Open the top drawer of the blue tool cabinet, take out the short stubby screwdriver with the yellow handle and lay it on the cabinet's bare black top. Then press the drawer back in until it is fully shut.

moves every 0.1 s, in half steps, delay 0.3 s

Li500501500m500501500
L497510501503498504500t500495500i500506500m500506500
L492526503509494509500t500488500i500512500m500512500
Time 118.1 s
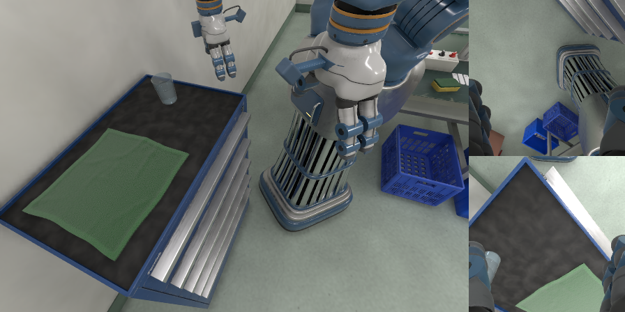C554 R484578392500600500538500408115t500428616i515570617m485570617e516499458 L533559312500600500462500592115t500572616i515429617m485429617e598483348

L489544504517492515500t500488500i500511500m500511500
L485558504522490522500t500489499i500511499m500511499
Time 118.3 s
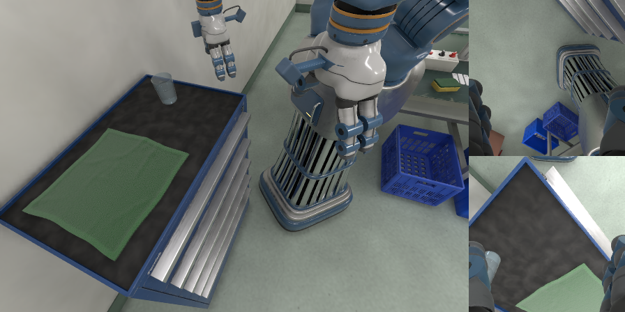C554 R484578392500600500538500408115t500428616i515570617m485570617e516500458 L532560312499600501462499592115t500571616i515431618m485431618e597483348

L484568505525488526500t500490499i500511499m500511499
R502498501 L483570507525488526500t500489500i500511500m500511500
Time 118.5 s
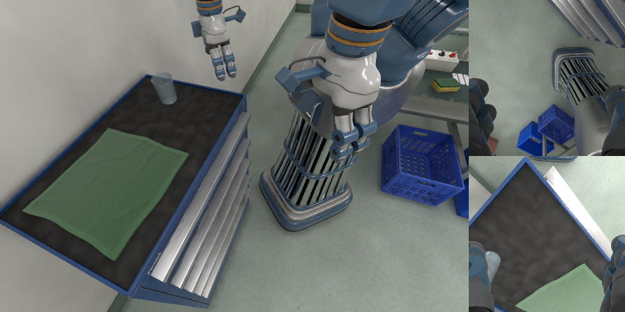C554 R484578392500600500538500408115t500428616i515570617m485570617e516500458 L531563312495600505460494591104t500565617i515438618m485438618e597484347

L481570506525488526500t500488500i500512500m500512500
L481568506525486526500t500488500i500512500m500512500
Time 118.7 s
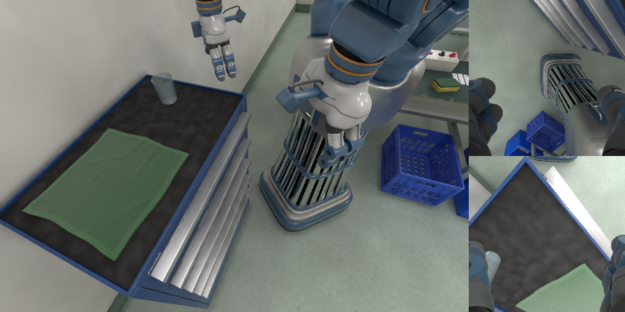C554 R484578391500600500538500408115t500428616i515570617m485570617e516500458 L529572313484597516456479587089t500557616i515445617m485445617e596486344

L481568506525486526500t500495500i500504500m500504500
L481568506525488526500t500494500i500505500m500505500
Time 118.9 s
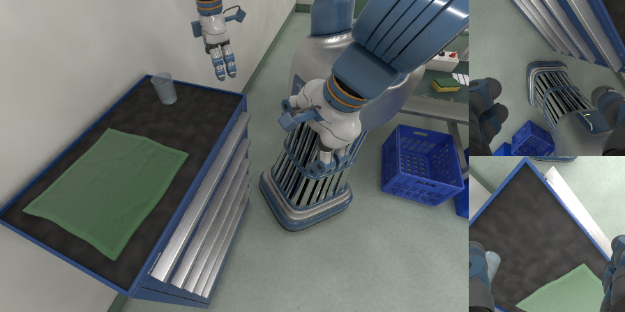C554 R484578392500600500538500408115t500428616i515570617m485570617e516499458 L527580314474594524455467583077t500551616i515451617m485451617e595489340

L479570510525488526500t500498500
L477568511525486526500t500497500
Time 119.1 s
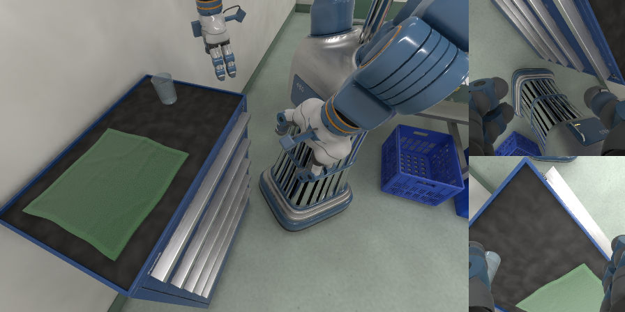C554 R484578392500600500538500408115t500428616i515570617m485570617e516499458 L525585314466590529454458578067t500546616i515456617m485456617e594490338

L475566510525486526500t500490498i500508499m500508499
L473566509525488526500t500497500i500503500m500503500
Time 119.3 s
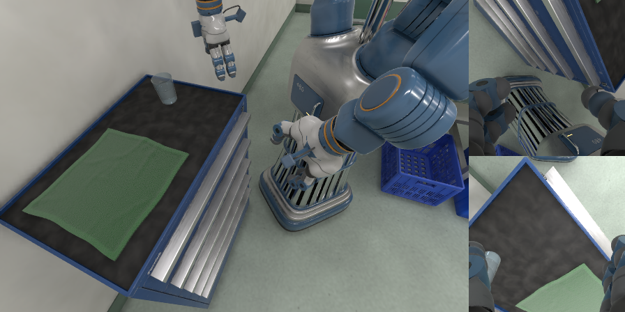C554 R484578392500600500538500408115t500428616i515570617m485570617e516499458 L522595315454581537456444570063t500543616i515458617m485458617e593498329

L472566511525488526500t500495499i500505499m500505499
L470564511525488526500t500502500i500499500m500499500
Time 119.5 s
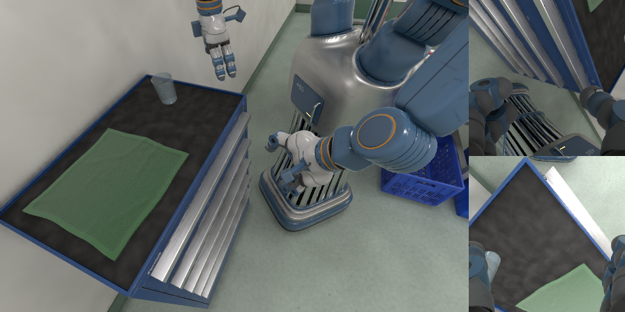C554 R484578392500600500538500408115t500428616i515570617m485570617e516499458 L520600316447575540457436564061t500543616i515459617m485459617e593501326

L466562514525488526500
L463560515527486527500
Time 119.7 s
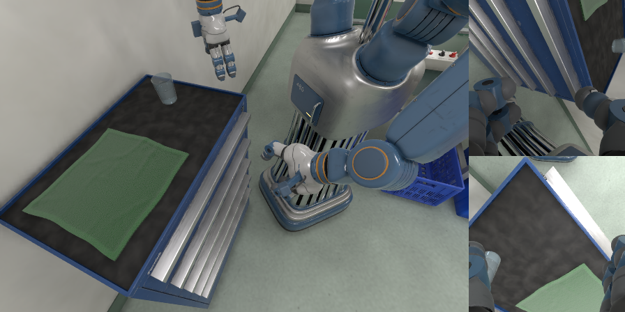C554 R484578392500600500538500408115t500428616i515570617m485570617e516499458 L517608317439565544461426556053t500538615i515462617m485462617e593510319

L460558518527486527500e513624462
L457556519525488526500
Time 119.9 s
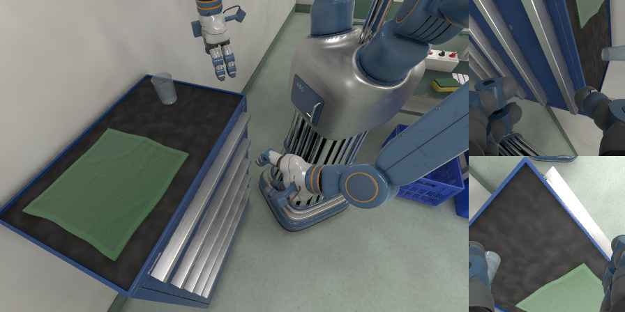C554 R484578392500600500538500408115t500428616i515570617m485570617e516499458 L513617318429552548468416544054t500539615i515462617m485462617e594526310

L454550519525488526500
L448546523525486526500
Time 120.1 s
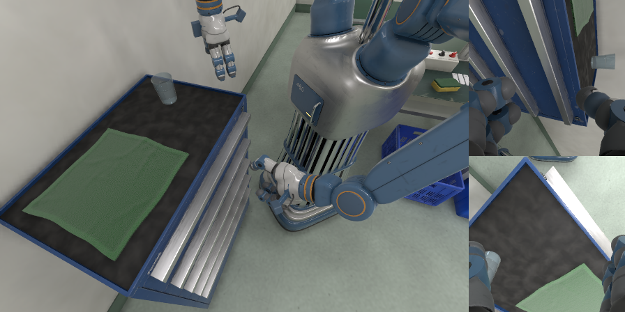C554 R484578392500600500538500408115t500428616i515570617m485570617e516499458 L509623320422540548474409534055t500540615i515462617m485462617e595539306

L445540524525486526500
L443534525526488524500
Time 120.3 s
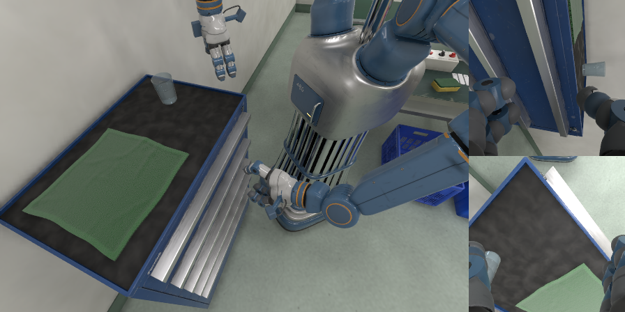C554 R484578391500600500538500408115t500428616i515570617m485570617e516499458 L505628321418531548480406526056t500540615i515462617m485462617e595546305

L445526524522488522500
L450516524520490519500
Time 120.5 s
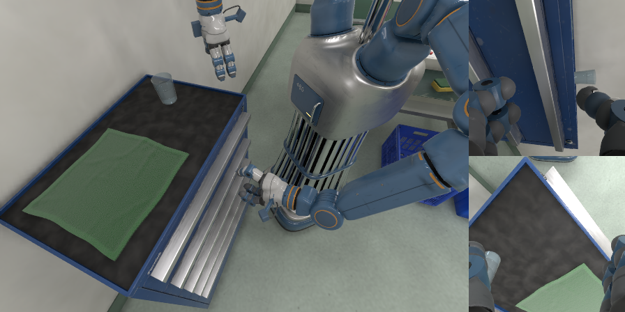C554 R484578392500600500538500408115t500428616i515570617m485570617e516499458 L498634325412515545491401514056t500540615i515462617m485462617e593565305

L458508521513492513500
L461504519509494509500
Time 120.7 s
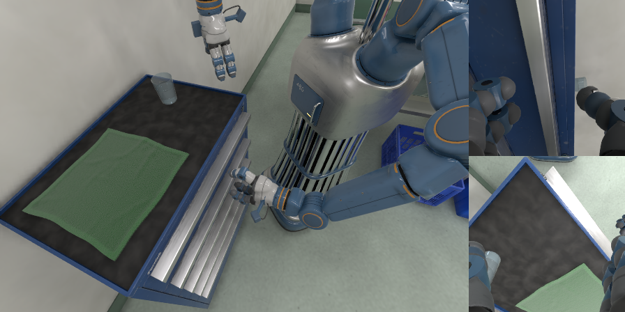C554 R484578391500600500538500408115t500428616i515570617m485570617e516499458 L491637327410503542499400505056t500540615i515462617m485462617e590576308

L474502512
L488502505
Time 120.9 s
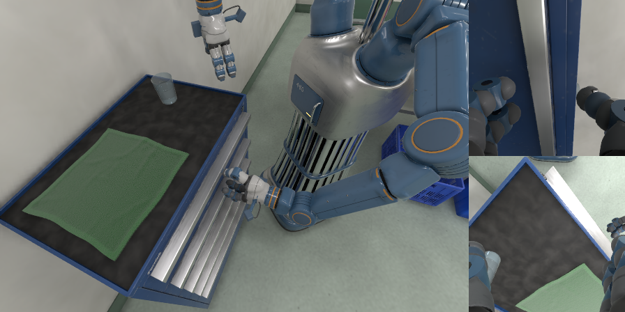C554 R484578392500600500538500408115t500428616i515570617m485570617e516499458 L487638329408496540504400499056t500540615i515462617m485462617e588582310

hold
L502498501
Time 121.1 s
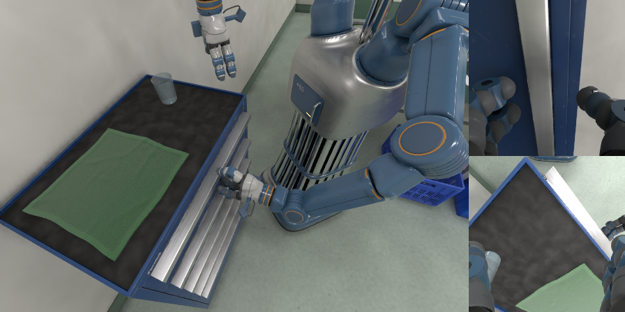C554 R484578392500600500538500408115t500428616i515570617m485570617e516499458 L483638331408493539506400497056t500540615i515462617m485462617e585585312

hold
hold
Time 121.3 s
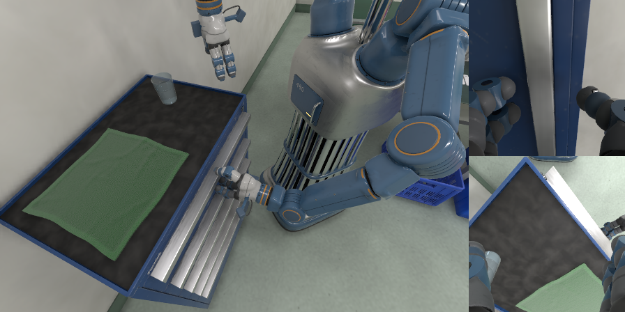C554 R484578392500600500538500408115t500428616i515570617m485570617e516499458 L483638331408493539506400497056t500540615i515462617m485462617e585585312

hold
L491500504t500497500i500503500m500503500
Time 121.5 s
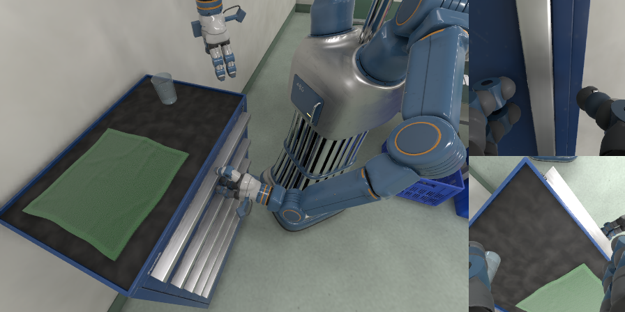C554 R484578392500600500538500408115t500428616i515570617m485570617e516499458 L483638331408493539506400497056t500540615i515462617m485462617e585585312

L482500509t500492500i500509500m500509500
L481500511t500489500i500512500m500512500
L486498506t500489500i500512500m500512500
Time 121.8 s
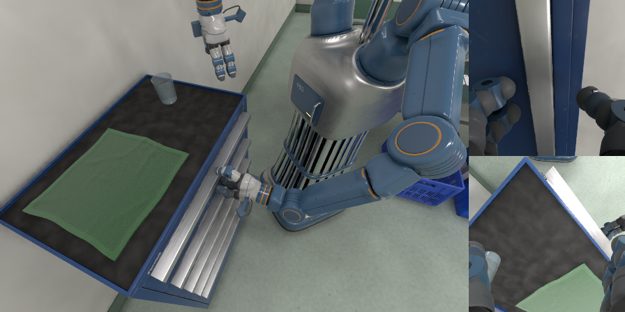C554 R484578392500600500538500408115t500428616i515570617m485570617e516499458 L483638331408494539506400497056t500540615i515462617m485462617e585585312

L492498503t500489500i500512500m500512500
Lt500489500i500512500m500512500
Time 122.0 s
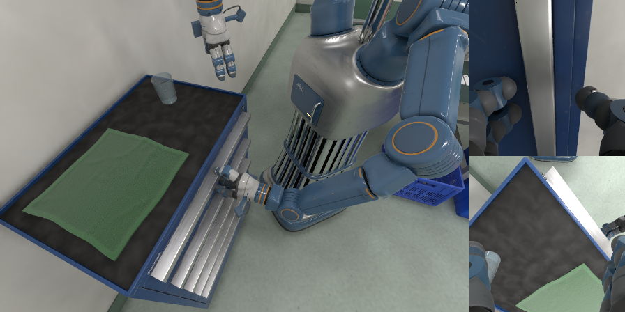C554 R484578392500600500538500408115t500428616i515570617m485570617e516499458 L481638332408494539506400497048t500536615i515465617m485465617e583585313

Lt500489500i500512500m500512500
Lt500494500i500505500m500505500
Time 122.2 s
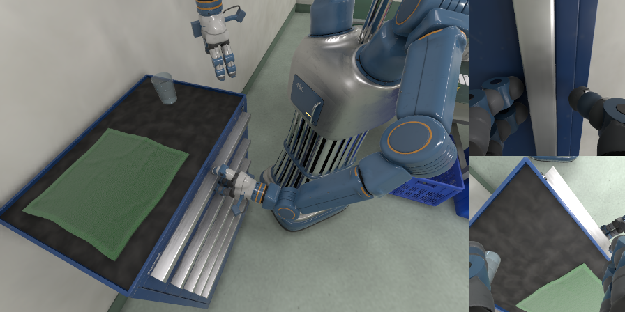C554 R484578392500600500538500408115t500428616i515570617m485570617e516499458 L479638332408494539506400497038t500531615i515471617m485471617e583586313

Lt500495498i500505498m500505498
Lt500499500i500503499m500503499
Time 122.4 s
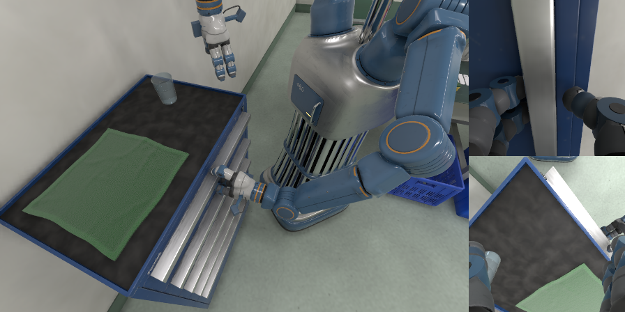C554 R484578392500600500538500408115t500428616i515570617m485570617e516499458 L479638333408494539506400497023t500524616i515478618m485478618e582586313

Lt500498499i500502499m500502499
L505498498t500493497i500506497m500507497
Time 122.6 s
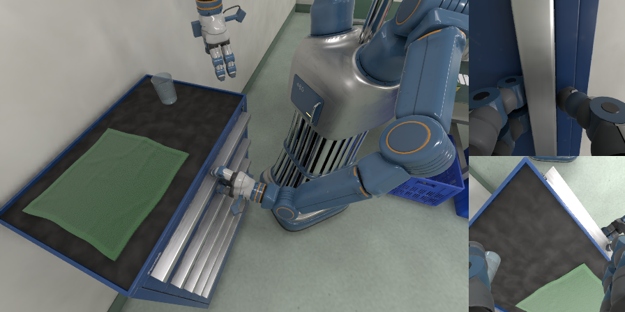C554 R484578392500600500538500408115t500428616i515570617m485570617e516499458 L479638333408494539506400497014t500519615i515482617m485482617e582586313

L520498492t500487492i500511494m500511494
L540500482t500485490i500514492m500514492
L572500469t500487491
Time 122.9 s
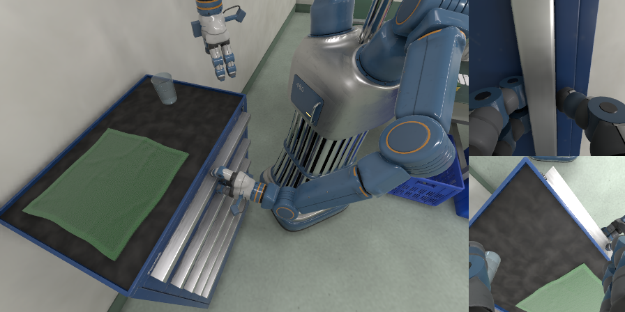C554 R484578392500600500538500408115t500428616i515570617m485570617e516499458 L479638333408494539506400497013t500519615i515483617m485483617e582586313

L598500458t500487491
L608500454
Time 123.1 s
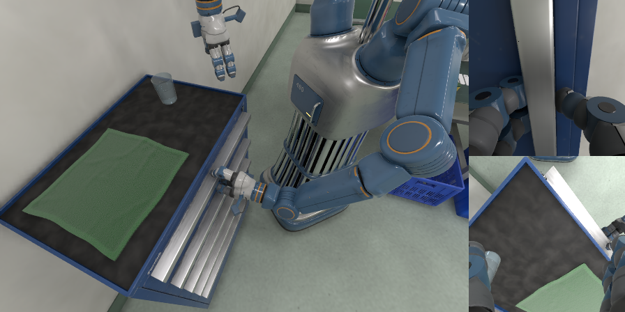C554 R484578392500600500538500408115t500428616i515570617m485570617e516499458 L480638332408493539506400497010t500516614i515484617m485484617e584585312

L606500455500500500500
L602500458
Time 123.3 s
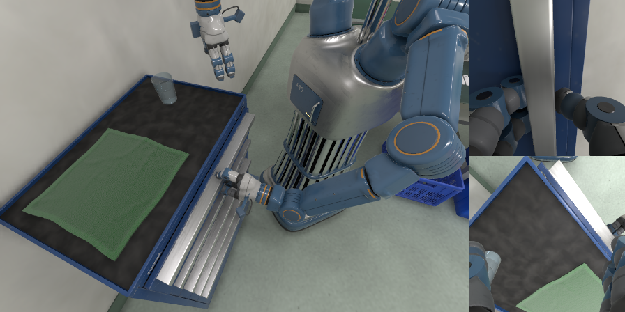C554 R484578392500600500538500408115t500428616i515570617m485570617e516499458 L488638329408493539506400497008t500516614i515485616m485485616e591583310

L600500457
L603500456
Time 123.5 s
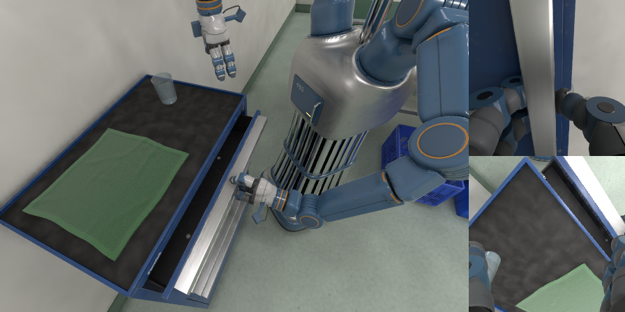C554 R484578391500600500538500408115t500428616i515570617m485570617e516499458 L499638324408493538507400497007t500516614i515486616m485486616e598581308

L606500455
L605500457
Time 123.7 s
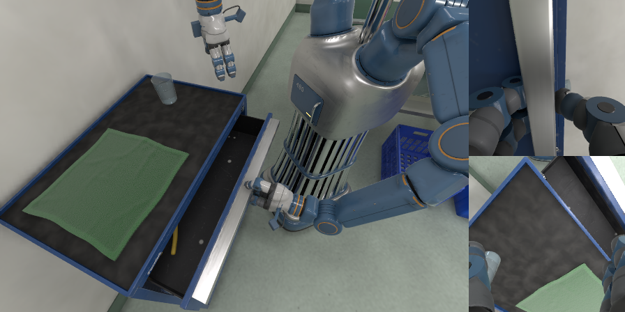C554 R484578392500600500538500408115t500428616i515570617m485570617e516499458 L509638320408492538507400497007t500516614i515486616m485486616e605578306

L603500456
L602502458
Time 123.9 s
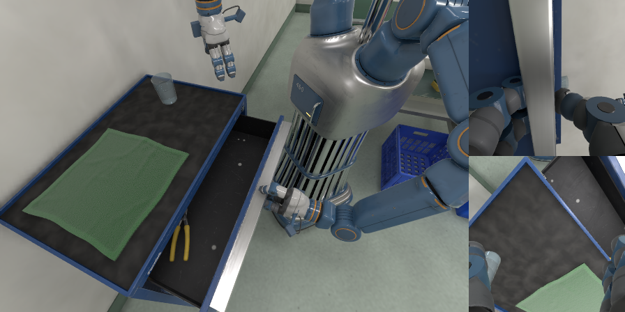C554 R484578392500600500538500408115t500428616i515570617m485570617e516499458 L519638316408492538507400497007t500515613i515486616m485486616e611576305

L603502456
L603500456
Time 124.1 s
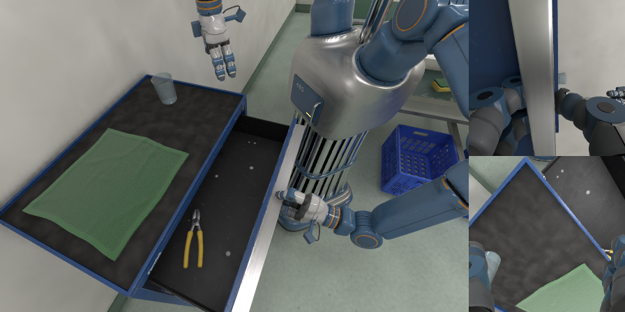C554 R484578392500600500538500408115t500428616i515570617m485570617e516499458 L527638313408492538507400497007t500515613i515486616m485486616e614575305

L599502458
L582502465
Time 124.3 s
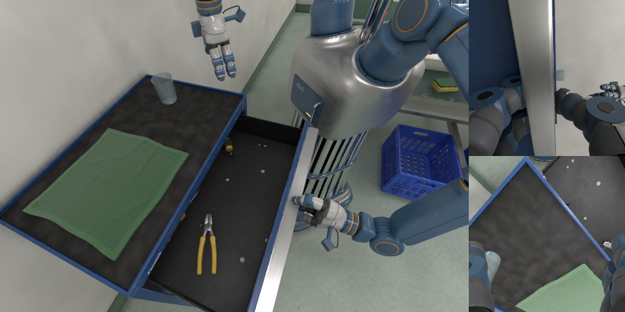C554 R484578392500600500538500408115t500428616i515570617m485570617e516499458 L540638307408492538507400497007t500515613i515486616m485486616e621573306

L560502474
L534502486
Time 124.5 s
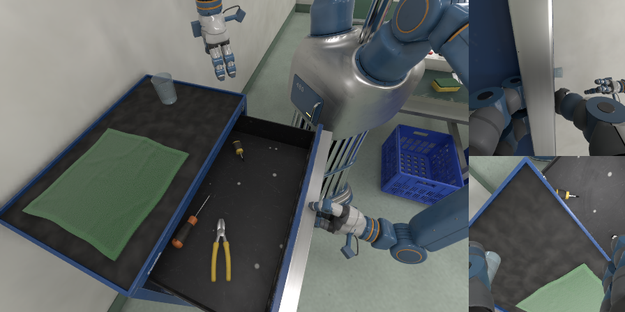C554 R484578392500600500538500408115t500428616i515570617m485570617e516499458 L548638304408492539507400497006t500515613i515486616m485486616e624573306

hold
hold
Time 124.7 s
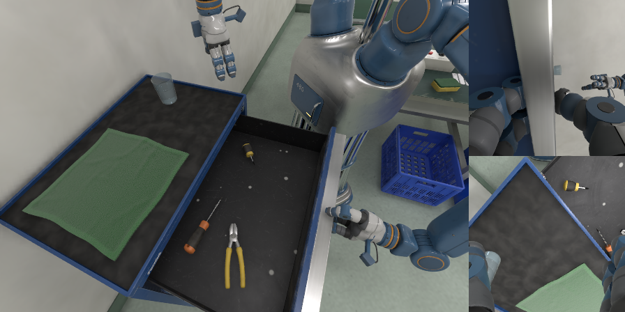C554 R484578392500600500538500408115t500428616i515570617m485570617e516499458 L556638300408492538507400497006t500515613i515486616m485486616e627573306

L504502497
R503502499500498500500t500501500i500497500m500497500
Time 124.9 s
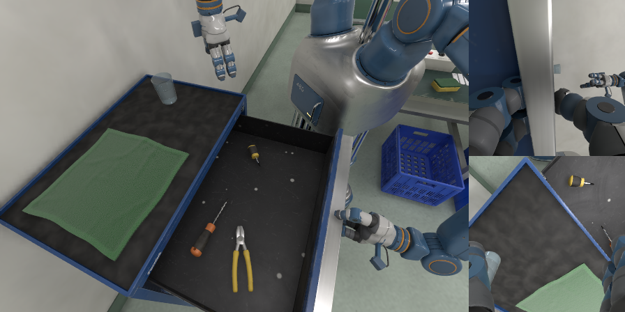C554 R484578392500600500538500408115t500428616i515570617m485570617e516499458 L560638299408492539507400497006t500515613i515486616m485486616e629573307

R510512494500492500500t500508500i500492500m500492500 Lt500489494
R517526488500482500500t500512500i500488500m500488500
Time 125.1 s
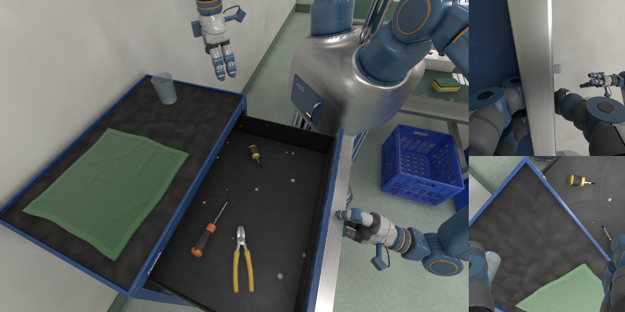C554 R484578392500600500538500408115t500428616i515570617m485570617e516499458 L560638299408492539508400497006t500515613i515486616m485486616e629573307

R527538482500472500500t500511499i500489499m500489499
R533548479500466500500t500510499i500490499m500490499
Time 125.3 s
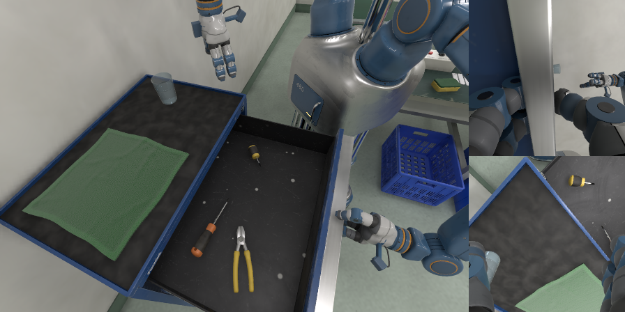C554 R484579391500600500539500408115t500429616i515569618m485569618e516500458 L560638299408492539508400497006t500515613i515486616m485486616e629573307

R537552476502464501500t500511499i500489499m500489499
R537552476502464501500t500512500i500488500m500488500
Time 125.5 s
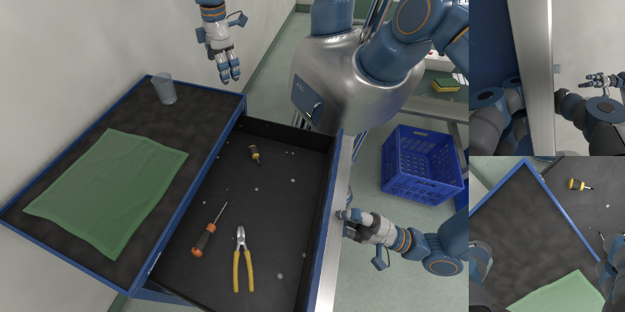C554 R487583389500600500550500413098t500438616i515559618m485559618e515501456 L560638299408492539508400497006t500515613i515486616m485486616e629573307

R538550474500464500500t500503500i500498500m500498500
R539550475500464500500t500509500i500492500m500492500
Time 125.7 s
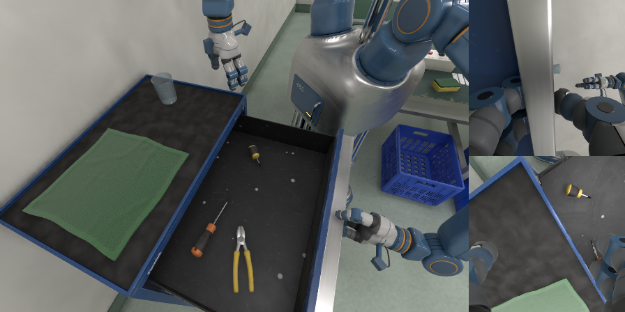C554 R490588388500600500558500419091t500442616i515555617m485555617e514502455 L560638299408492539508400497006t500515613i515486616m485486616e629573307

R539550477500464500500t500504500i500496500m500496500
R539550477500462500500t500506500i500495500m500495500
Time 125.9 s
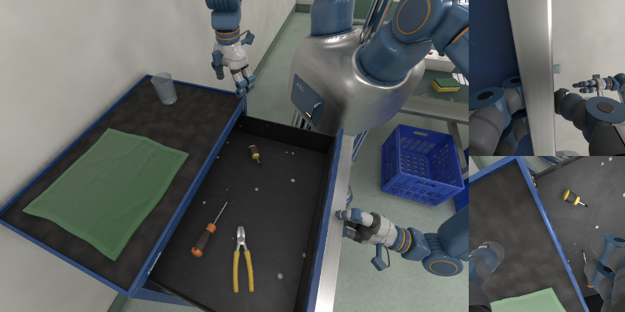C554 R495595384500600501571501430077t500449616i515549617m485549617e512506451 L560638299408492539508400497006t500515613i515486616m485486616e629573307

R538550474500462500500t500513498i500489499m500489499
R537552476500464500500t500501500i500499500m500499500
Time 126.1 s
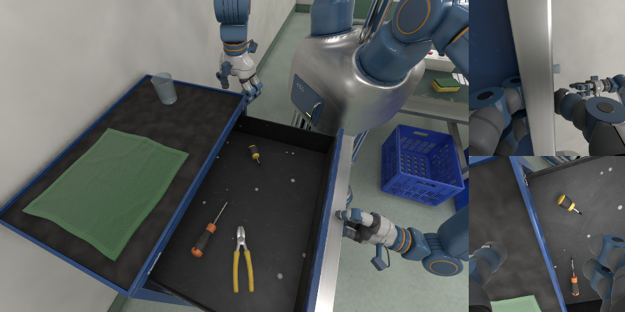C554 R500601382500600501580501440071t500452616i515546617m485546617e511508447 L560638299408492539508400497006t500515613i515486616m485486616e629573307

R532556480502464501500t500498500
R527558482502464501500
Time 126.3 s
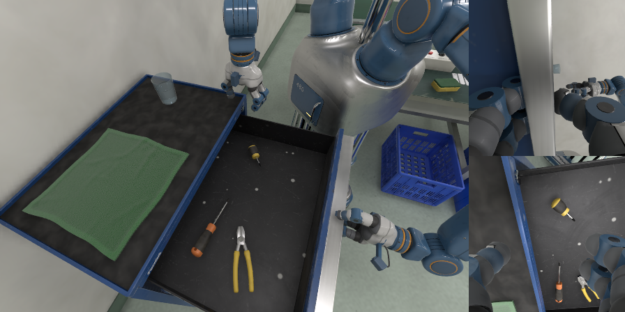C554 R504606379500600501588501453065t500456616i515543617m485543617e511511444 L560638299408492539508400497006t500515613i515486616m485486616e629573307

R521562486500464500500i500503500m500503500
R515564492500464500500
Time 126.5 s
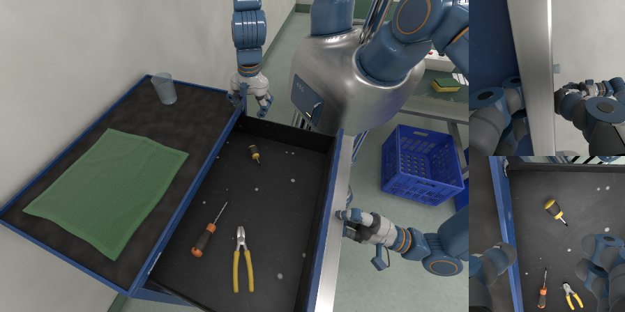C554 R507612377499600502594501465062t500457616i515542617m485542617e510515440 L560638299408492539508400497006t500515613i515486616m485486616e629573307

R509566496500462500500
R505566498500462500500e485550486
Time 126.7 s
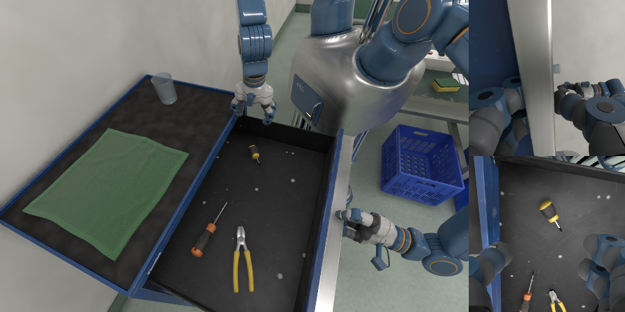C554 R510619375499600502598501478066t500455616i515544617m485544617e509519436 L560638299408491539508400497006t500515613i515486616m485486616e629573307

R503566499500464500500
R500566500500464500500
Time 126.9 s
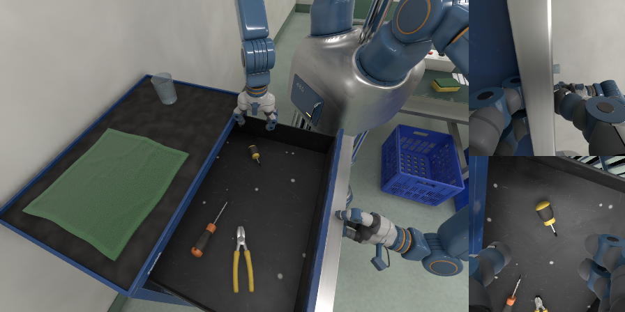C554 R511626375499600502600501492067t500454616i515544617m485544617e508524434 L560638299408492539508400497006t500515613i515486616m485486616e629573307

R499566502500464500500
R501566503500466500500
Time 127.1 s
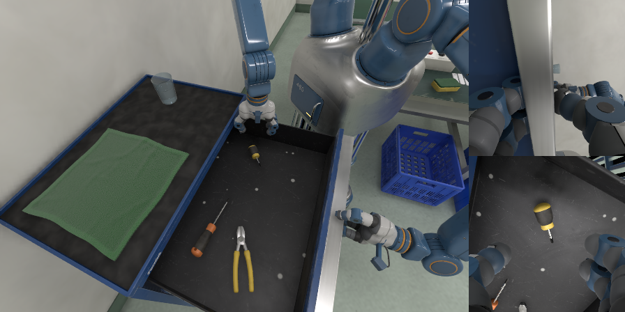C554 R511634375499600502600501506068t500454616i515545617m485545617e506530432 L560638299408491539508400497006t500515613i515486616m485486616e629573307

R499558502500476500500
R499546502500486500500
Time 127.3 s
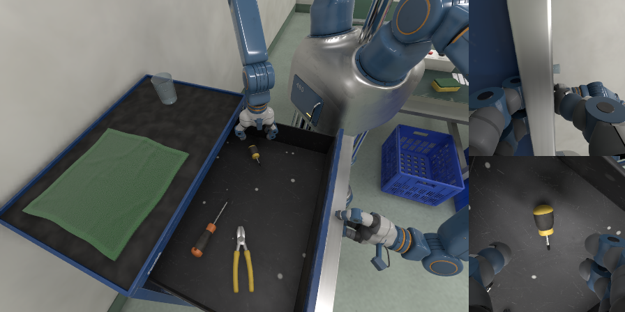C554 R511641375499600502598501520068t500454616i515545617m485545617e505535431 L560638299408491539508400497006t500515613i515486616m485486616e629573307

R500526500
R502508501499498502500
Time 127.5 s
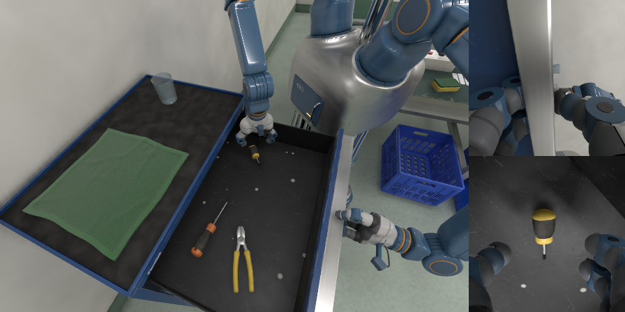C554 R511646375499600502596501529068t500454616i515545617m485545617e505538430 L560638299408491539508400497006t500515613i515486616m485486616e629573307

hold
hold
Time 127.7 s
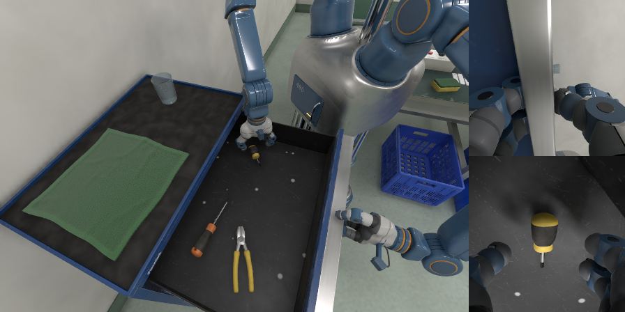C554 R511651375499600502595501533068t500454616i515545617m485545617e504542428 L560638299408491539508400497006t500515613i515486616m485486616e629573307

hold
hold
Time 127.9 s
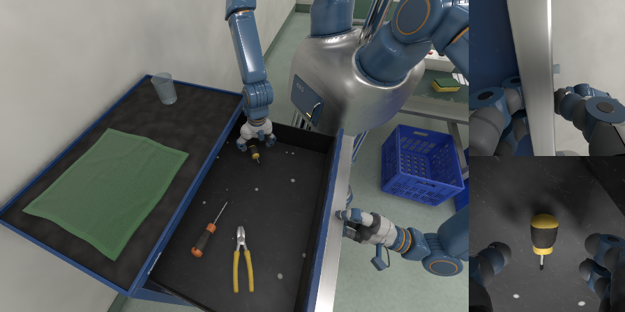C554 R511651375498600502594501533068t500454616i515545617m485545617e504542428 L560638299408491539508400497006t500515613i515486616m485486616e629573307

R498526504503504499500t500506500i500494500m500494500
R496552507504510500500t500511500i500489500m500489500
R496552507t500512500i500488500m500488500
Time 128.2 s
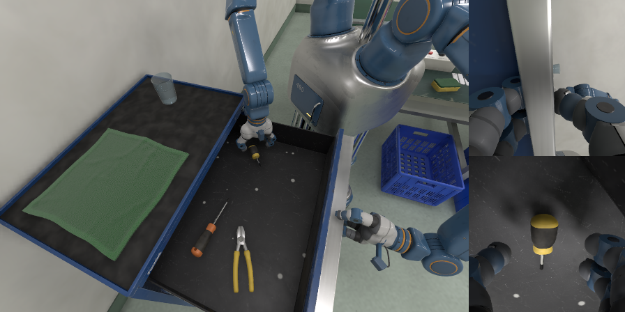C554 R511651375498600502594501533068t500454616i515545617m485545617e504542428 L560638299408491539508400497006t500515613i515486616m485486616e629573307

R498534504t500512500i500488500m500488500
R499518502t500512500i500488500m500488500
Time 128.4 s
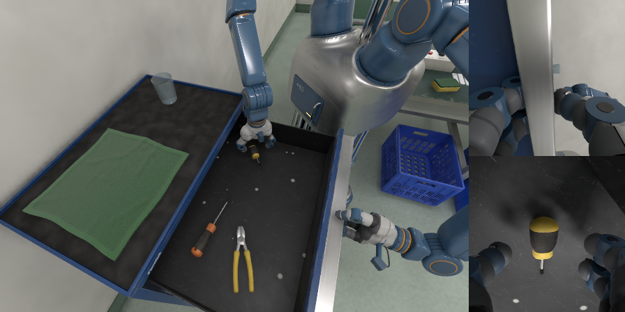C554 R510657376498600503596501530060t500458616i515541617m485541617e505546427 L560638299408491539508400497006t500515613i515486616m485486616e629573307

Rt500512500i500488500m500488500
Rt500506500i500488500m500488500
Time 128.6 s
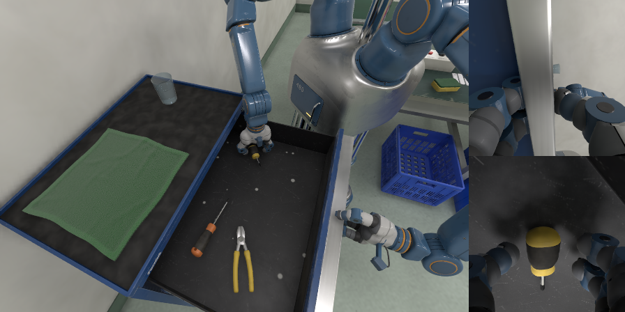C554 R510661376498600504596501529046t500465616i515534617m485534617e505549426 L560638299408491539508400497006t500515613i515486616m485486616e629573307

Rt500501499i500498499m500498499
Rt500506496i500496497m500497497
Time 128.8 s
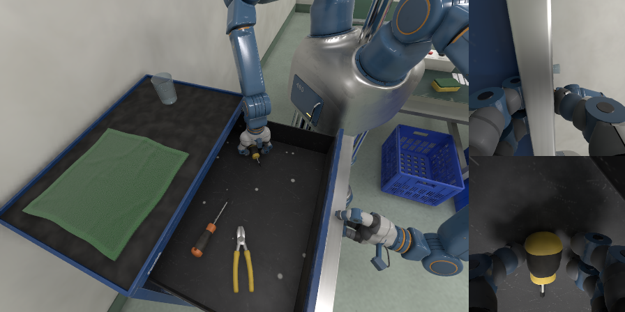C554 R510662377498600504596501529037t500470616i515530618m485530618e505550426 L560638299408491539508400497006t500515613i515486616m485486616e629573307

R501496498t500514492i500492494m500493495
R501480498t500517491i499489494m500490494
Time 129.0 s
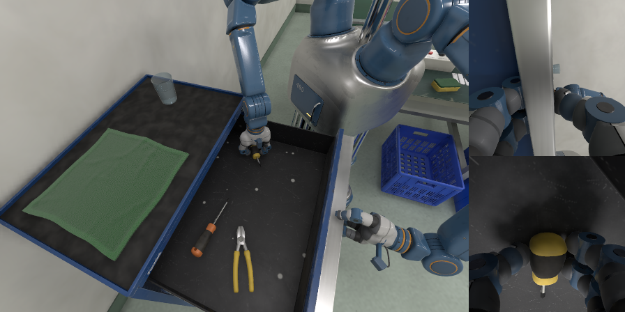C554 R510662377498600504596501529030t500473617i516526618m485525618e505550426 L560638299408491539508400497006t500515613i515486616m485486616e629573307

R501458498t500515492e496472512
R504434497t500515492i499488495m500489495e496458516
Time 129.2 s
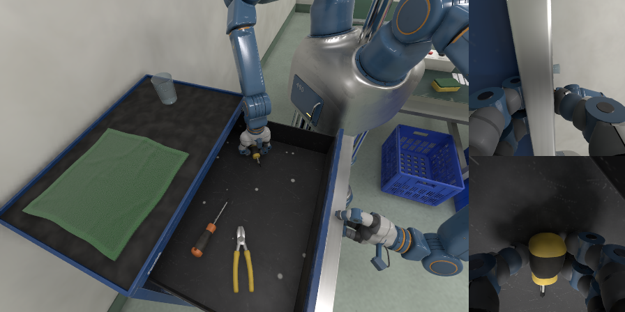C554 R510662376498600504596501529029t500474615i516525617m485525616e505549426 L560638299408491539508400497006t500515613i515486616m485486616e629573307

R502414496502502501500t500515493e500444518 Lt500490494m499512492
R501404498500512500500
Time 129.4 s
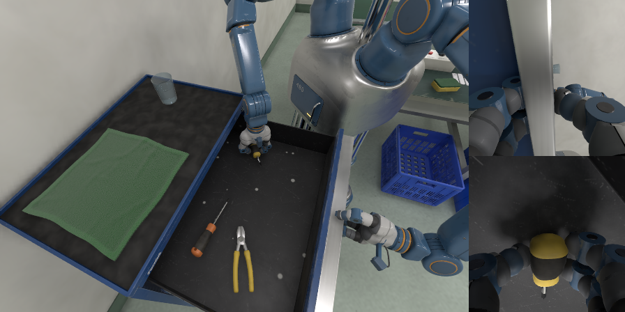C554 R510659376498600504596501529027t500475614i516525616m485524616e505548426 L560638299408491539508400497006t500515613i515486616m485486616e629573307

R498402499500524500500i499487495
R489402504500530500500
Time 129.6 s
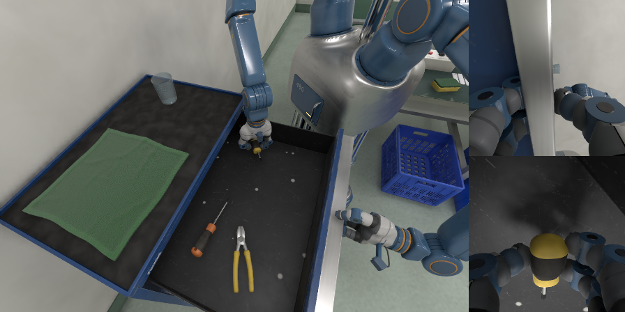C554 R510651376498600504596501528027t500475614i516525616m484524616e504544428 L560638299408491539508400497006t500515613i515486616m485486616e629573307

R481404511501530498500
R469410520501528498500
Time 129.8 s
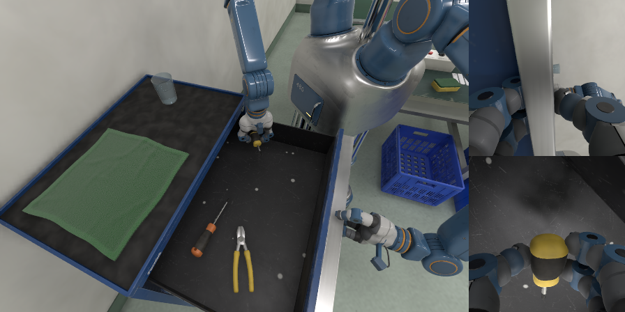C554 R510638376498600504598501520027t500475615i516525616m484524616e505532432 L560638299408491539508400497005t500514613i515486616m485487615e629573307

R457418528500528500500
R445434537500530500500
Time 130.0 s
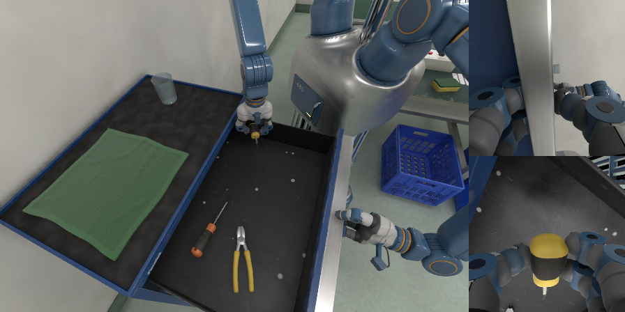C554 R508627377499600504600501508027t500475615i516525616m484524616e506525436 L560638299408491539508400497005t500515613i515486616m485487615e629573307

R437452544500528500500
R444472539500522500500
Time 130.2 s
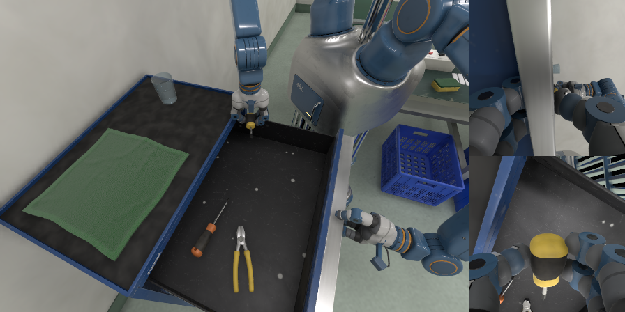C554 R505620379499600504600501501027t500475615i516525616m484524616e506522438 L560638299408491539508400497005t500514613i515486616m485487615e629573307

R458486530502516501500
R477496515502508501500
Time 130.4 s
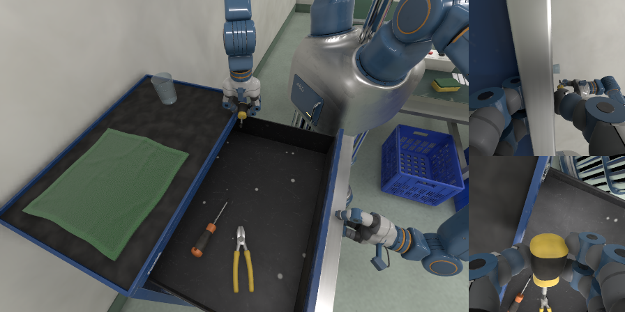C554 R496612385500600504599501487027t500475615i516525616m484524616e506516447 L560638299408491539508400497005t500514613i515486616m485487615e629573307

hold
R500500500i498487494m501489496
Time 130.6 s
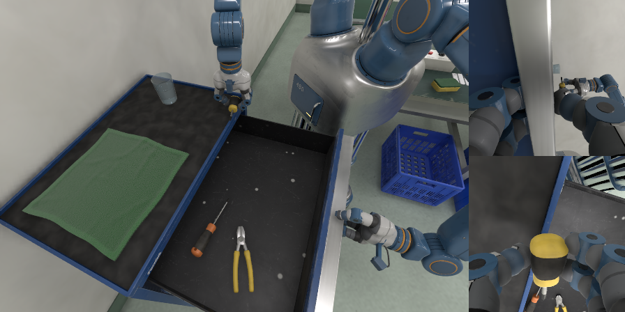C554 R492611388500600504598501482027t500475615i516525616m484524616e506516449 L560638299408491539508400497005t500514613i515486616m485487615e629573307

hold
R499500502500502500500
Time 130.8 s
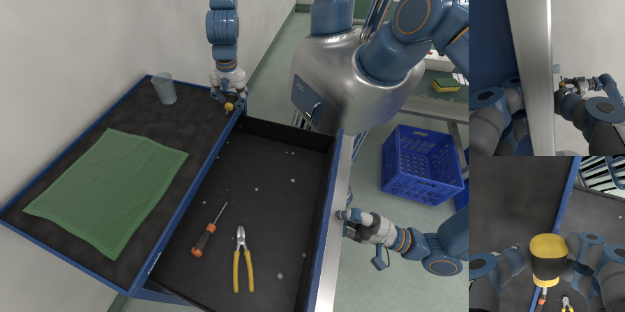C554 R491611389500600504598501480027t500475615i516525616m484524616e506516450 L560638299408491539508400497005t500514613i515486616m485487615e629573307

R486500511500506500500
R469502520500510500500
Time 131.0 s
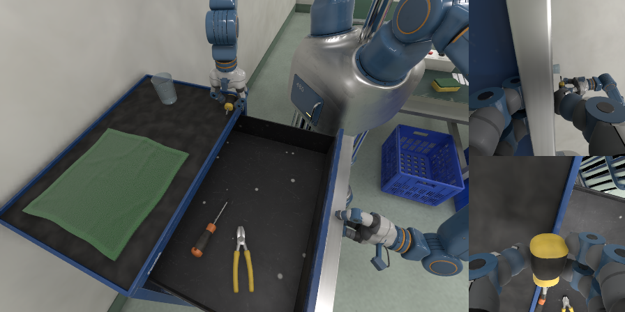C554 R490611389500600504598501480027t500475615i516525616m484524616e506516450 L560638299408491539508400497005t500514613i515486616m485487615e629573307

R453514535500518500500
R445526542500522500500e482524527
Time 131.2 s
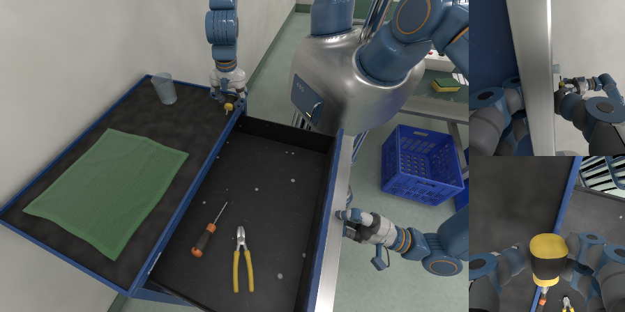C554 R489611390500600505597501478027t500475615i516525616m484524616e505516451 L560638299408491539508400497005t500514613i515486616m485487615e629573307

R451532536500520500500
R465536525500516500500
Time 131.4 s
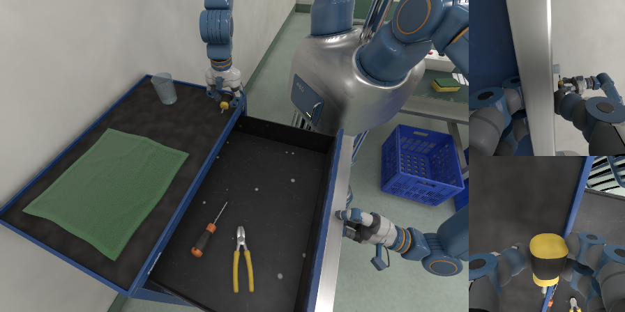C554 R484612393500600505596501472027t500475615i516525616m484524616e504517453 L560638299408491539508400497005t500514613i515486616m485487615e629573307

R481532515500510500500
R492524507
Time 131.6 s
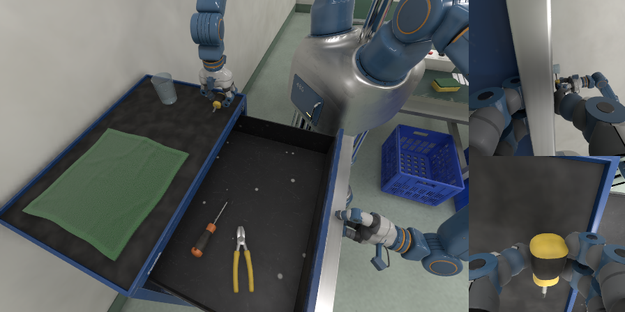C554 R479616398501600505593501464027t500475615i516525616m484524616e502520456 L560638299408491539508400497005t500514613i515486616m485487615e629573307

R499512502
Li500512493m500511494
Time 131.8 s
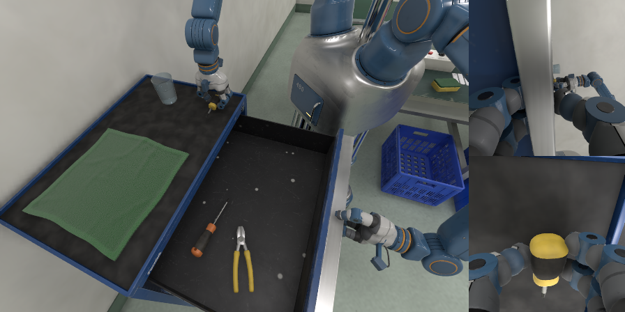C554 R476619399501600505592501461027t500475615i516525616m484524616e502522456 L560638299408491539508400497005t500514613i515486616m485487615e629573307

hold
R501498498
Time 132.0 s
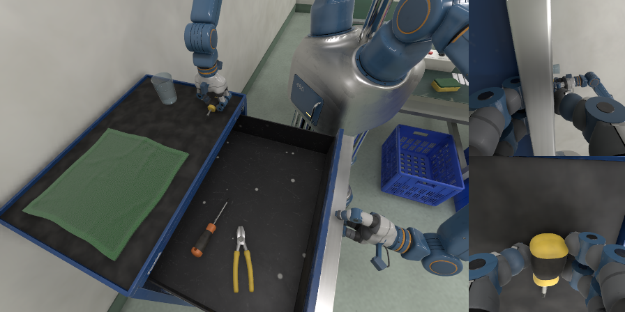C554 R476622400501600505592501460027t500475615i516525616m484524616e501524456 L560638299408491539508400497005t500514613i515486616m485487615e629573307

Rt500511494i498490496m502492496 Lt500493496i500509495m500509495
Rt500504498i499496499m501497499 L504502497t500498499i500503498m500503498
R500496500t500499500i500501500m500501500 L503502499t500501500i500499500m500500499
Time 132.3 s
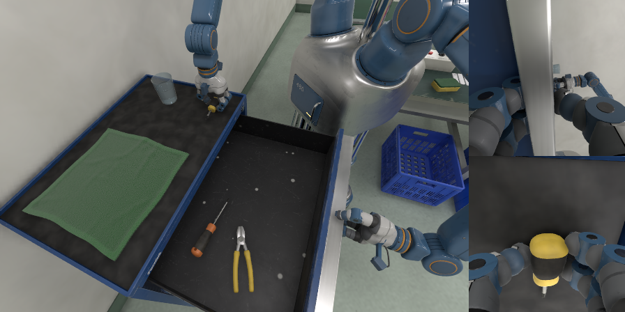C554 R476622400501600505592501460027t500475615i516525616m485524616e501524456 L560638299408491539508400497006t500515613i515486616m485486616e629573307

Rt500499500m500501500 Lt500501500m500499500
Rt500499500i500502500m500502500 Lt500502500i500499500m500499500
Rt500498500i500502500m500502500 Lt500502500i500498500m500498500
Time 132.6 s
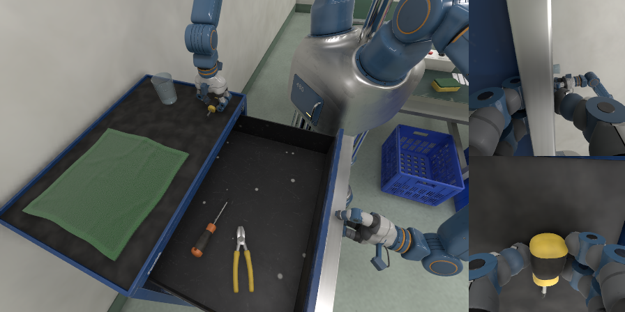C554 R476621400501600505592501460029t500474615i516526617m485525617e501524456 L560638299408492539508400497008t500516613i515485616m485485616e629573307

Rt500494500i500506500m500506500 Lt500506500i500493500m500493500
R503496499t500487500i499512500m500512500 L498500499t500515501i500485500m500487500
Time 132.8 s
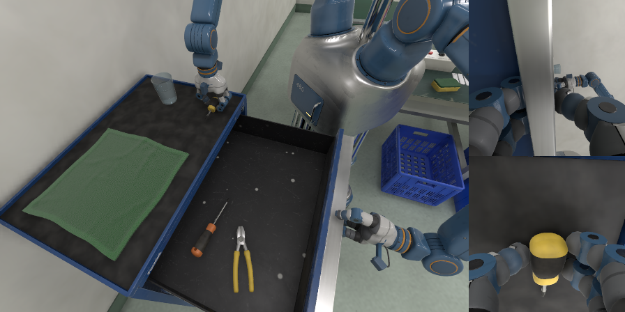C554 R476621400501600505592501460031t500473615i516527617m484526617e501524456 L560638299408492538507400497010t500517614i515484616m485484616e629573307

R503492499t500483500i499517500m500517500 L494500504t500520502i500481501m500482501
R501474498t500483501i500517501m500518501 L479500510t500522501i500480501m500482501
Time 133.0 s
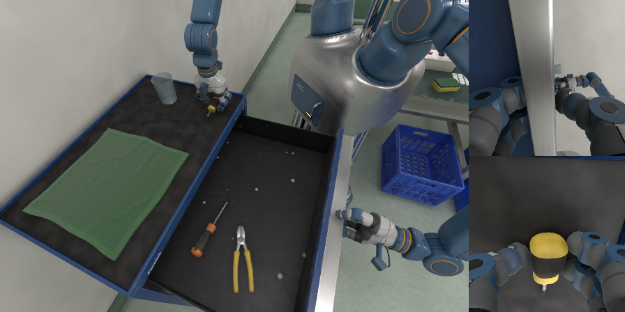C554 R476621400501600505592501460035t500471615i516529617m484528617e501524456 L560638299408493538507400497013t500519614i515483616m485483616e629573307

R499454497t500488500 L462498517t500521501i500480501m500479501
R499430497i500507500 L435498527i500481501m500481501
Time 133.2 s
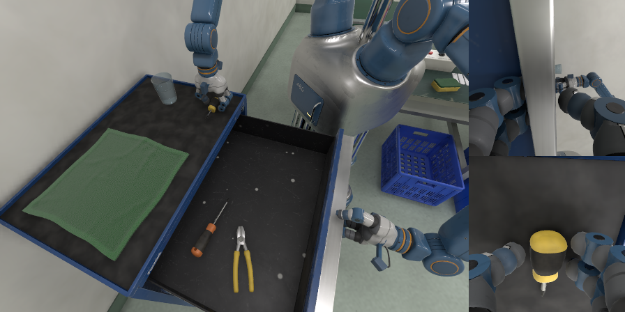C554 R476620400501600505592501460051t500463616i515536617m484535617e501523456 L560638299408493539506400497032t500529615i515474616m485475616e628573307

R497414496t500496500 L409500537i500479501m500479501
R496406496 L394500545i500480500m500480500
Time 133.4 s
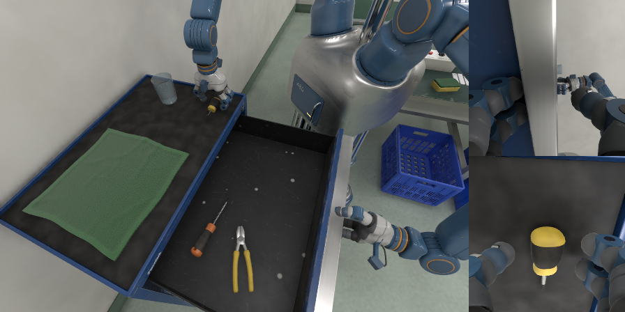C554 R476616399501600505592501460069t500454616i515545618m484545618e502520457 L557638300408493538506400497051t500541616i515467616m485468616e627572306

R497410496 L394500545t500502500i500483499m500483499
R500426496 L397500544i500487499m500487499
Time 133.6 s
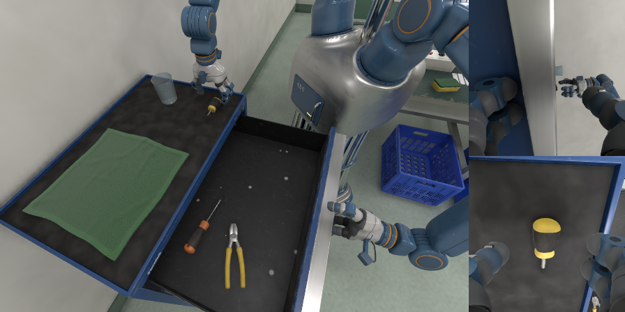C554 R476606399501600504592501460074t500451616i515548618m484548618e504516458 L548638303408494538506400497067t500548616i515458617m485459617e624572306

R499446497 L399500545m500492499
R498472499 L397498544i500496500m500496500
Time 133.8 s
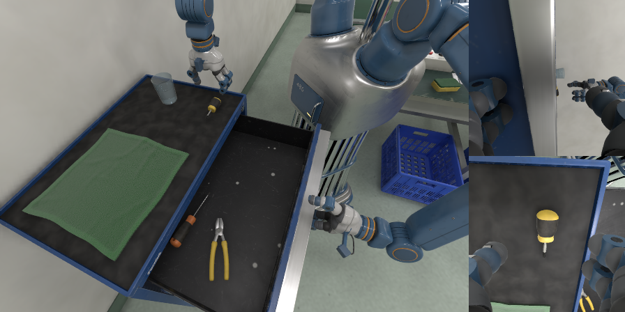C554 R475599398501600504592501460075t500450616i515548617m484548618e506513459 L540638307408494539506400497075t500549616i515451617m485451617e621573305

L396500546i500499500m500499500
L396500546i501501501m500502501
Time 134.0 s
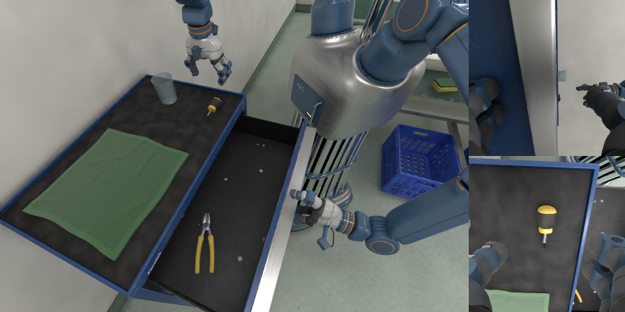C554 R476591398501600504592501460076t500450616i515548617m484548618e508510460 L530638311408494539506400497082t500549616i515445616m485445616e616574305

L397498544i500502501m500504501
L400498543i500503501m500506501
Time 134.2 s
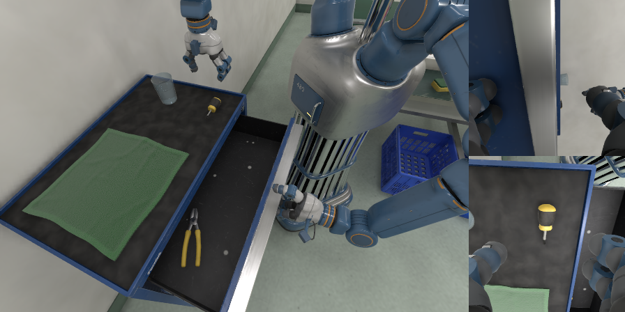C554 R476589398501600504592501460076t500450616i515548617m484548618e509508460 L519638315408494539506400497084t500550616i515444616m485442616e610576305

L400498543i500504501m500507501
L402498542i500505501m500508501
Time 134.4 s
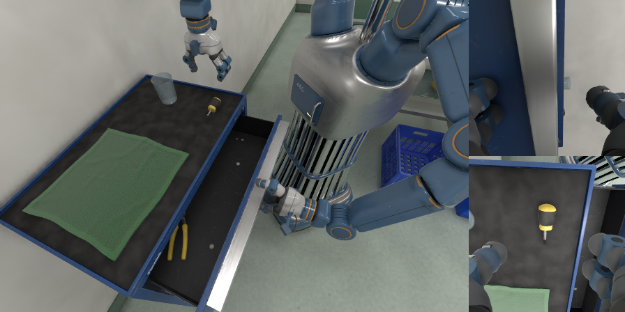C554 R475589398501600505592501460076t500450616i515548617m484548618e509508460 L506639321408494539506400497083t500550616i515445617m485443617e601579307

L408496541i500506501m500508501
L427496533i501507501m500507500
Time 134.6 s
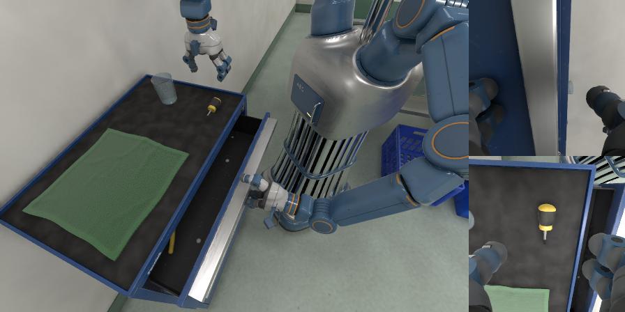C554 R475589398501600505592501460076t500450616i515548617m484548618e509508460 L496639325408494539505400497081t500550616i515446617m485445617e594581309

R502500501 L447494525m500506500
L461498519i500506500m500502500
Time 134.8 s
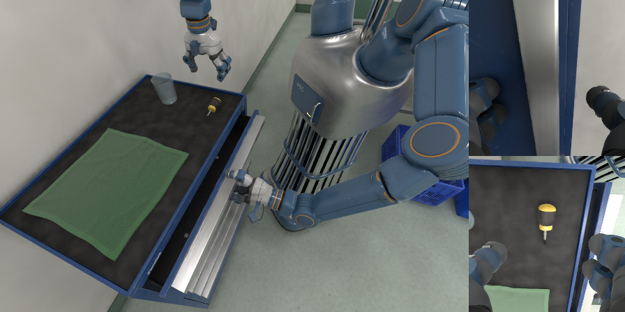C554 R475589398501600505592501460076t500450616i515548617m484548618e509508460 L486639329408494539505400498079t500550616i515447617m485448617e587584311

L471498512m500499500
L503498499i500501500
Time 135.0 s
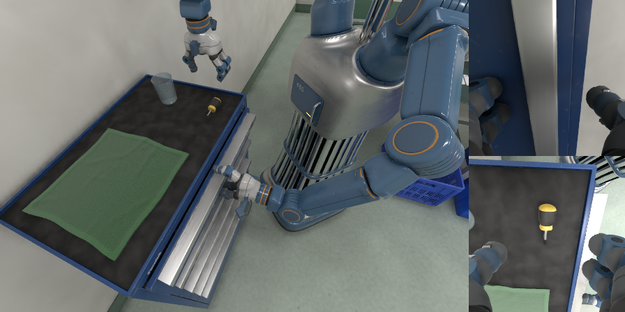C554 R475589398501600505592501460076t500450616i515548617m484548618e509508460 L481639331408494539506400497076t500550616i515449618m485452617e584585312

L530496489
L565500473i500499500
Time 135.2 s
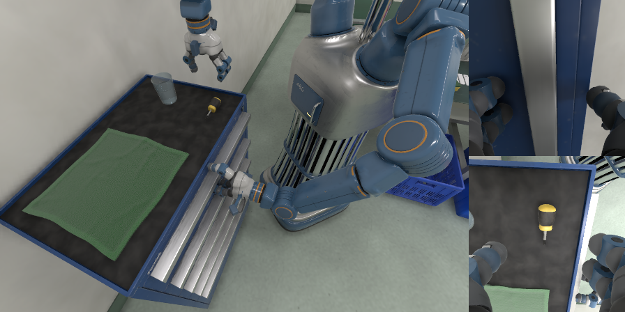C554 R476589398501600505592501460076t500450616i515548617m484548618e509508460 L478639333408494538505400497074t500550616i515453617m485453617e581586314

L585498465i500499500
L576498469
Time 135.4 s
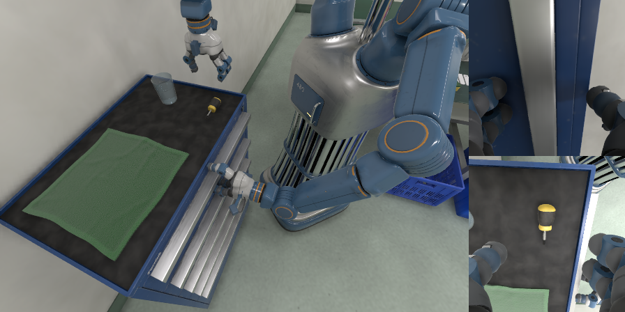C554 R475589398501600505592501460076t500450616i515548617m484548618e509508460 L480638332408494539506400497074t500550616i515453618m485452617e583585313

L556500479
L528500489
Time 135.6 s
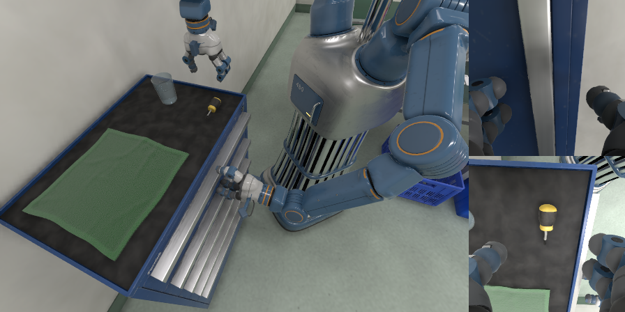C554 R475589398501600505592501460076t500450616i515548617m484548618e509508460 L489638328408493538506400497075t500550616i515452618m485452617e590583310

L509500496
hold
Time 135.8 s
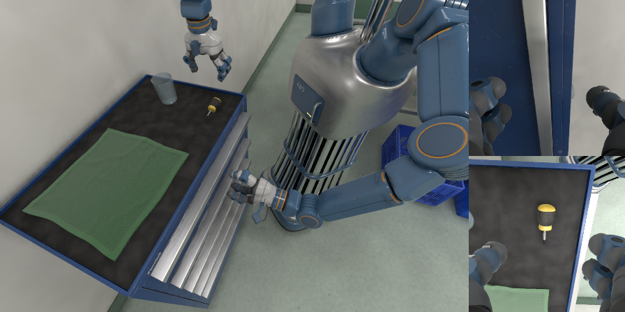C554 R476589398501600505592501460076t500450616i515548617m484548618e509508460 L496638326408493538506400497075t500550616i515452618m485452617e594582309

hold
hold
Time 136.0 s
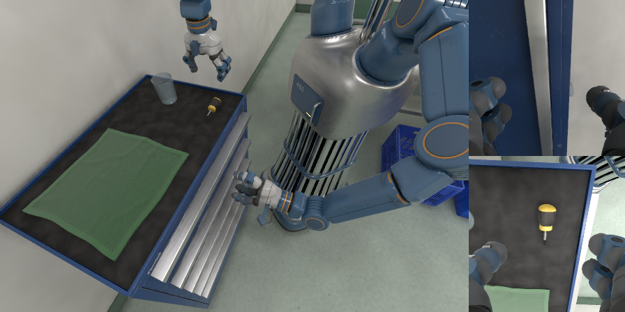C554 R475589398501600505592501460076t500450616i515548617m484548618e509508460 L497638325408493538506400497075t500550616i515452618m485452617e595581308

hold
hold
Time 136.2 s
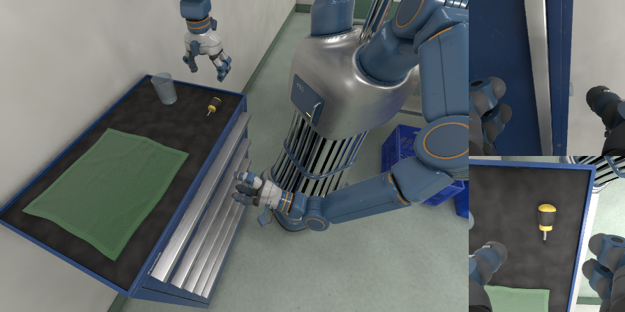C554 R475589398501600505592501460076t500450616i515548617m484548618e509508460 L497638325408493538506400497075t500550616i515452618m485452617e595581308

hold
hold
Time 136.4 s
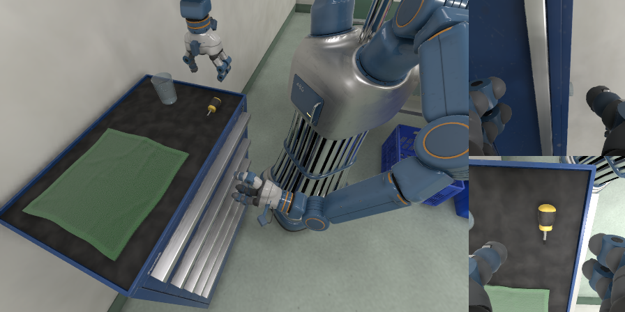C554 R475589398501600505592501460076t500450616i515548617m484548618e509508460 L497638325408493539506400497075t500550616i515452618m485452617e595581308

hold
hold
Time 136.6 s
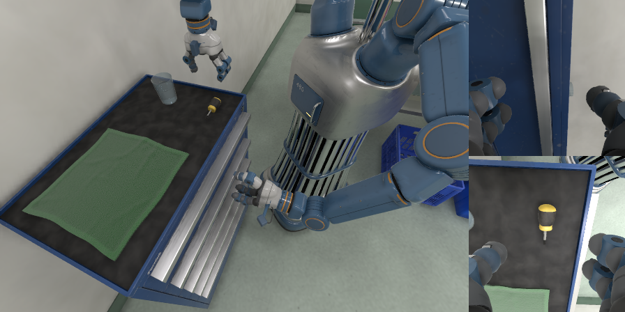C554 R475589398501600505592501460076t500450616i515548617m484548618e509508460 L497638325408493539506400497075t500550616i515452618m485452617e595581308

hold
hold
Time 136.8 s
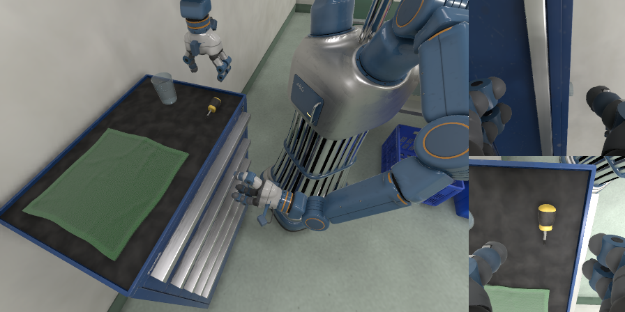C554 R475589398501600505592501460076t500450616i515548617m484548618e509508460 L497638325408493539506400497075t500550616i515452618m485452617e595581308

done
